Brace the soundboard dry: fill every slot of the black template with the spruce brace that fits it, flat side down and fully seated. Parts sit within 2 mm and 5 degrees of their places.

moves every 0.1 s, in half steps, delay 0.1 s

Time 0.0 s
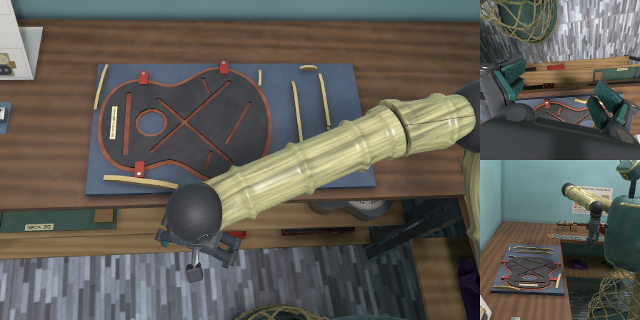C566 R494702294500600501405500530112e607636333

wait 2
R503500501 B500500501
B500500502
B500500503
R501500502500502500500 B500500504
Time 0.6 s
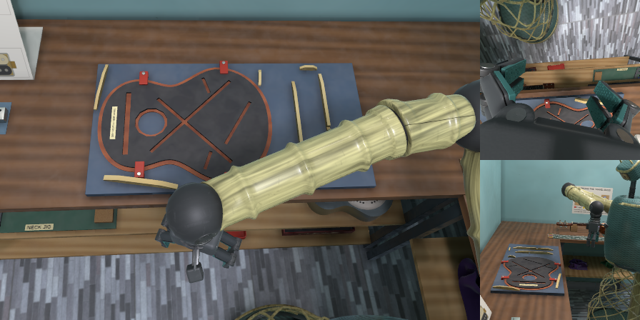C566 R495702294500600501405500530112e607636333

B501500505
R504500502 B501500507
R506500503500502500500 B500500508
R506500503 B500500508
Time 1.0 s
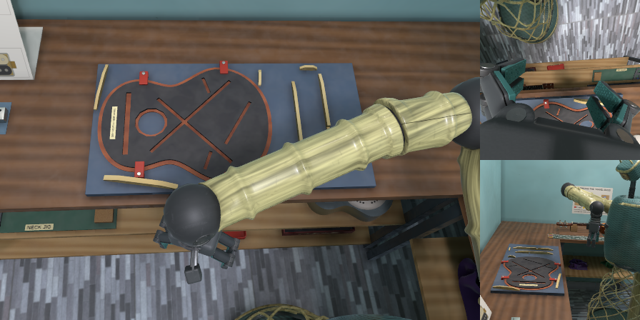C566 R494702293500600501404500529112e606636334

R507498505500502500500 B501500509
R509500508500504500500 B501500510
R510500510500504500500 B501500511
R511500507500504500500 B501500511
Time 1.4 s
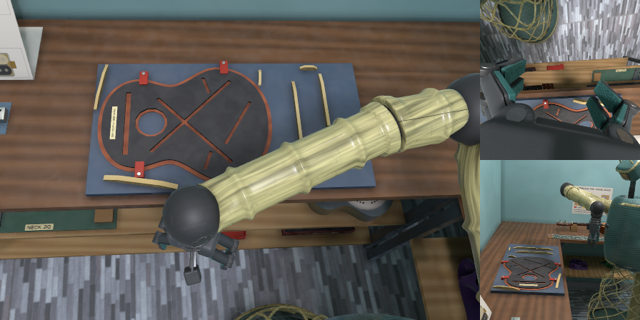C566 R493702293500600501404500529112e605636336

R512500509500504500500 B501500512
R512500509500504500500 B501500513
R512500509500506500500 B501500515
R513500511500506500500 B501500515
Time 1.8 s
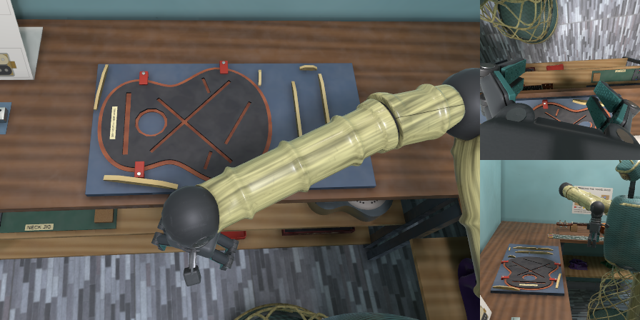C566 R493702292500600501404500528112e604635338

R516500512500506500500 B501500516
R517500513500506500500 B501500517
R517500513499506498500 B502500517
R518500515499506498500 B502500518
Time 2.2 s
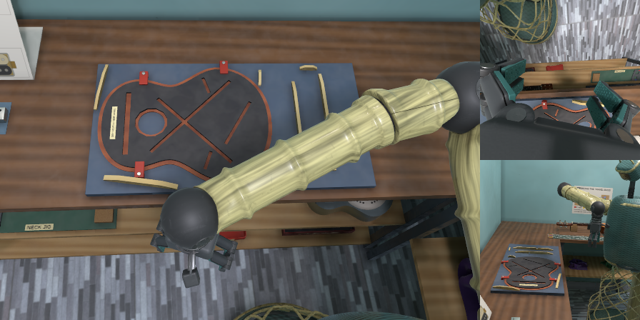C566 R493702292500600501404500528112e602635341

R519500517500506500500 B501500519
R520498514500508500500 B501500520
R520498514502508499500 B502500521
R520500518502508499500 B502500521
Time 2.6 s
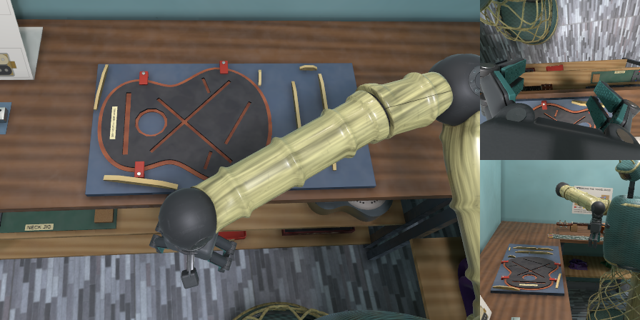C566 R492702291500600500404500528112e599635345

R523500519500508500500 B501500521
R523500516500508500500 B501500521
R523500516500508500500 B502500522
R523500519500508500500 B502500523
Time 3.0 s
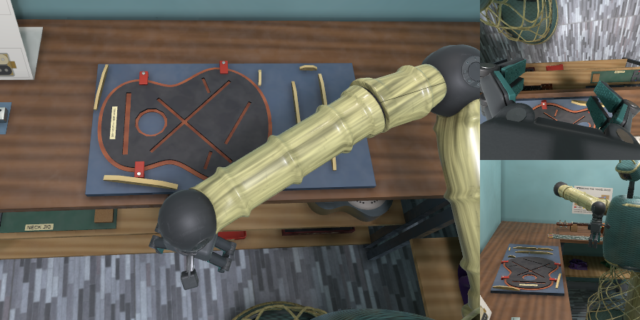C566 R492702291500600501404500527112e597634349

R524500521499508498500 B502500523
R524500518499508498500 B502500523
R525500520500510500500 B502500524
R525500523500510500500 B502500524
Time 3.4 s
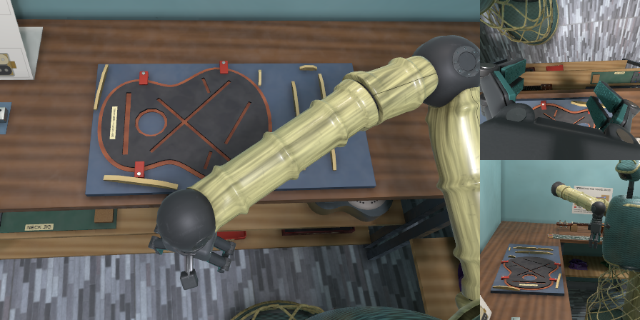C566 R492702291501600500404500527112e594634353

R525500520500510500500 B502500524
R525500520500510500500 B502500524
R525500520500508500500 B502500524
R526498522500510500500 B502500525
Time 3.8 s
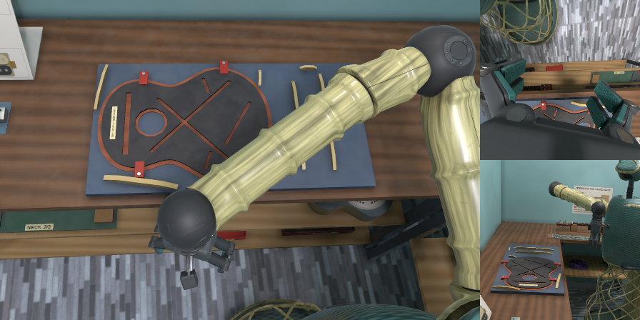C566 R492702291500600500404500527112e591634357

R526498522502510499500 B502500525
R526500522501510497500 B501500524
R525500520499510498500 B501500525
R526500522500510500500 B502500525
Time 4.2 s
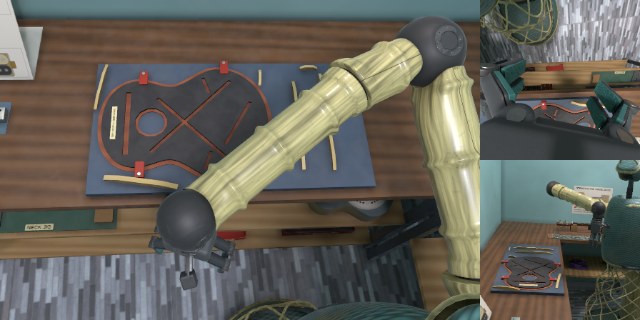C566 R492702291501600501404500527112e588633362

R526500522500510500500e534506510 B502500525
R527500523500510500500 B502500525
R526500522500508500500 B502500524
R526500522500510500500 B502500524
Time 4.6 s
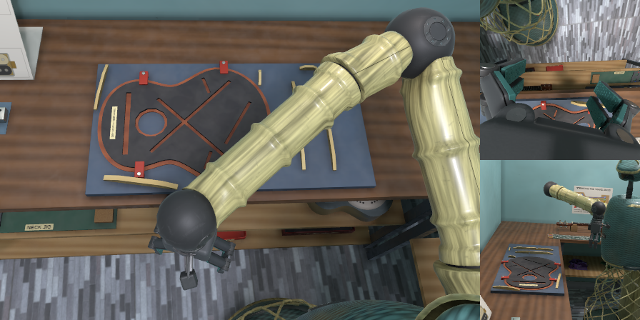C566 R492702291500600501404500527112e584634366

R526500522502510499500 B502500524
R526500522502510499500 B502500524
R525500520499510498500 B502500523
R525500520499508498500 B502500523
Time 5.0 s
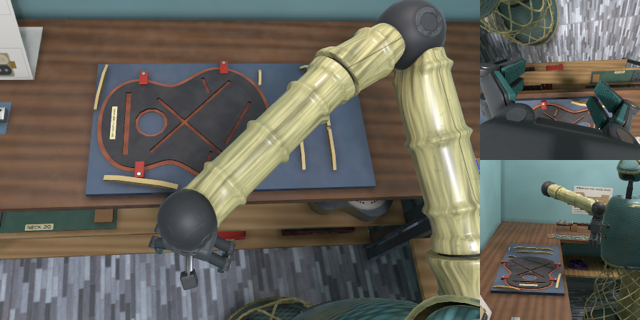C566 R492702291500600501404500527112e581633370

R525500520500508500500 B502500522
R524498521500510500500 B501500522
R524498518500510500500 B501500521
R524500518500508500500 B502500521
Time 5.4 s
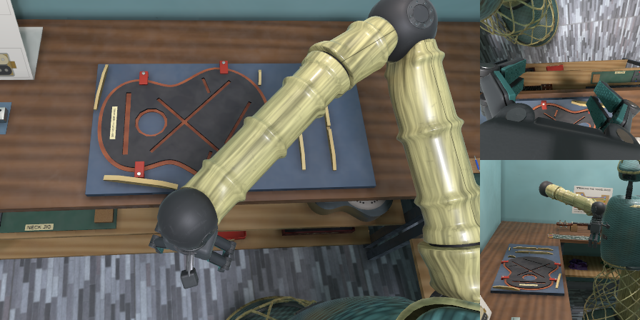C566 R492702291500600500404500527112e578633374

R523502519502508499500 B502500521
R521500520501508497500e527508510 B501500520
R522498517499508498500e529508511 B501500519
R523500516500508500500 B502500519
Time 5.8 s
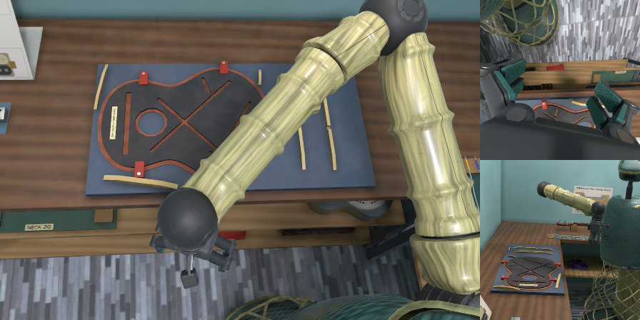C566 R492702292501600501404501527112e575633377

R522500517500508500500 B502500518
R519500517500508500500 B501500517
R518500515500508500500 B501500516
R520500514500506500500 B501500516
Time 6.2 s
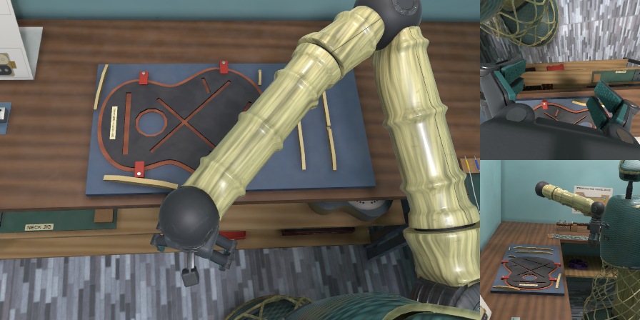C566 R493702292500600501404500528112e573633380

R518500515500506500500 B501500515
R517500513502506499500 B501500514
R516500512502506499500 B501500513
R514498513500506500500 B501500512
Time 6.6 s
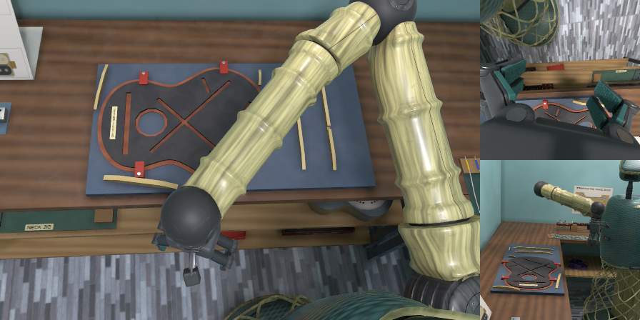C566 R493702292500600501404500528112e571633383

R514498513500506500500 B501500512
R513500511 B501500511
R512500509499504498500 B501500510
R511500507499504498500e516508507 B501500508
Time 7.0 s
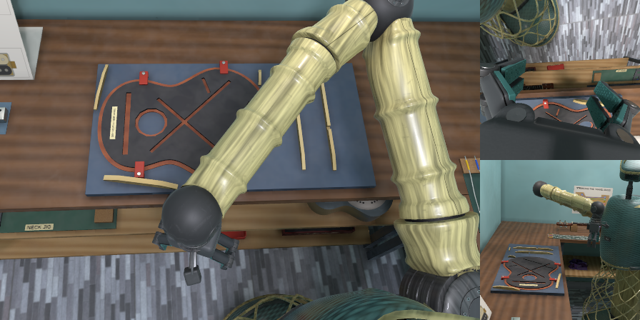C566 R493702293500600501404500529112e570633384

R509500508500504500500e513508506 B501500507
R509500508500504500500 B500500507
R508500507500504500500 B500500506
R506500503 B501500505
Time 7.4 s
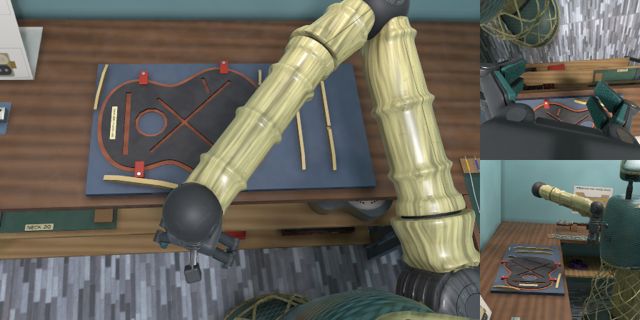C566 R494702293500600500404500529112e569634386

R505500504500502500500 B500500504
R505500504
R506498503 B500500501
R504498502500502500500
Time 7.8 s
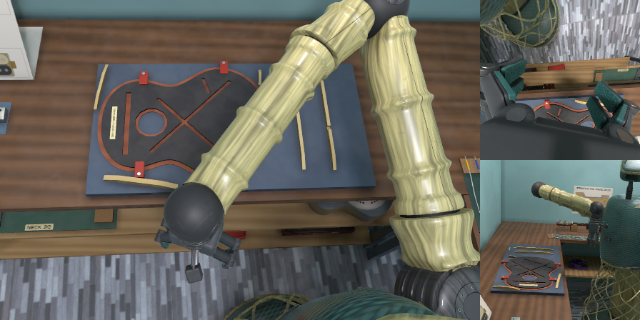C566 R495702294500600500405500530112e569634387

R499500503
R501500502
hold
hold
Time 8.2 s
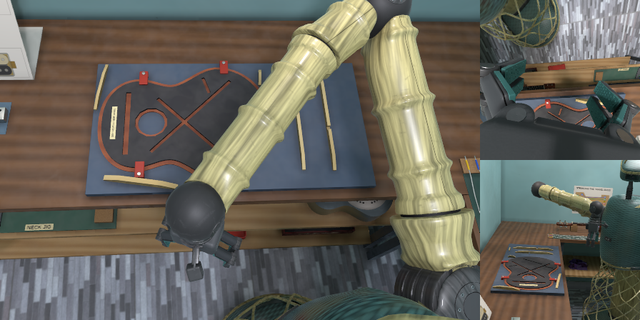C566 R495702294500600500405500531112e570634387

hold
hold
hold
R495504507500506500460
R488512519500514500460
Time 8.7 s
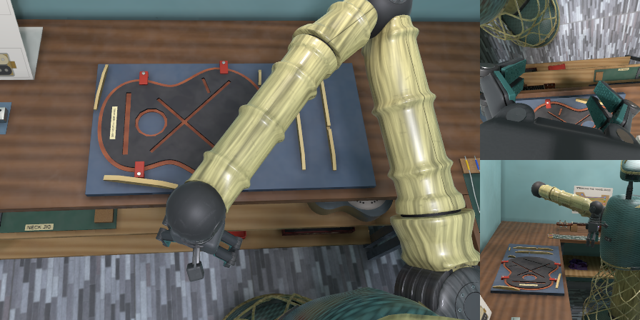C566 R495702294500600500405500531111e570634387

R478522534500528500460
R468532549500542500460
R459542565500554500460e512522509
R452550577500562500471e512528512
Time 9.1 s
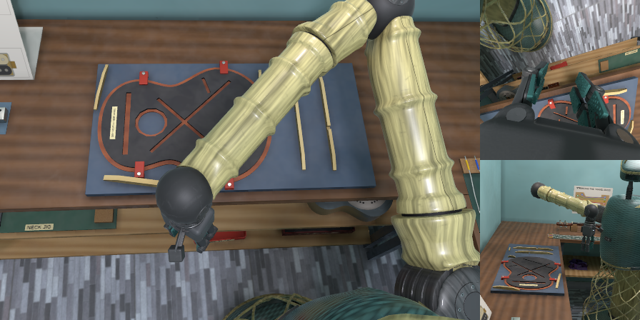C566 R489707303501600500416501555040e572636388

R448552581501566502500e508526509
R446552582503568501500e502524508
R448554581503566501500
R448556581503566501500
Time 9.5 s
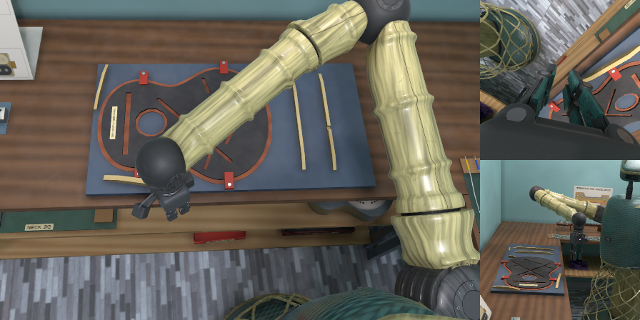C566 R477719321501600500453501588024e573642390

R452556577501564502500
R453556571501558502500
R463550556503546501500e489528504
R473540541503534501500
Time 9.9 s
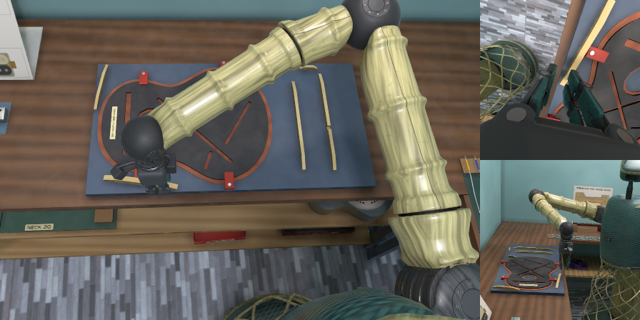C566 R467731338501600499497501600024e571647391

R485526522501520502500
R493514508501508502500
R498506501
hold
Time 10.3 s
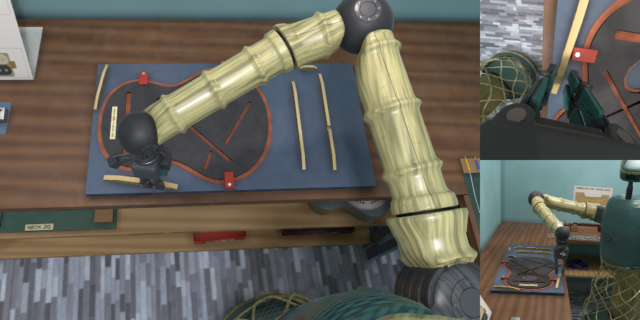C566 R464737342500600500510500599024e570651392

R500500500
hold
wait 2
R499510498501500502500
R497520499
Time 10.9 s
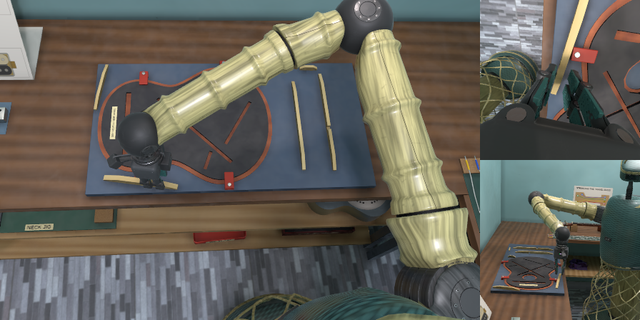C566 R464737342500600500510500599024e570651392

R499524498
R499520498
R500516500
R500510500
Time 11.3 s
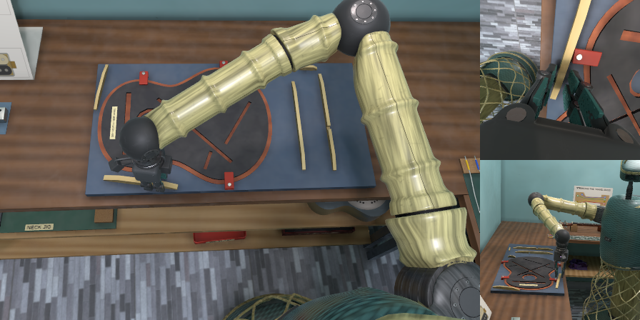C566 R464741342499600500510500599024e569653392

R500506500
hold
hold
R499500498500500500476
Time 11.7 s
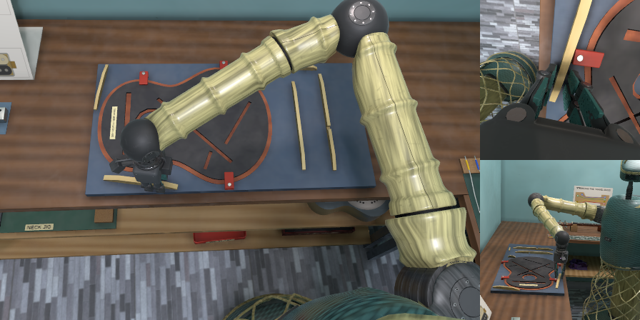C566 R464743342499600500510500599024e569654392

hold
hold
hold
hold
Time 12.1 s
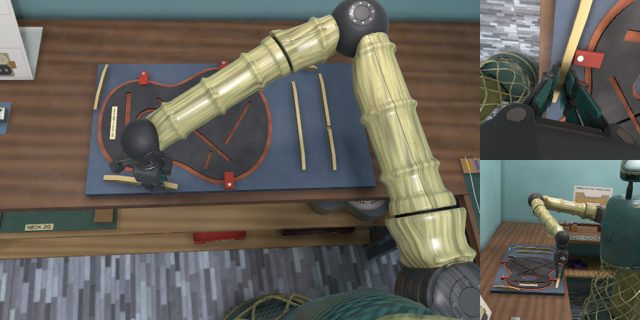C566 R464743342499600500510500599012e568654392

hold
R500492500
R500482500
R500472500500502500500
R498464501500504500500
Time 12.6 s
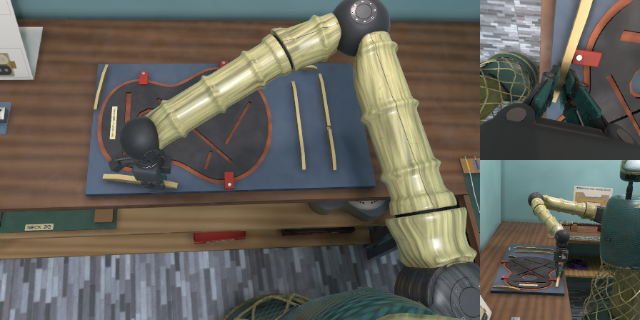C566 R464740342499600500510500599012e569653392

R493460508500512500500
R488462519498522501500
R479472531497536499500e503496501
R473480541497548499500
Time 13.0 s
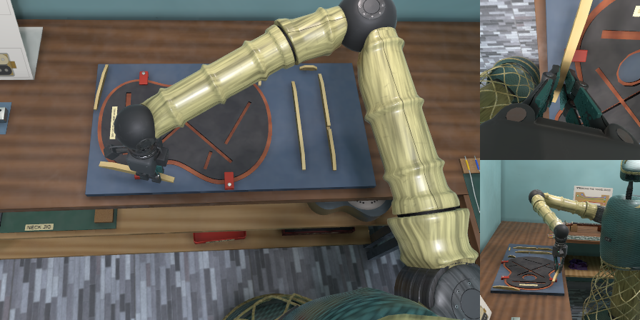C566 R462732345499600500523501597012e570649391

R468492549497558499500
R465498551496564500500
R463500552497564502500
R464500553498564501500
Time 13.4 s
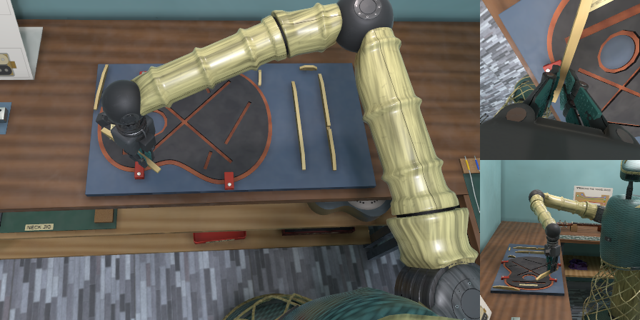C566 R455731356499600497563504577012e568648391

R462500554499566503500
R464504553498564504500e490508499
R466514550498560504500e488514500
R470524548499556503500e483514498
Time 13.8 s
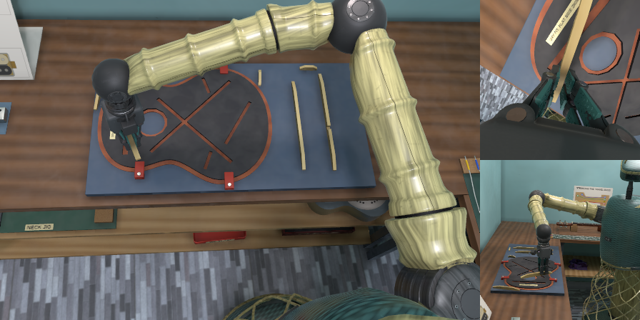C566 R447731368495600496592506538012e565649390

R475526537501546502500
R482524524501532502500
R489520513501518502500
R497516506501508502500
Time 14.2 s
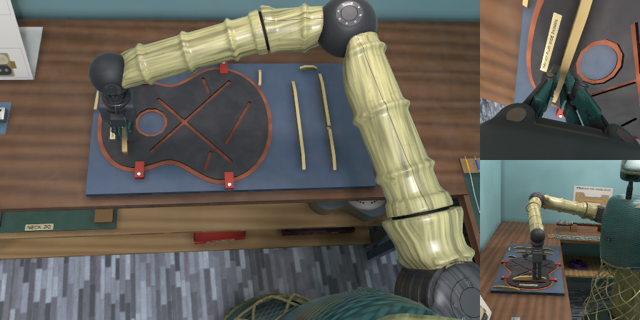C566 R442737375493600497599507508012e562652390

R498510501
hold
hold
hold
hold
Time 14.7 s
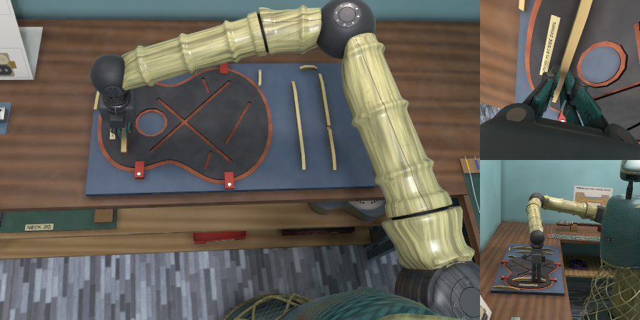C566 R441739376492600497600508506012e561653390

R499502498
R499504498
R499506498
R502506499
R503506501
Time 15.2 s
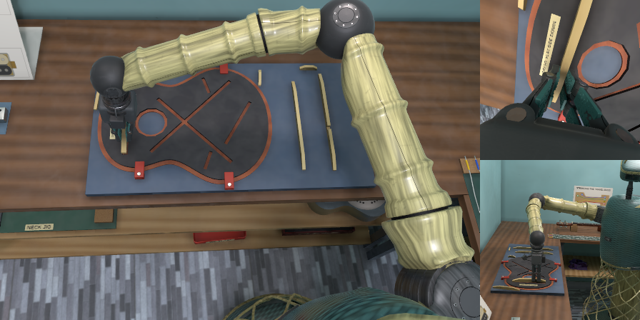C566 R441740376492600497600508506012e561653390

R504504502
R502502503
R499502503502500496500
R498504501503500494500
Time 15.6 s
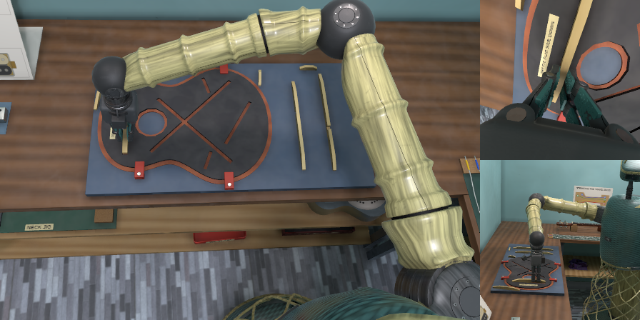C566 R441740376492600497600508506012e562654390

R497508499503500494500
R497508499502500496500
R499508498502500496500
hold
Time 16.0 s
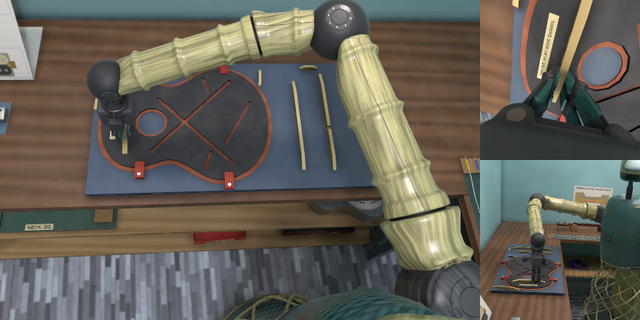C566 R441742376497600500600503506012e558653389

R499504498499500498500
hold
hold
R499502498499500498510
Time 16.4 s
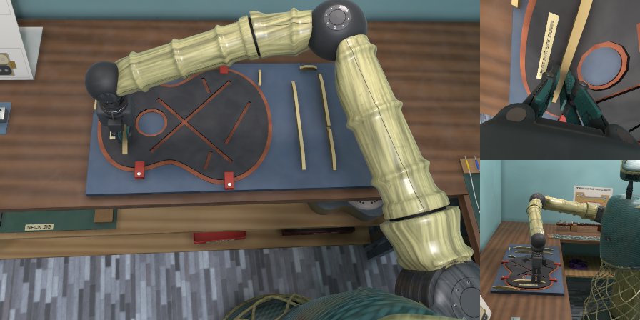C566 R441742376498600501600502506012e557653388

R499500498499500498508
hold
R502498499
hold
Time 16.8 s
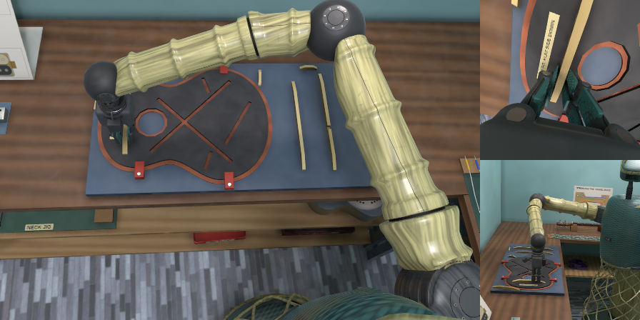C566 R441742376499600500600501506020e556653388

hold
hold
hold
R500492500
R498484501
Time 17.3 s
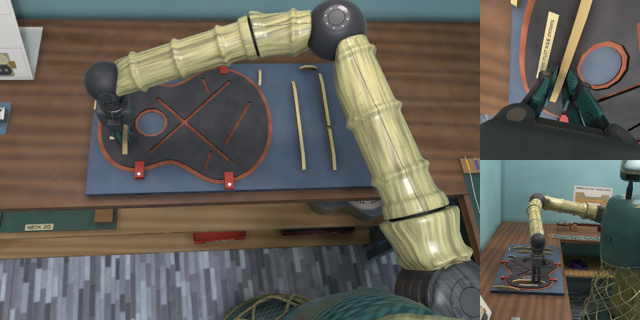C566 R441742376499600500600501506020e557653388

R496476505
R493470511500502500500
R481466532500504500500
R469466555500506500500
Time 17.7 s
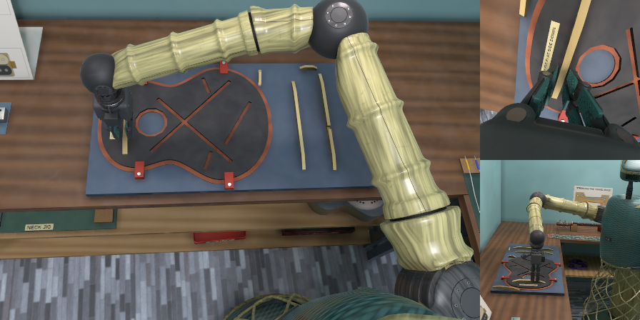C566 R440736378499600500600501505020e557650388

R454476580500510500500
R443486600502512499500
R440502604501512497500
R441514601502510499500
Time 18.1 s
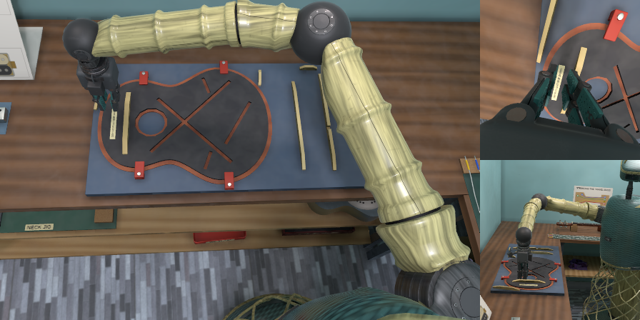C566 R431732394499600500600501499020e549652385

R453520583503508501500
R469520558503508501500
R481516532
R492512514
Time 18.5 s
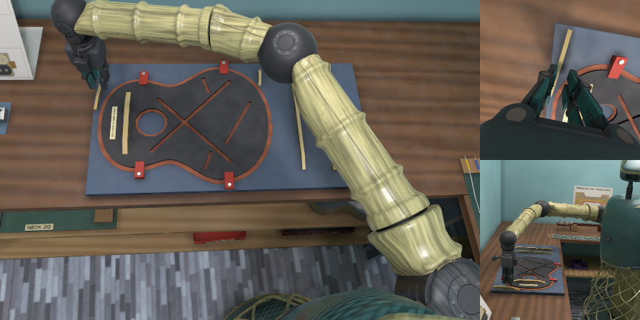C566 R420736413500600499600500491020e535660379

R498506504
R500504500
R500502500
hold
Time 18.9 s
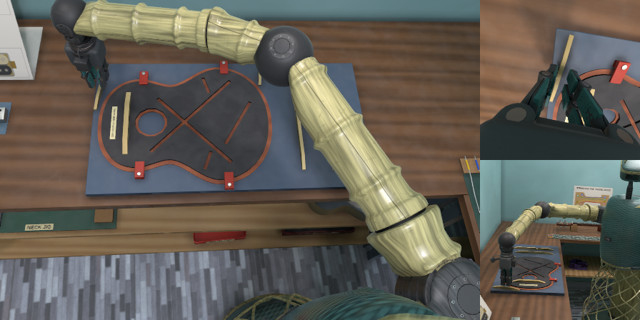C566 R419737414500600500600500491020e533662378

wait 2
R499508498
R497516499
R498520501
R500518500
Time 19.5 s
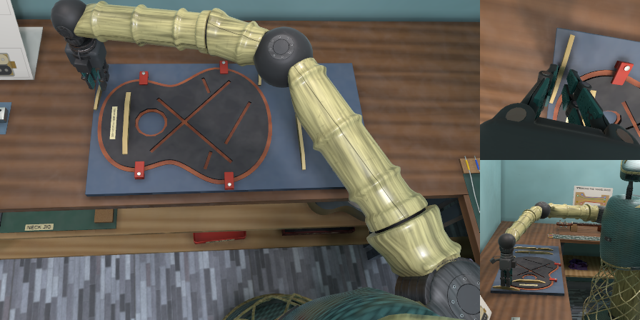C566 R419739414500600500600500491020e532663378

R502514499
R500510500
hold
R499502498
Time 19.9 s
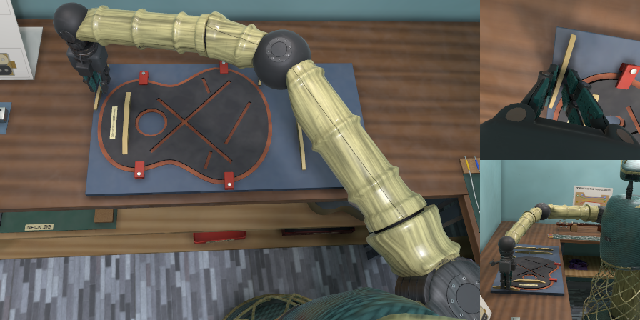C566 R419742414500600500600500491020e532665378

R502500499501500502480
hold
R500498500500500500500
hold
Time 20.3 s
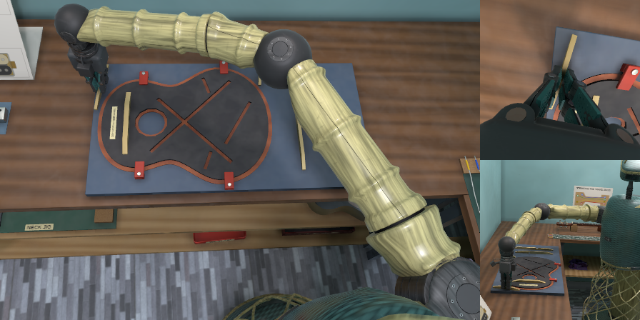C566 R419743414499600501600501491007e533665379

hold
hold
R500492500
R500484500
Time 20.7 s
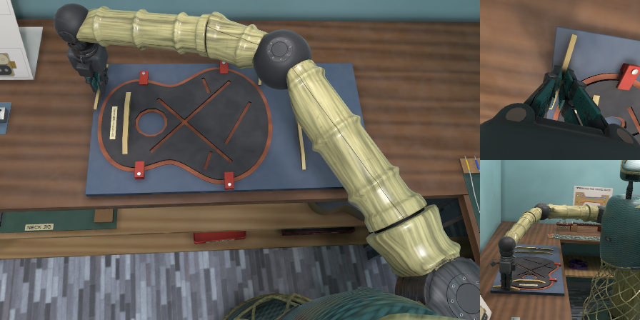C566 R419742414499600500600501491007e533665378

R502472499
R505464497
R519460493499502498500
R538462490499506498500
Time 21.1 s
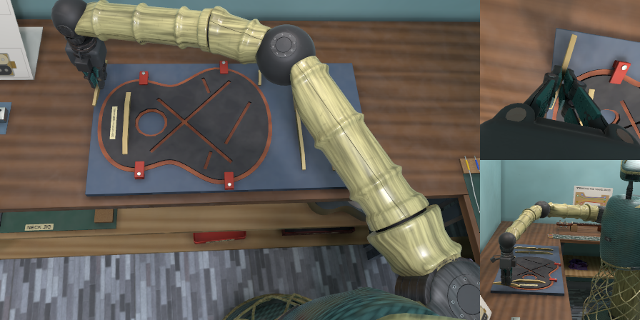C566 R420736413499600500600501491007e534662379

R564468483499508498500
R587478479498508497500e594470538
R603488475496510498500
R613496471495512496500
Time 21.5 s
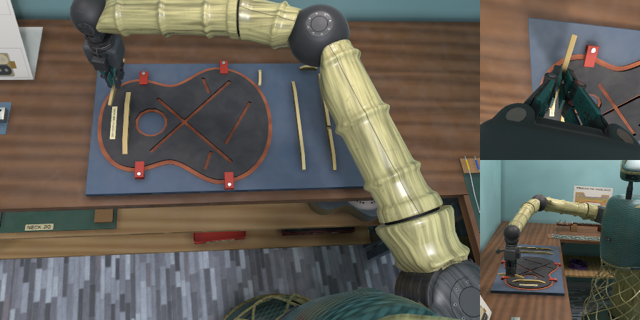C566 R436730410500600501599500485007e549654385

R615498470495514496500
R614500469495514496500
R615500468495514496500
R615500470497512495500
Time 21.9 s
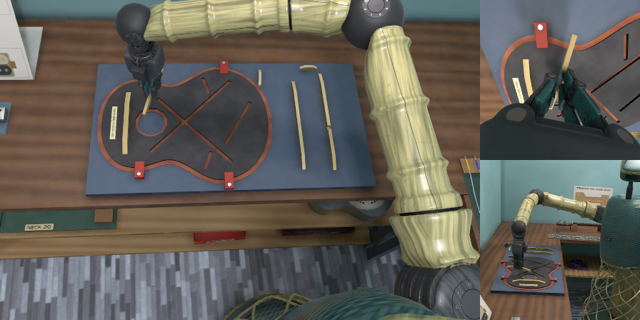C566 R461730403502600499597498475007e574648392

R616500469497512495500
R616500469495514496500e610494506
R616502469495514496500e608502502
R615506470495512496500e609502497
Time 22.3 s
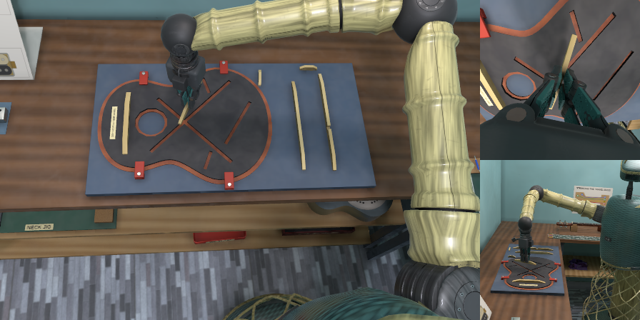C566 R486730396503600497594496466007e598644394

R610514471497512495500e600506493
R600520472497512495500
R580526479498510497500
R556526486498506497500
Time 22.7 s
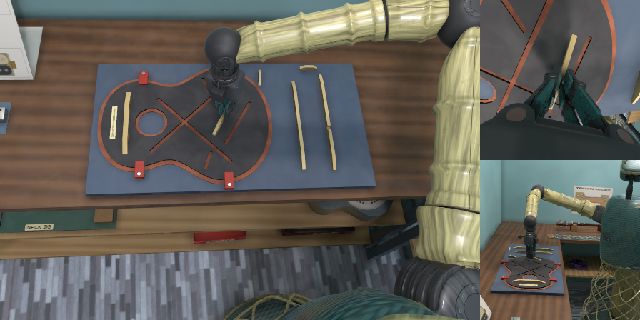C566 R509733390505600495590493458007e620646393

R532522491
R514516496499502498500
R503510498
hold
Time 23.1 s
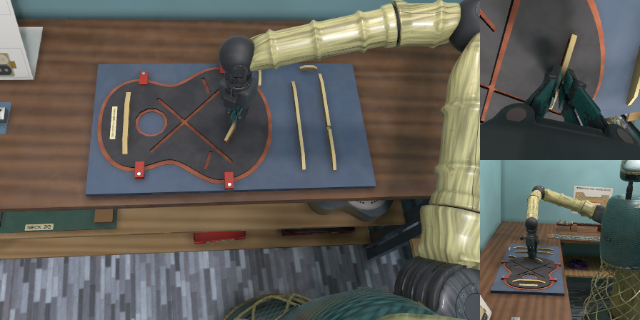C566 R515738389506600494589492456007e627648392

R499502498
hold
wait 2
R500504500
R500510500
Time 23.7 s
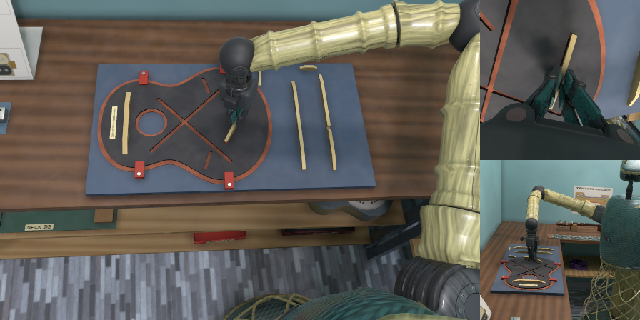C566 R515738389506600494589492455007e627648392

R499512498
R499508498
R498504501
R498502504
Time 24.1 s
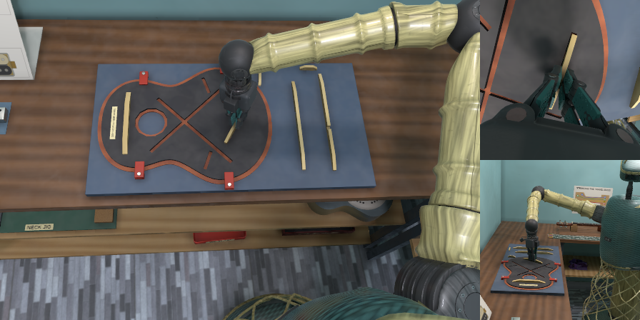C566 R515741389506600494589492455007e627649392

R500502504504500502500
R503504501506500506500
R502504499506500506500
R501506497506500506500
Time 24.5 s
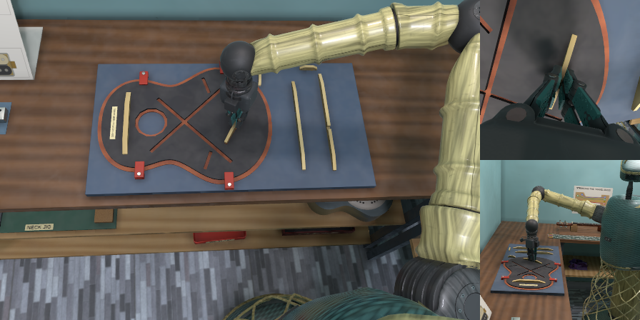C566 R515741389504600496589495455007e628649392

R501506497506500506500
R502506496506500506500
hold
hold
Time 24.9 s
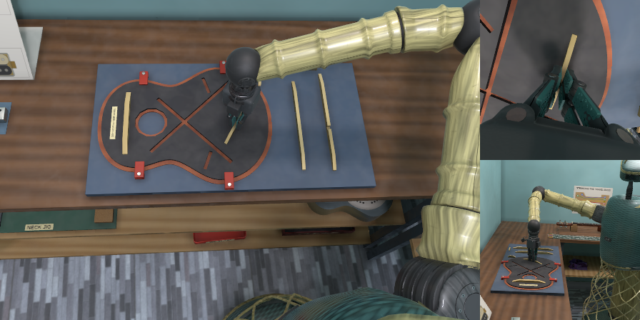C566 R516742389500600501589501455007e630649391

R499504498
hold
R499504498500500500510
R499502498500500500508
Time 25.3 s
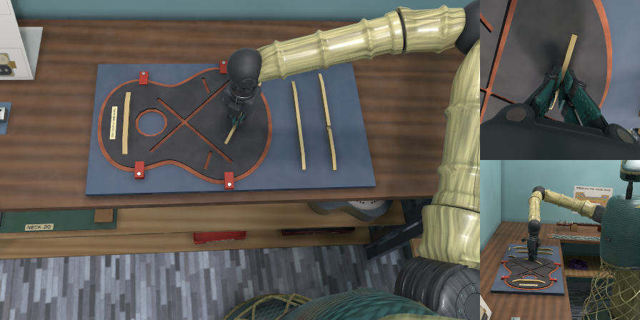C566 R516742389499600501589501455007e631650391

R499500498
hold
hold
R500498500
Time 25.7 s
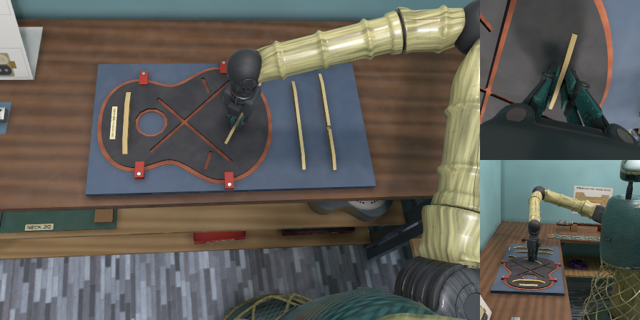C566 R516743389499600501589501455015e631650391

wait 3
R499494498
R500486500
R504476500
R512468500500498500505e518496494
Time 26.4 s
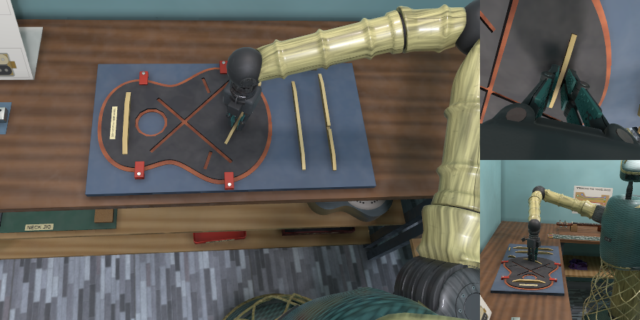C566 R516741389499600501589501455015e631649391

R532466502500492500500e540500489
R553468504500488500500e559504482
R579474505500482500500
R599482507499476498500
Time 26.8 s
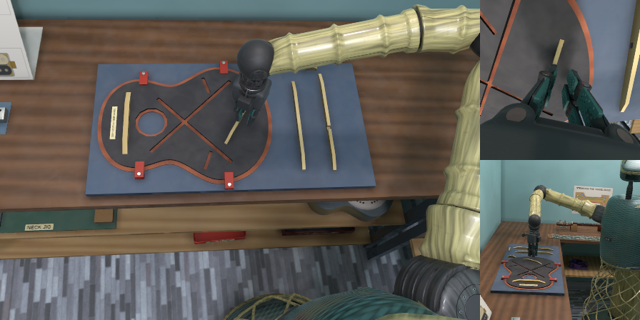C566 R521735389499600501591501459020e640649388

R609490508499474498500
R613498508499472498500
R617502506499472498500
R615502507499472498500
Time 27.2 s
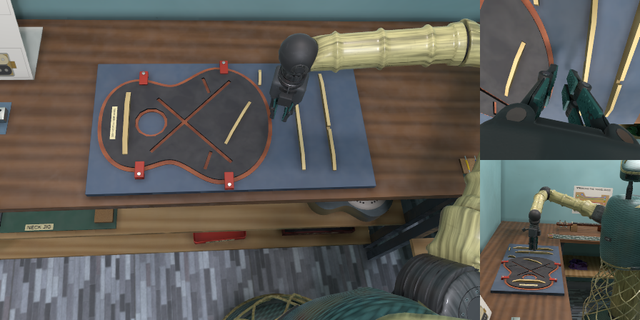C566 R546732391499600501598501479020e665655379

R611510507499474498500
R601516506499476498500
R579520505501480497500
R556520505501486497500
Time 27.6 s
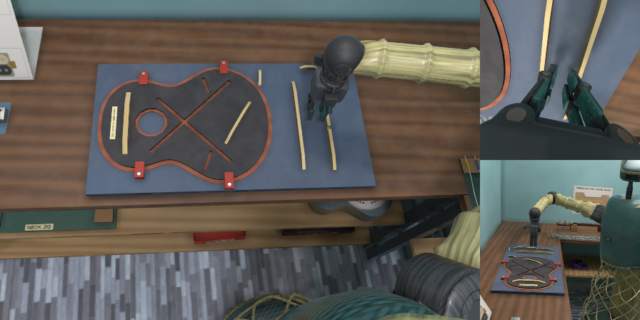C566 R568733393499600500600501496020e687667364

R532516502499492498500
R514510501
R504506500
R500502500501500497500
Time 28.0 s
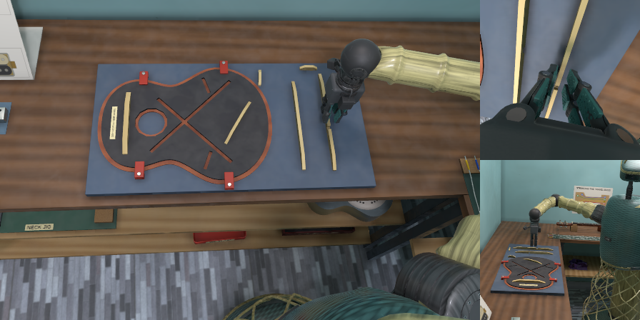C566 R579737394499600500600501506020e694672358

R497500499
hold
hold
hold
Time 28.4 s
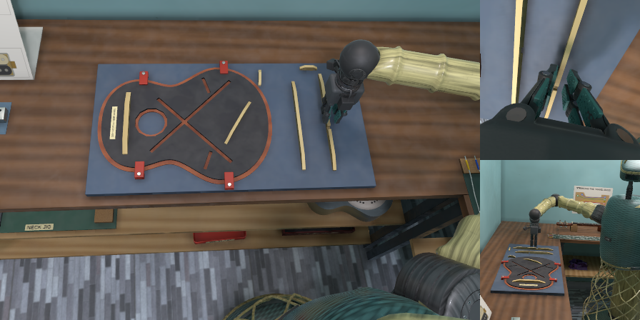C566 R579738394500600500600500506020e694672358

hold
hold
R499498498
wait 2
R497508499501500502500
R497518499502500503500
R500520500
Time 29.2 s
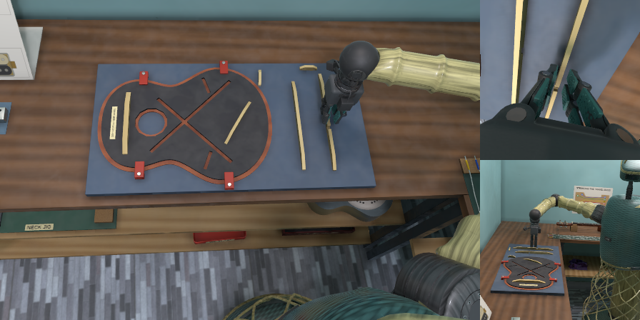C566 R579739393499600500600501506020e694672358

R500518500
R499514498
R499510498
hold
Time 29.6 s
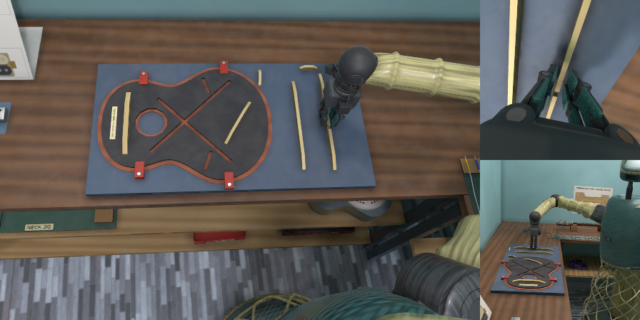C566 R579743394499600501600501506020e694672358

R500502500
R499500498500500500480
R499500498
hold
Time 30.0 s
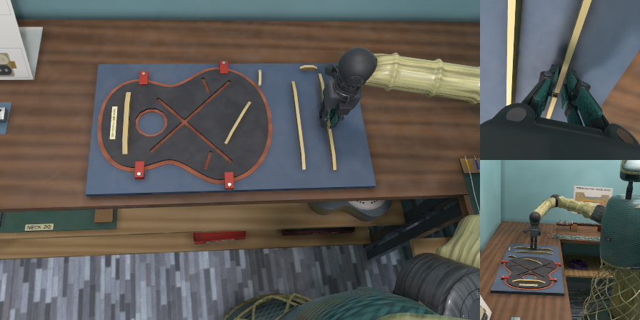C566 R579744393499600501600501506009e694673358

hold
hold
hold
R500492500
R500482500
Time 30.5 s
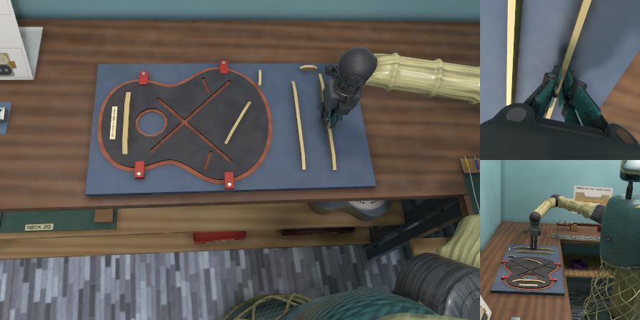C566 R579743394499600501600501506008e694673358

R497472499
R492464498500502500500
R474460499499506498500
R453462499499510498500
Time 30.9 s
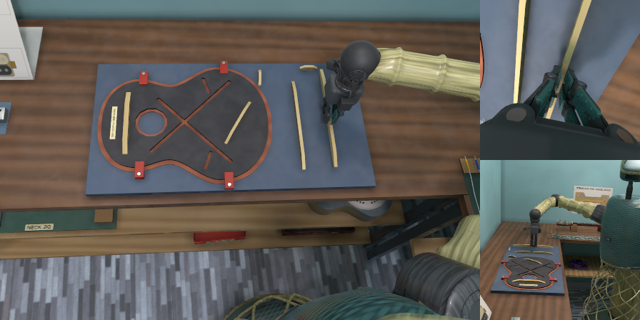C566 R578737393498600501600502504008e694672358

R424470500499518498500e437458555
R401480500499524498500e413448569
R383492498499526498500
R373496500499528498500
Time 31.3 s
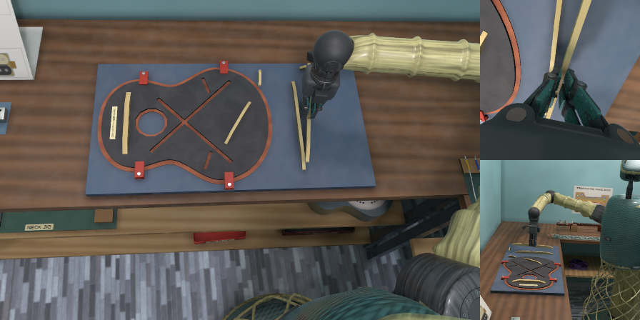C566 R563731394500600500600500492008e680662370

R367498499499530498500
R367498499499532498500
R369500498499532498500
R370500499500530500500e370474539
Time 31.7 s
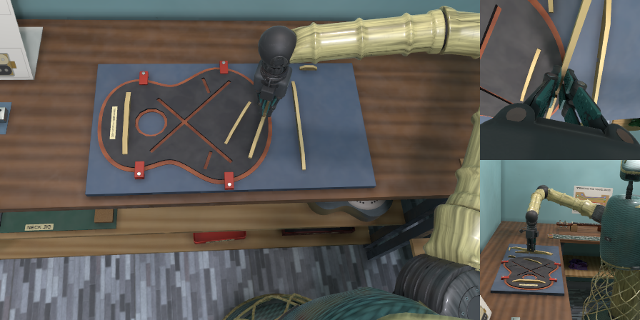C566 R531731393503600498594496467008e650649385

R368502500500530500500e370482532
R370504499498530501500e371488524
R375512501498530501500e374494518
R387522501500528500500e384502512
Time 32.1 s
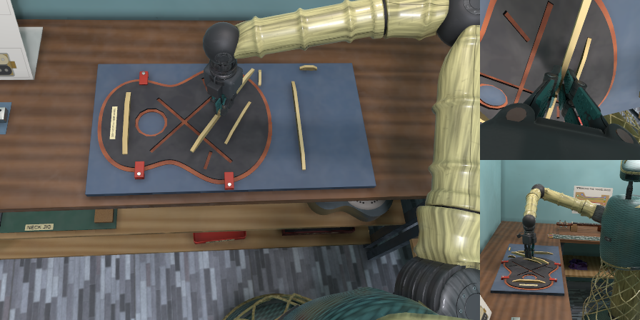C566 R502732393504600496584495446008e619644392

R409524499500522500500
R436524501500514500500
R466520501501508502500
R487514501501504502500
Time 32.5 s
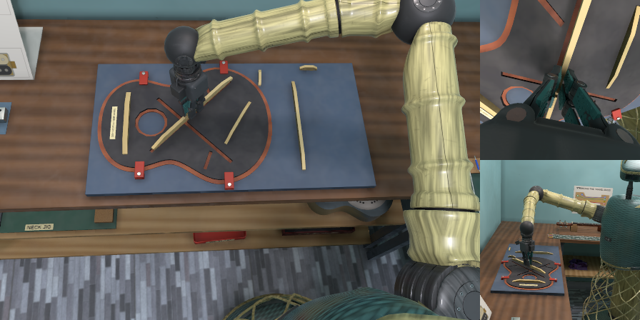C566 R484737393504600494575493435008e597645394

R497508502
hold
hold
R502500499
hold
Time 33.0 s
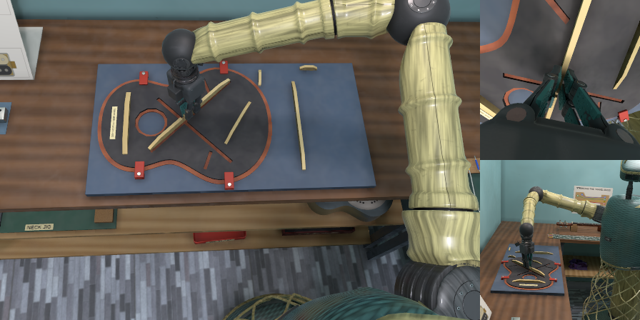C566 R483739393503600495575494434008e595646394

hold
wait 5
R502500499
hold
R501502497
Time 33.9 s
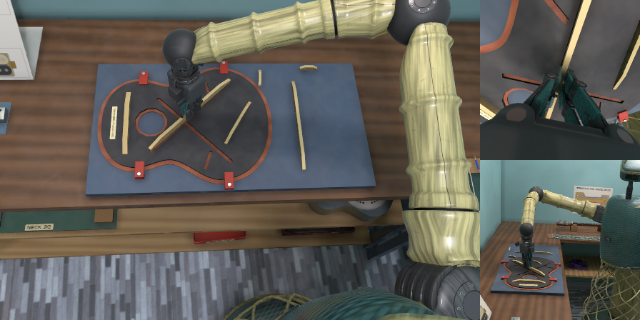C566 R483739393503600495575494434008e596646394

R499506498
R498506501
R499502505
R502502503504500502500
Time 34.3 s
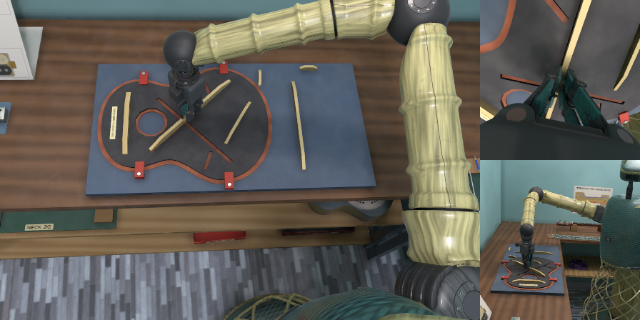C566 R483740393503600495575494434008e596647394

R503504498507500505500
R502506496507500505500
R502508499505500504500
R499508498505500504500
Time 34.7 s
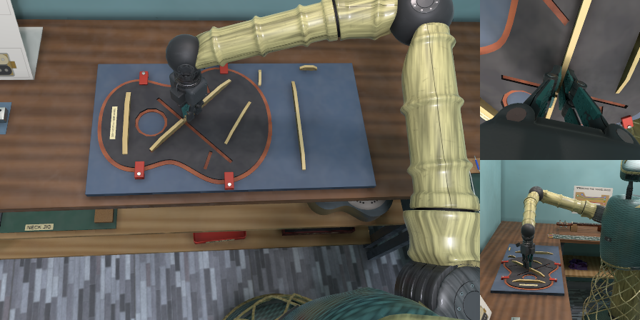C566 R484741393501600499575499434008e597646394

R501506497
R501502497503500501500
hold
R499500498
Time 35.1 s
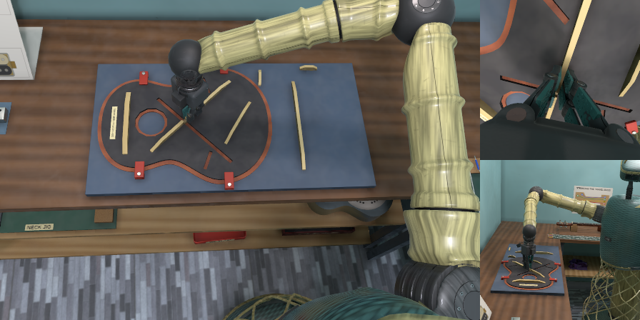C566 R484742393499600502575502434008e598646394

hold
R499500498500500500510
R499498498500500500508
hold
R500496500
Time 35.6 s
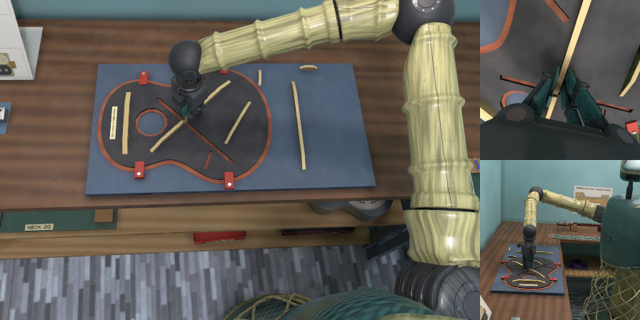C566 R484742393499600502575502434016e598646394

R500498500
hold
hold
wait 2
R500492500
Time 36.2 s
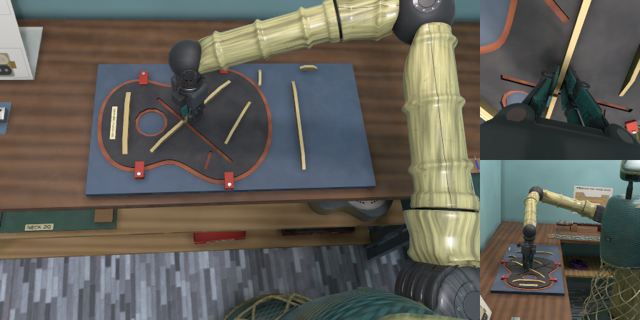C566 R484742393499600502575502434016e598646394

R500484500
R504476502500498500500
R511470507500496500500
R531466521500488500500
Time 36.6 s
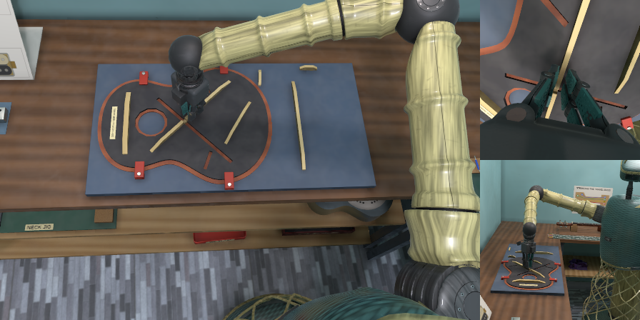C566 R484738394499600502575502434016e599645394

R552468537500478500500e562502499
R576474555500468500500e582514498
R596484569499460498500
R605492578499456498500
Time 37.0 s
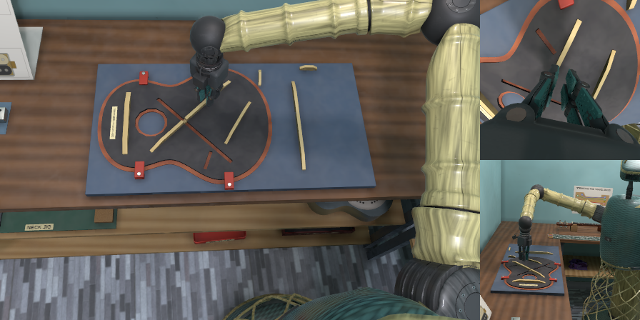C566 R498732403498600501587502450016e612645393

R607500577499456498500
R603510574499456498500
R598518568501458497500e575530486
R575520553501468497500
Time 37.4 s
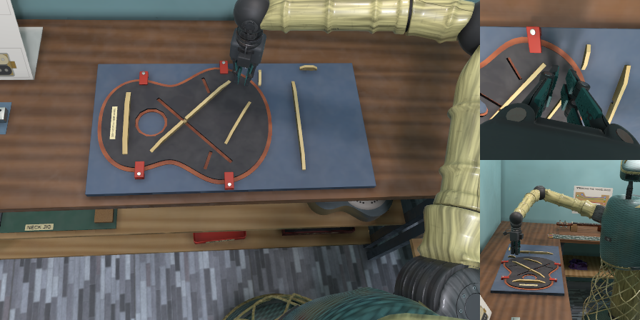C566 R521733420499600500598501482016e633649391

R555518539501478497500
R529514522501486497500
R511510507
R503506501
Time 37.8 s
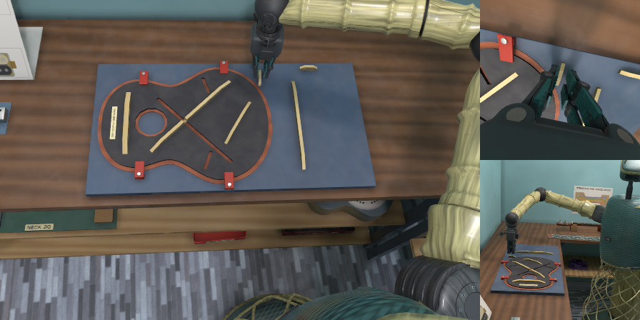C566 R532737428500600500600500498016e642653389

R500502500500500500500
hold
hold
hold
hold
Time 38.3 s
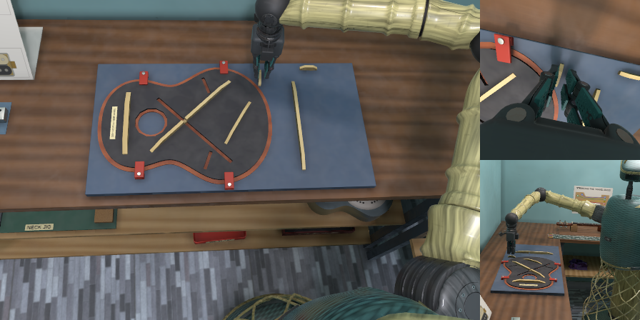C566 R532737428500600500600500498016e642654389

hold
R496498498
hold
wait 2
R499508498501500502500
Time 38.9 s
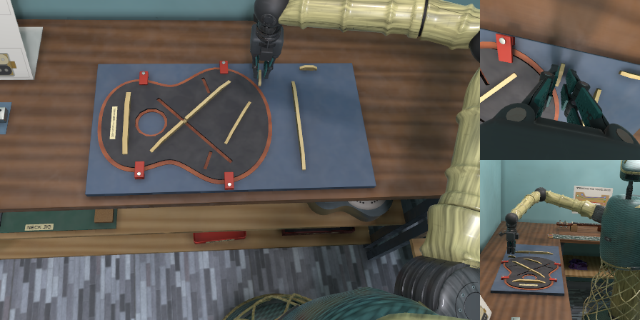C566 R531737428500600500600500498016e642653389

R497516499
R497520499
R499518498
R501514497
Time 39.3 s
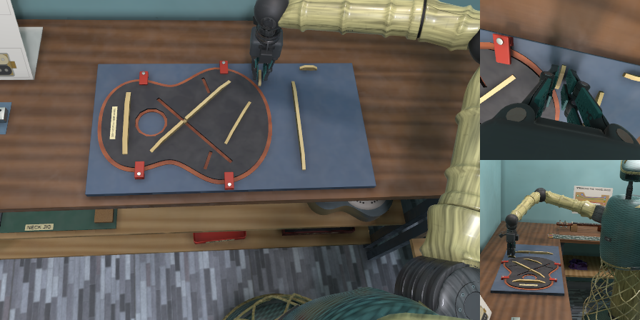C566 R531740428499600500600501498016e641654389

R501510497
R500506500
hold
R499500498
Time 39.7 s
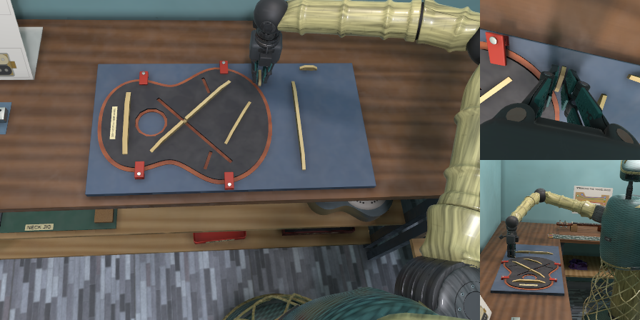C566 R531743428499600500600501498016e641655389

R499500498500500500484
hold
hold
hold
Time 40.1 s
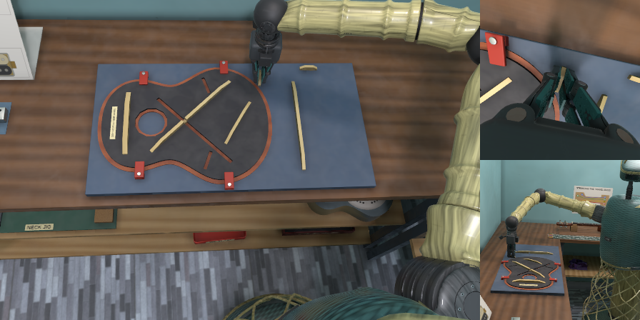C566 R531743428499600500600501498007e641655389

hold
hold
R499490498
R499482498
R497472499
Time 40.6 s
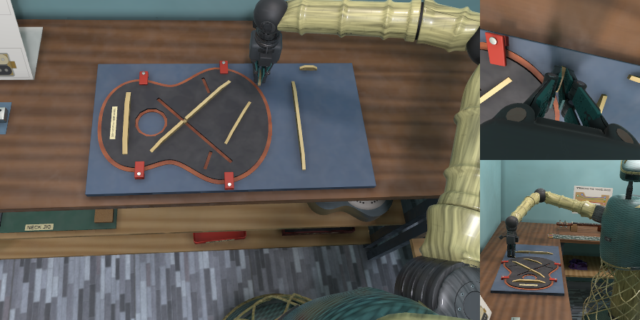C566 R531742428499600500600501498007e641655389

R492464498500498500500
R475460493499492498500
R452462489498486497500
R420472482497478495500e423486519
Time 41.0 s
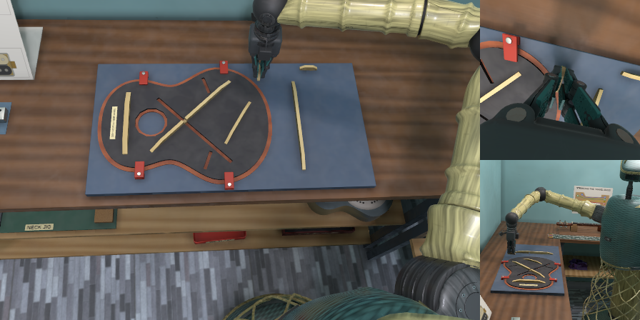C566 R529735427499600500600501500007e640652389

R395484475496470493500
R383504471495466491500
R384520472495466491500
R405528476499472494500
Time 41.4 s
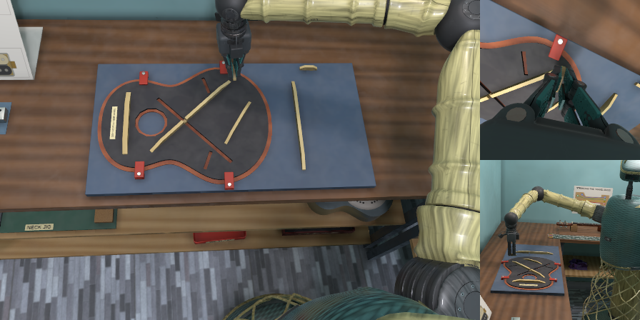C566 R508732422505600497598496521007e618649394

R430526483501480497500
R463520489500488500500
R485514495500494500500
R497510499
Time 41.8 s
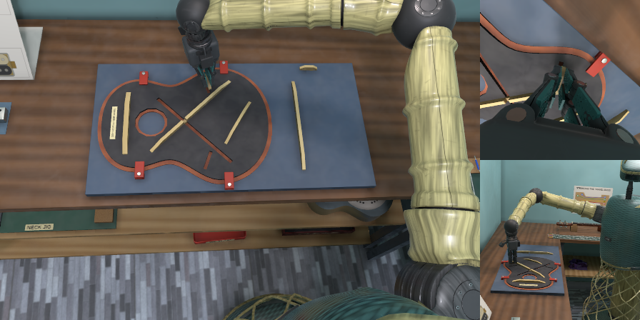C566 R493737419510599497593492536007e600650395

hold
hold
R500500500
hold
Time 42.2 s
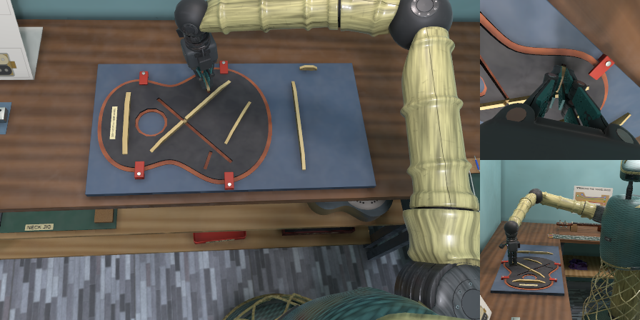C566 R492739418510599497592492538007e599651395

hold
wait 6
R502502499
R504504500
R503506501
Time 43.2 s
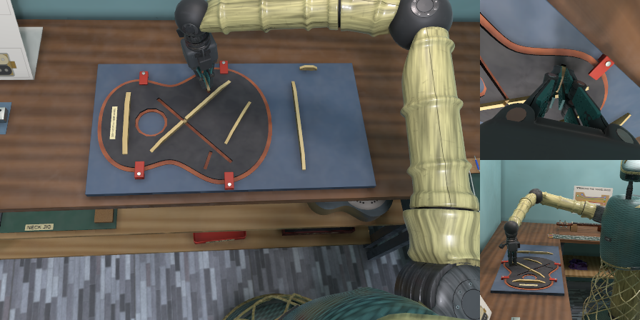C566 R492739418510599497592492538007e599651395

R500506500
R497506499
R495502499
R494504501501500502500
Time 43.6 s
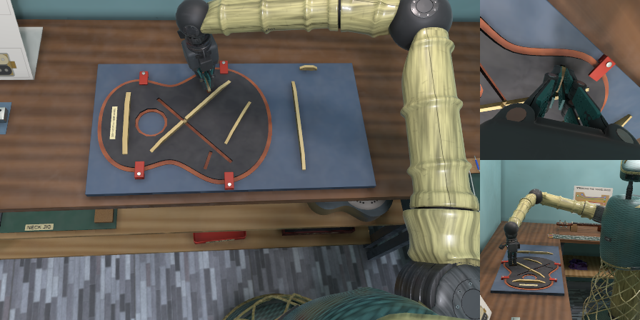C566 R492740419510599497592492538007e599651396

R498504504
R501502502501500506500e517510502
R502504499503500510500
R503508498506502510500
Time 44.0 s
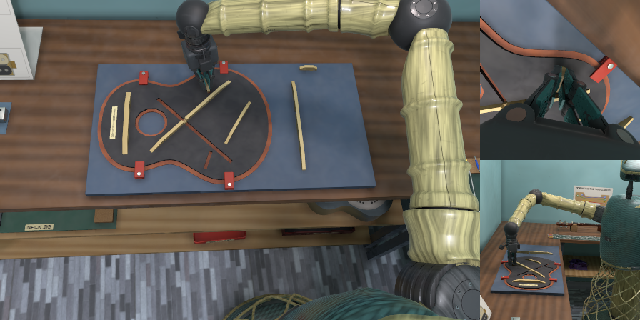C566 R492741419508600497592494538007e600653396

R503506498506502510500
R501502497504500507500
R501502497
hold
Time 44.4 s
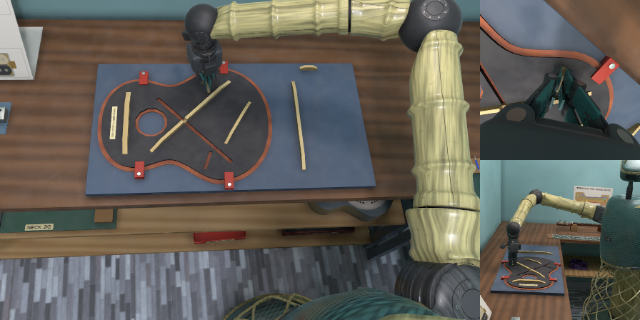C566 R492742419501600501593499537007e605653396

hold
R500500500500500500510
R500498500500500500508
hold
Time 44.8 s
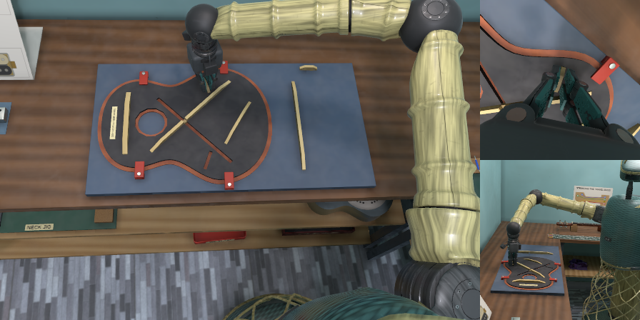C566 R492742419501600501593499537018e605653396

R499498498
hold
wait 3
R499492498
R500484500
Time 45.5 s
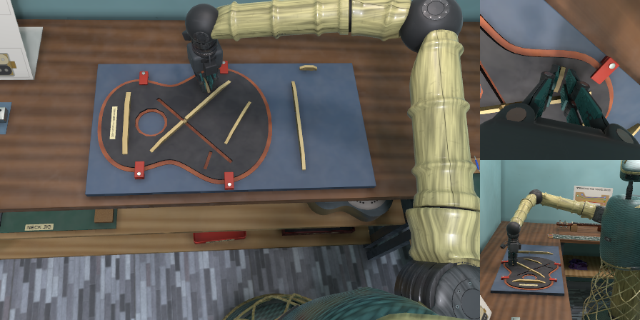C566 R492742419501600501593499537015e606653396

R504476500500498500500
R513470502500494500504
R532466507500484500500
R554468513500476500500
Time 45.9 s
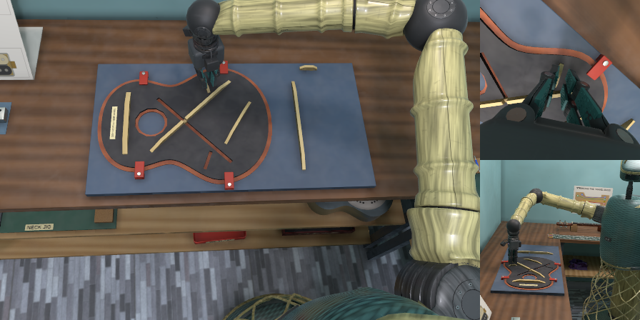C566 R494737419501600501592499539015e608651395

R580474518500464500500
R599482523498454501500
R611490528497448499500e606518483
R616496528499448498500e604524479
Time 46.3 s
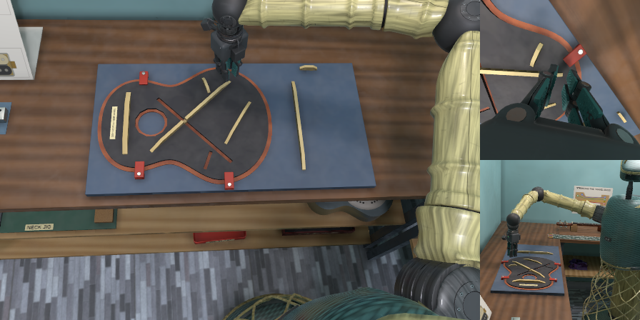C566 R510732423500600501578499562019e624650393

R616500528499448498500
R616500528499446498500
R617502527499446498500
R615504526500446500500
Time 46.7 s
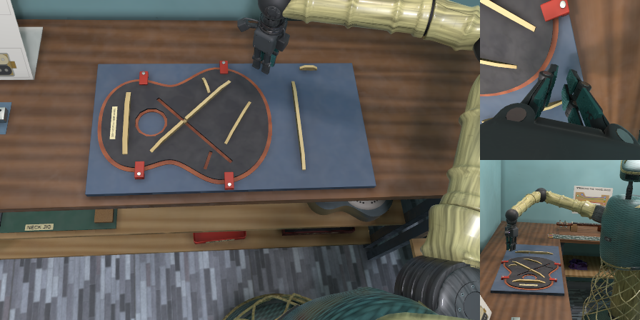C566 R536731429500600501547500588019e647655387

R610508526500448500500
R599514523499454498500
R578518519499464498500
R555518514499474498500
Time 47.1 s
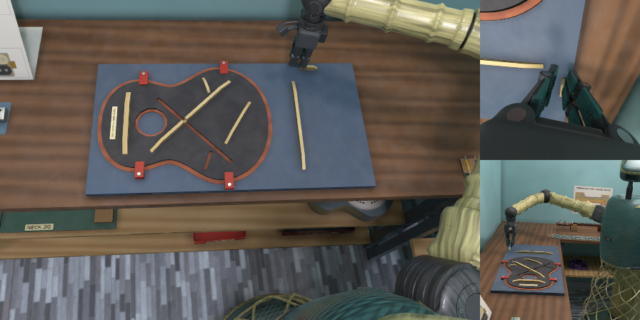C566 R561733435499600500510500600019e666660379

R532514507501484497500
R513510502
R502506499
R499502498500500500500
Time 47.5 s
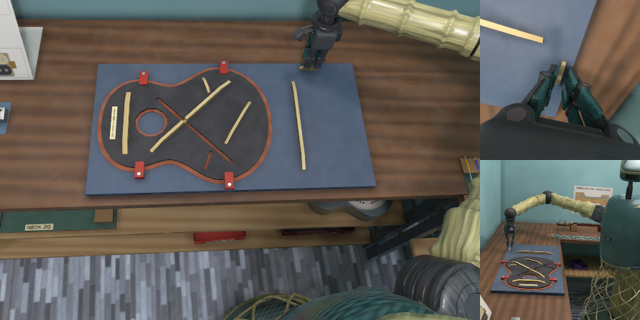C566 R569737437500600500496500600019e671663376

R499500498
hold
hold
hold
hold
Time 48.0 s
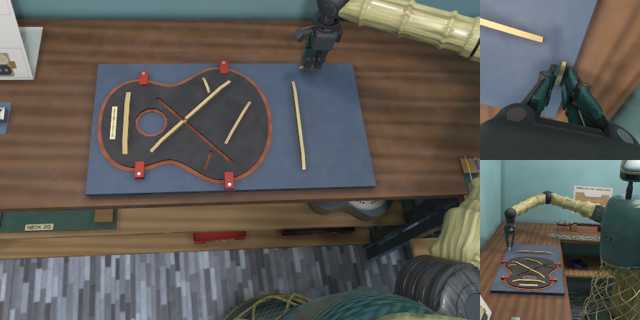C566 R569737437500600500496500600019e671663376

R497498499
hold
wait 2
R497508499
R495518499e498512504
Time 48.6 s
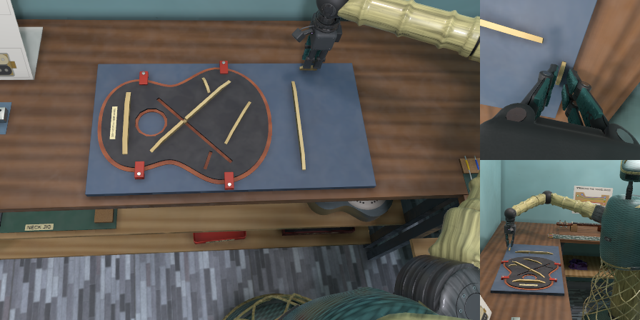C566 R569737437500600500496500600019e671663376

R496520500e498514504
R500520500e498506501
R499514498
R499506498
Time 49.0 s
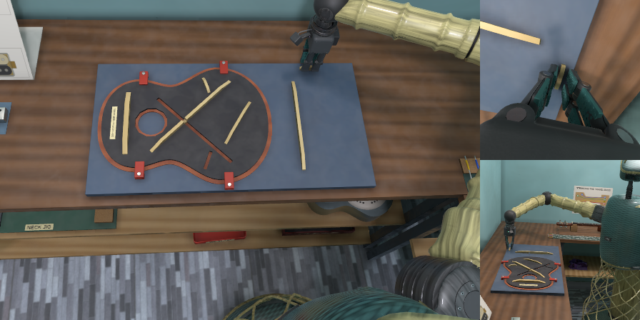C566 R568742437500600500497500600019e670665377

R499502498
R499502498
hold
R499500498500500500481
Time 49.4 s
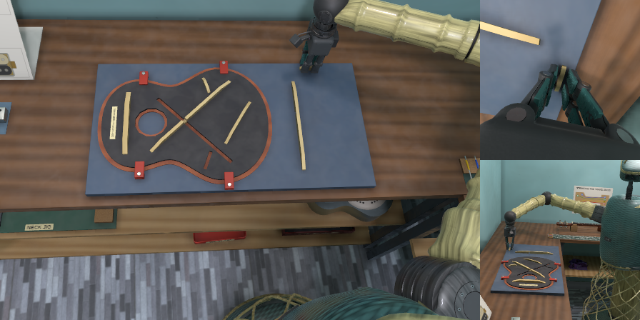C566 R568743437500600500496500600019e670665377

hold
hold
hold
hold
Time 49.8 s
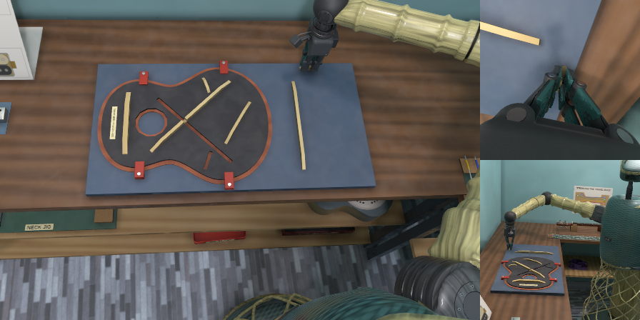C566 R568743437500600500496500600007e670665377

hold
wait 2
R500492500
R500482500
R497470499
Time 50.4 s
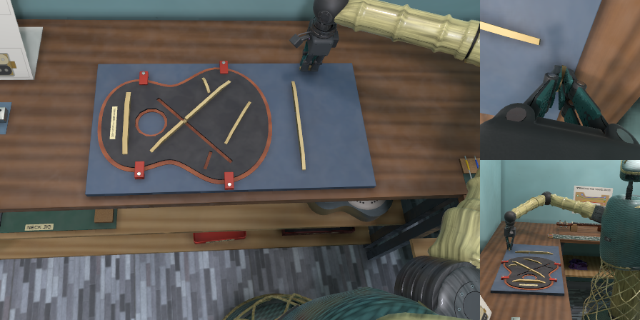C566 R568743437500600500496500600007e670665377

R494464494500498500500
R483460482500492500500
R469460467500484500500
R448468447498476501500
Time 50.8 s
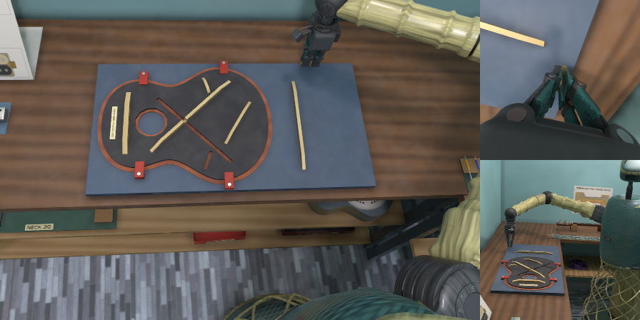C566 R567735436499600500494500600007e671663376

R431478429496468500500
R422490418496462500500
R415496410497458502500e454490524
R412500405495458503500e451492526
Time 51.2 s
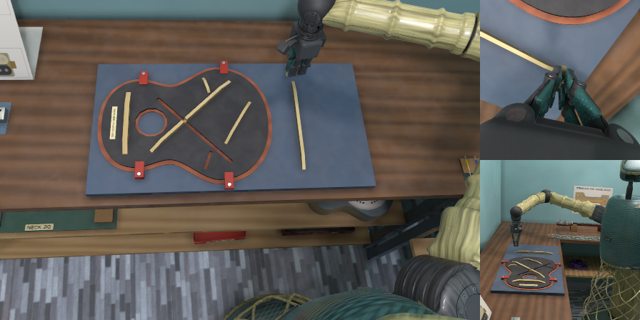C566 R553730421499600499471501596007e665659380

R413500407494458501500e440484528
R413500407496458500500e429484530
R411498406496458500500
R410498404494456501500
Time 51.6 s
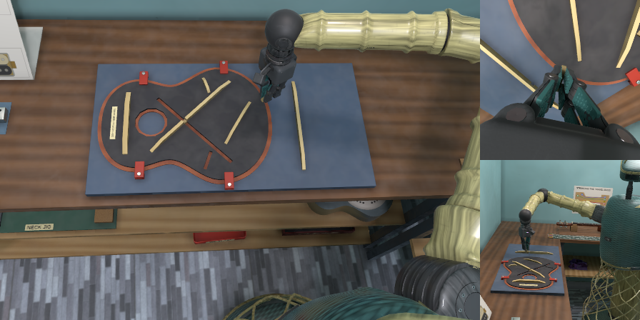C566 R534731401500600496442503581007e651656386

R412500408496456500500
R413502407496456500500e404488526
R413506407496458500500e400494523
R416514412496460500500e398496520
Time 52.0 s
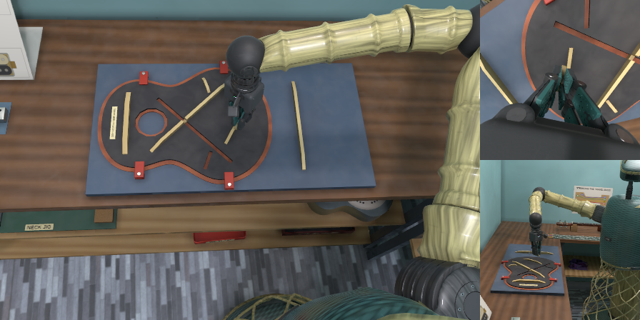C566 R515731380503600493418506557007e631652392

R423522420496464500500e398500515
R439526436496472500500e418506511
R458526455498478501500e441508506
R476522475498488501500e465510504
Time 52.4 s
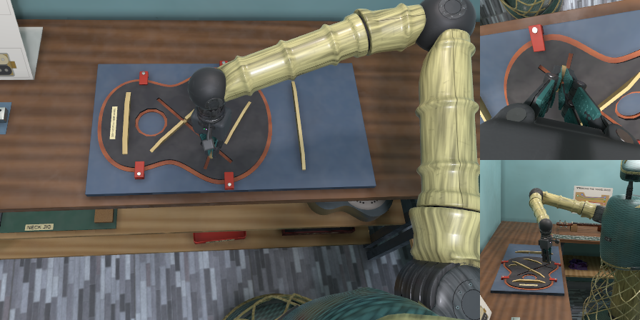C566 R498735363506599492406508533007e609651395

R490516490498496501500e485508502
R498508497e498506501
hold
R500500500
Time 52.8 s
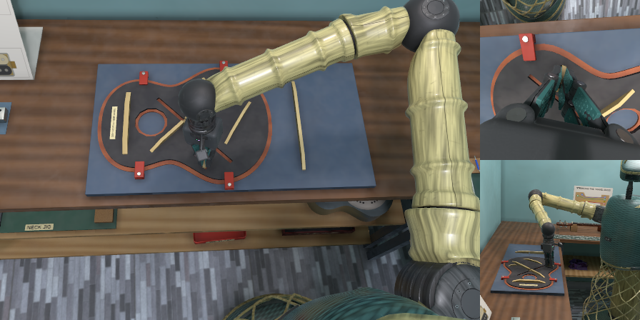C566 R495739359506599491404508527007e604653396

hold
hold
hold
hold
hold
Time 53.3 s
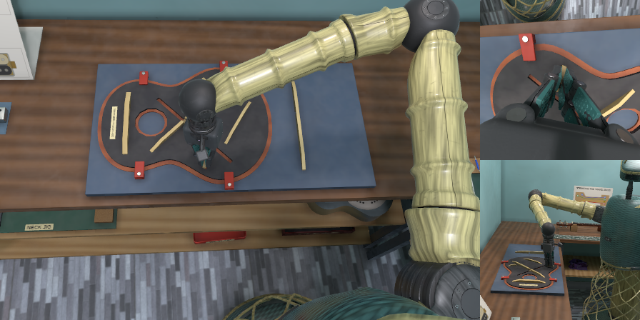C566 R495739359506599491404508527007e604653396

R500500500
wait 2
R503504501
R504508500500498500500
R502508499
R500506500
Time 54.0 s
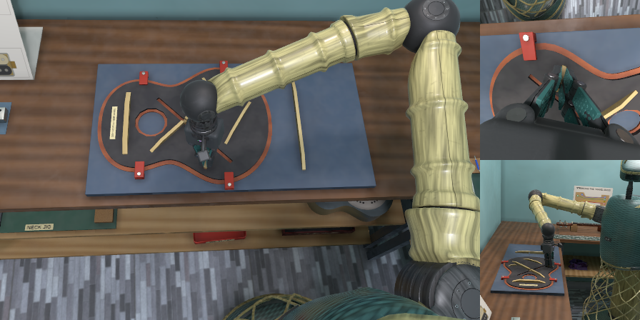C566 R496740360506599491404508526007e605654396

R497504502
R495502503
R498504504
R501504502501500502500
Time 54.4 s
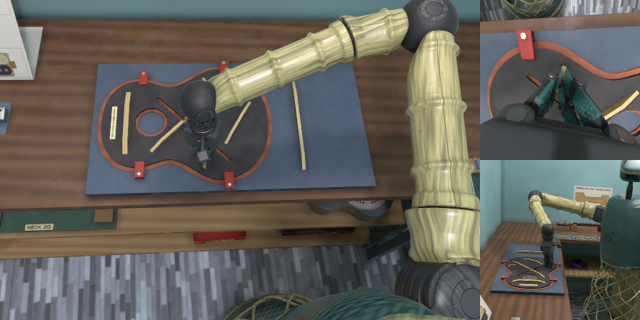C566 R495741360506599491404508526007e604654396

R502504499505500504500
R502504496508500507500
R502506496511500507500
R501506495510500506500
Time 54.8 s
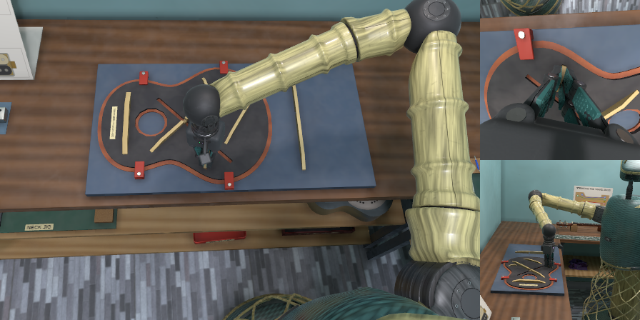C566 R496742360502600496404503526007e605654396

R500504496506500503500
hold
hold
R499500498500500500510
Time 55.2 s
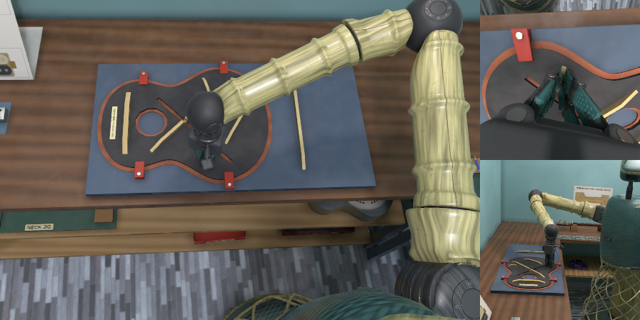C566 R496742359500600500404500527007e606653396

R499498498500500500508
hold
R500498500
hold
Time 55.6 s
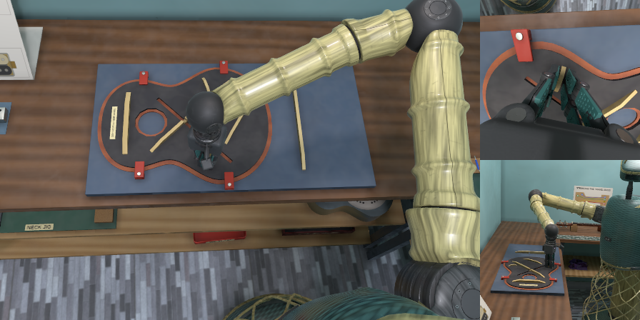C566 R496742359500600500404500527015e605653396

R500500500
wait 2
R500492500
R500486500
R503476501
R512470505500498500505
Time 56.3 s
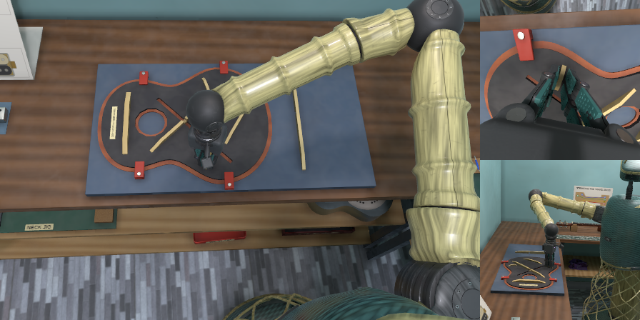C566 R496741360500600500404500527015e606652396

R531468514500496500500
R554468524500492500500e572496493
R578474538500488500500e600508488
R598484545500486500500
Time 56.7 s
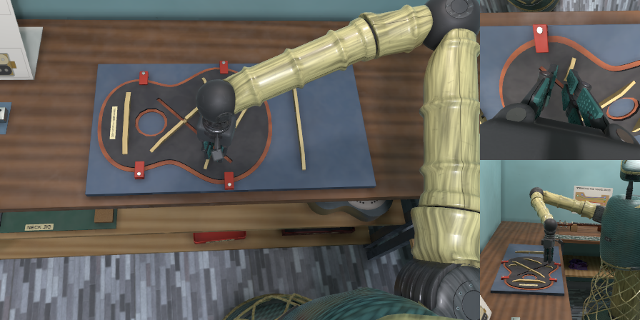C566 R503734363500600500403500523020e616650394

R609492552500484500500
R615496554499482498500
R615500554499482498500e626534459
R614504552501482497500
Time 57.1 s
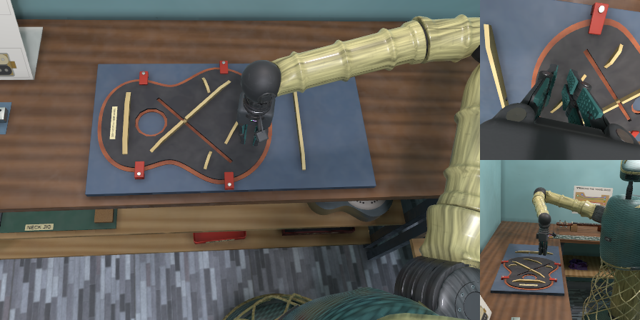C566 R526732374499600500401499511020e644654388

R608510550502484499500
R600516548502486499500
R579518537501488497500
R557520527501492497500
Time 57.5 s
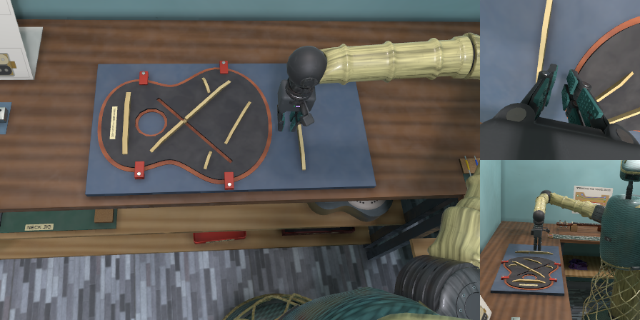C566 R550734385499600500400499499020e669662377

R531516517501496497500
R513510506
R503506501
hold
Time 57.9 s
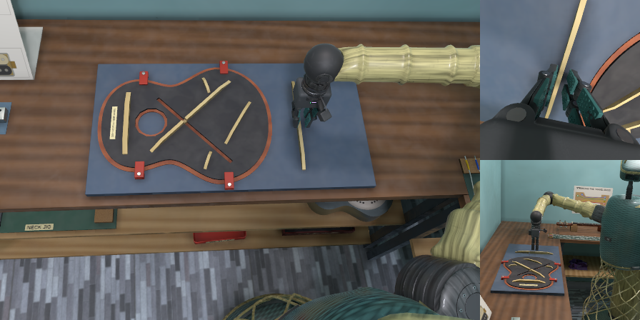C566 R558737389500600500400500495020e676665373

hold
hold
hold
R497510499
R496520498
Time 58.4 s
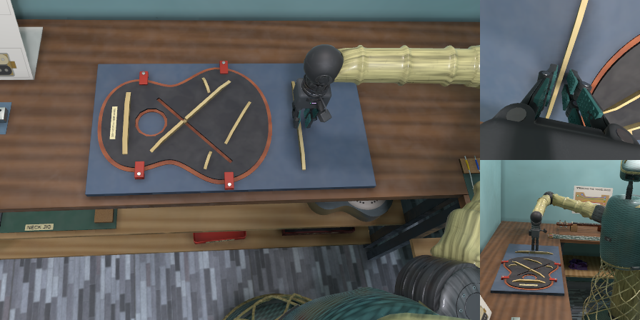C566 R559738389500600500400500495020e676665373

R499522498
R499518498
R499512498
R499508498
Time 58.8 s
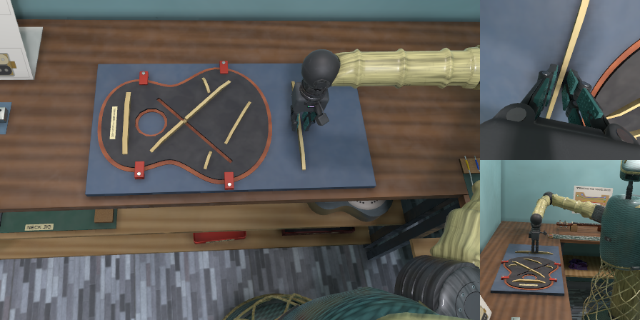C566 R558742389500600500400500495020e676666373

R500506500
hold
hold
R499498498500500500480
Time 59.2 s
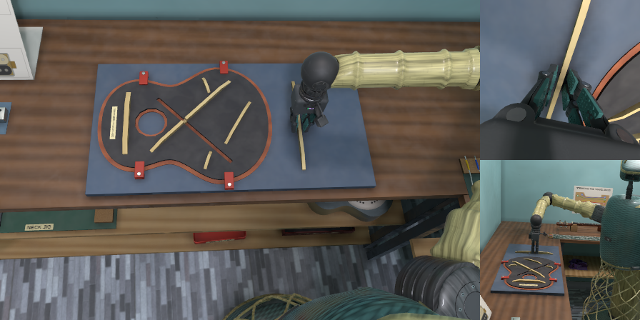C566 R558744389500600500400500495020e675666374

hold
hold
hold
hold
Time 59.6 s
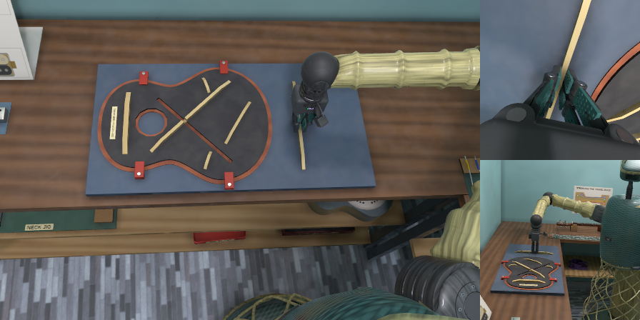C566 R558744389500600500400500495008e675666374

hold
R499492498
R497484499
R497472499
R495464499502498499500
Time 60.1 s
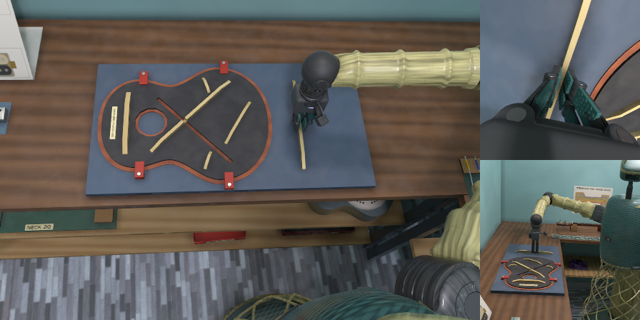C566 R558742389500600500400500495008e676666373

R478460499502492499500e487492510
R459462496500486500500
R433472493499480498500
R411478490502474499500
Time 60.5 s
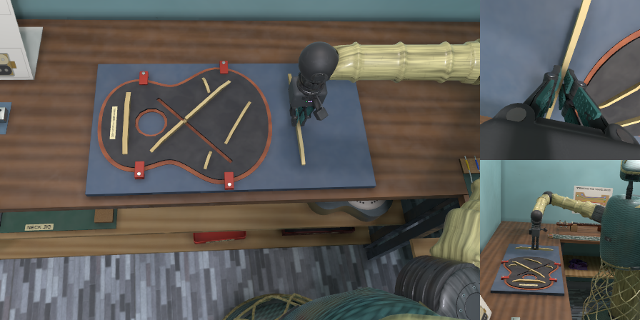C566 R554734389500600501401500489008e672663376

R393490488502468499500
R386498488500464500500
R385500489501464502500e382478543
R382500488503464501500e381486539
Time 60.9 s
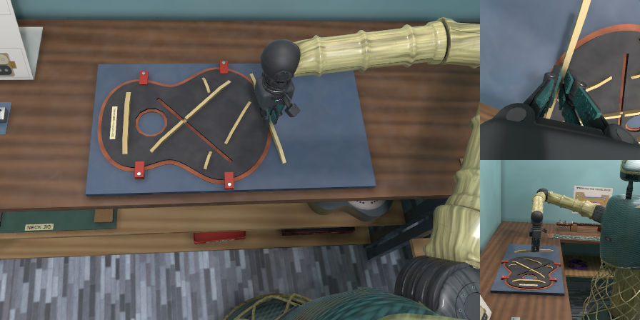C566 R532731386502600501406502466008e649655386

R384500487503464501500
R384502487501464502500
R389510488501464502500
R400516491503468501500
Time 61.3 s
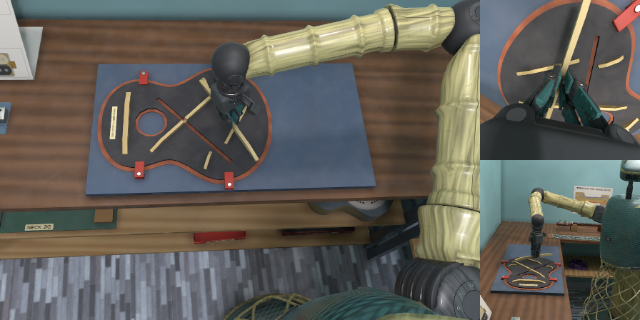C566 R506731383502600502419503442008e622652394

R419518492503474501500
R443516494501482502500
R468514498502490503500
R488510500501496502500
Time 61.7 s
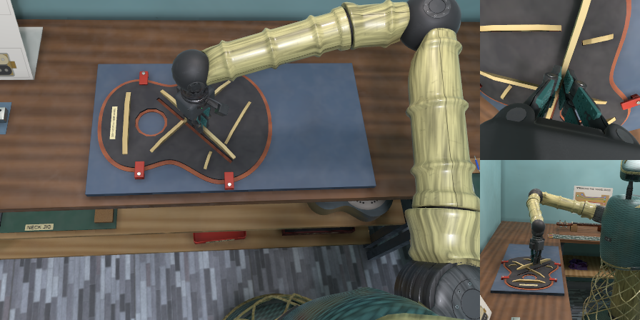C566 R489735382502600504431504428008e603652396

R498506501
R500502500
hold
hold
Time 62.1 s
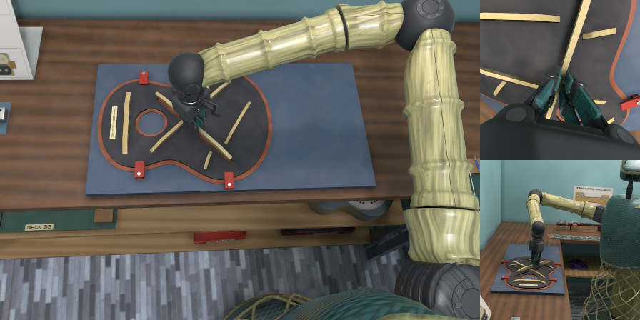C566 R486737381501600504433504426008e601653396

R500500500
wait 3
R501504497
R502508496503500501500
R501510497
R500510500e501510502
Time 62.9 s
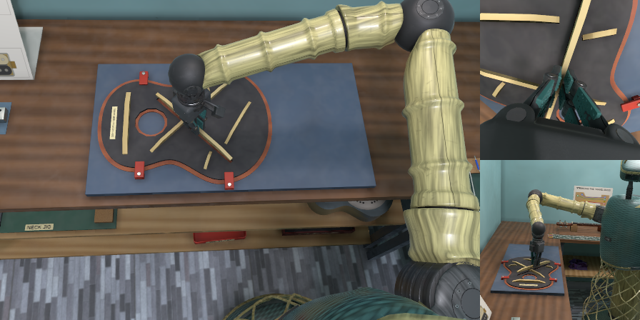C566 R486738381501600505433504426008e601653396

R501510502e501512502
R501510502
R500508500
R498506497
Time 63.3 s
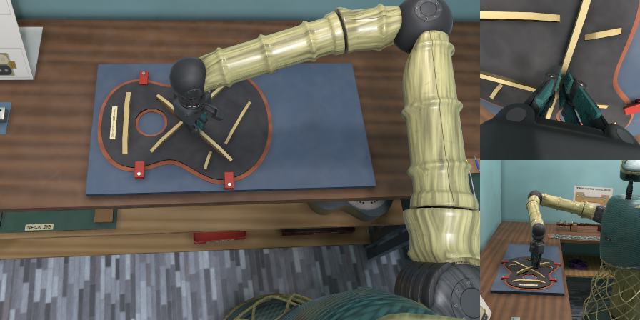C566 R486740381500600505433504425008e601655396

hold
R500500496
R502500496
R505500497
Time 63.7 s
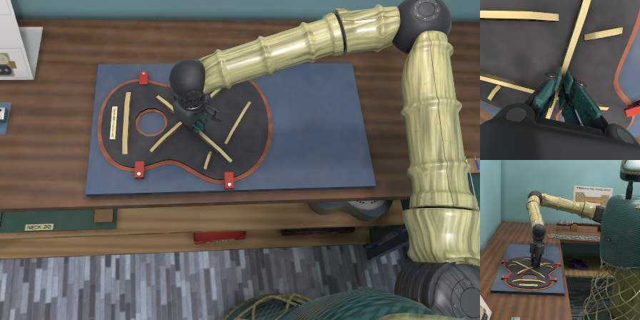C566 R486741381501600505433504426008e601655396

R503502498
R501504497497500499500
R500508500496500500500
R500508500494500501500
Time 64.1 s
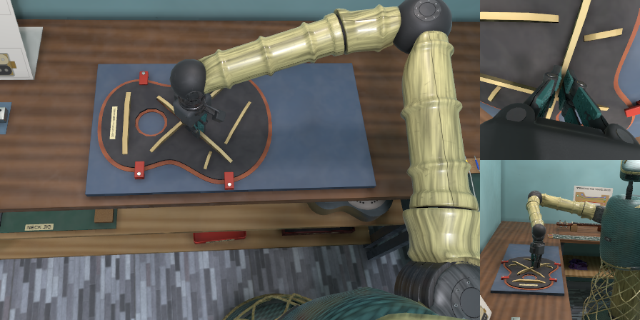C566 R487741381500600505433504426008e601655396

R500508500
R500506500497500502500
R500506500
hold
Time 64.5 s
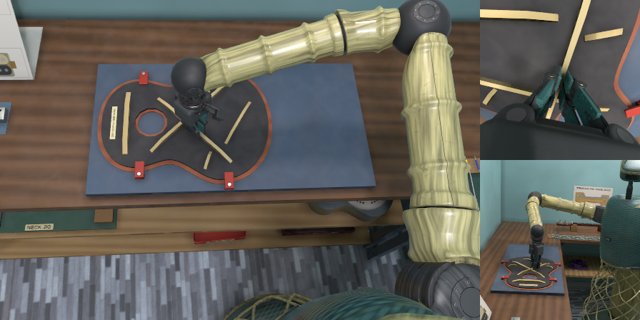C566 R486742381500600501433501425008e602657396

hold
R500502500503500501510
R500500500503500501508
hold
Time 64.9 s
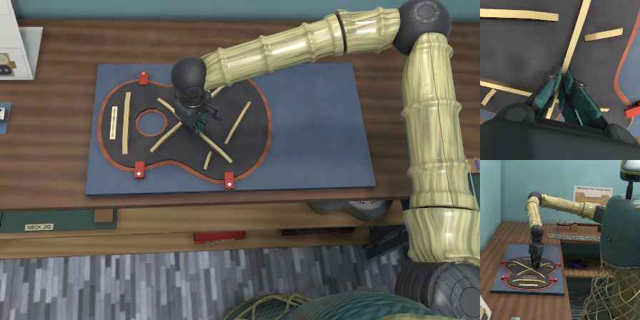C566 R486743381500600500433500425008e602657396

hold
R500498500500500500500
hold
hold
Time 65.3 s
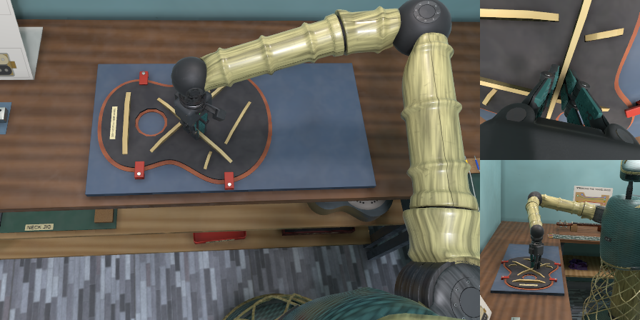C566 R486742381500600501433500425016e602657396

hold
R499492498
R501480497
R501462497
R502448496500500500540
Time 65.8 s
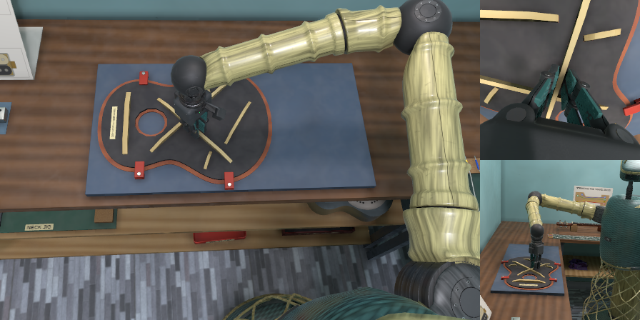C566 R487741381500600501433500425016e602656396

R510438490500500500540
R519434482500500500540e526474494
R524428474500500500540e531474494
R527430471499500498540
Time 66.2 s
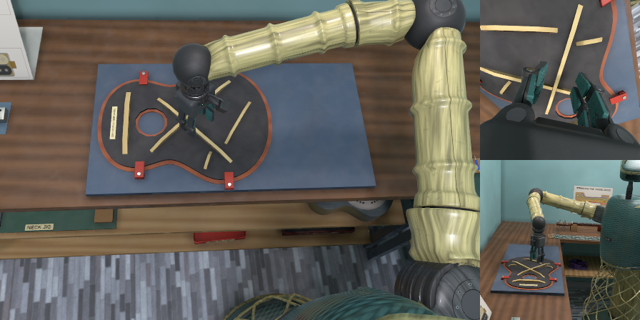C566 R489728379499600501433500425060e606650395

R527436471499500498540
R525444472
R522460478
R515476486
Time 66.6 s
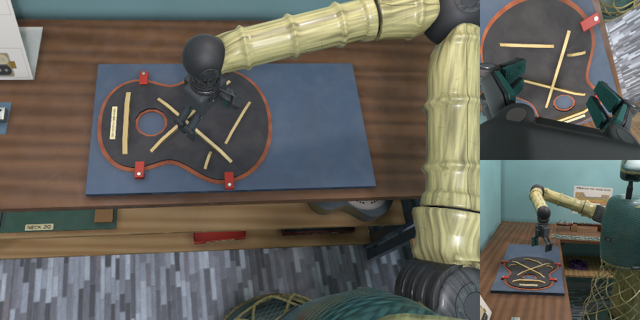C566 R495713373499600501433500425112e613643393

R505488493
hold
hold
R500500500
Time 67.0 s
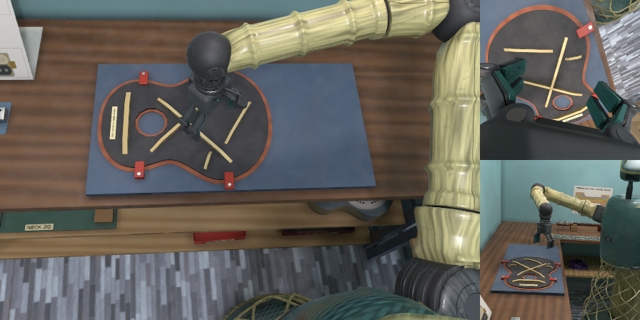C566 R497710371500600501433500425112e615642392

hold
hold
hold
hold
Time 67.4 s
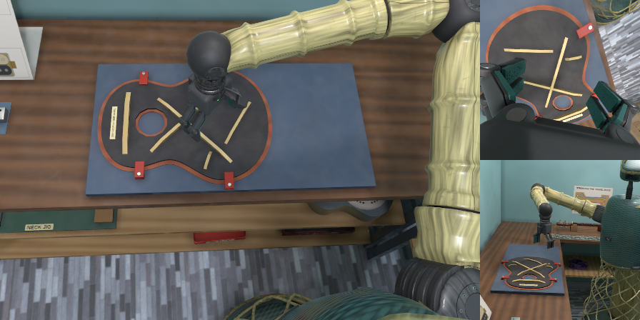C566 R497710371500600501433500425112e615642392

hold
hold
hold
hold
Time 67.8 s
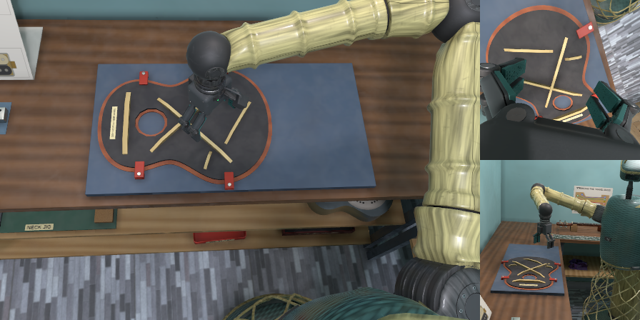C566 R497710371500600501433500425112e615642392

hold
hold
hold
hold
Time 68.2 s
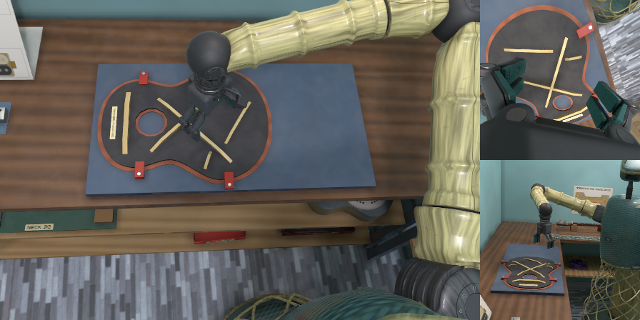C566 R497710371500600501433500425112e615642392

done
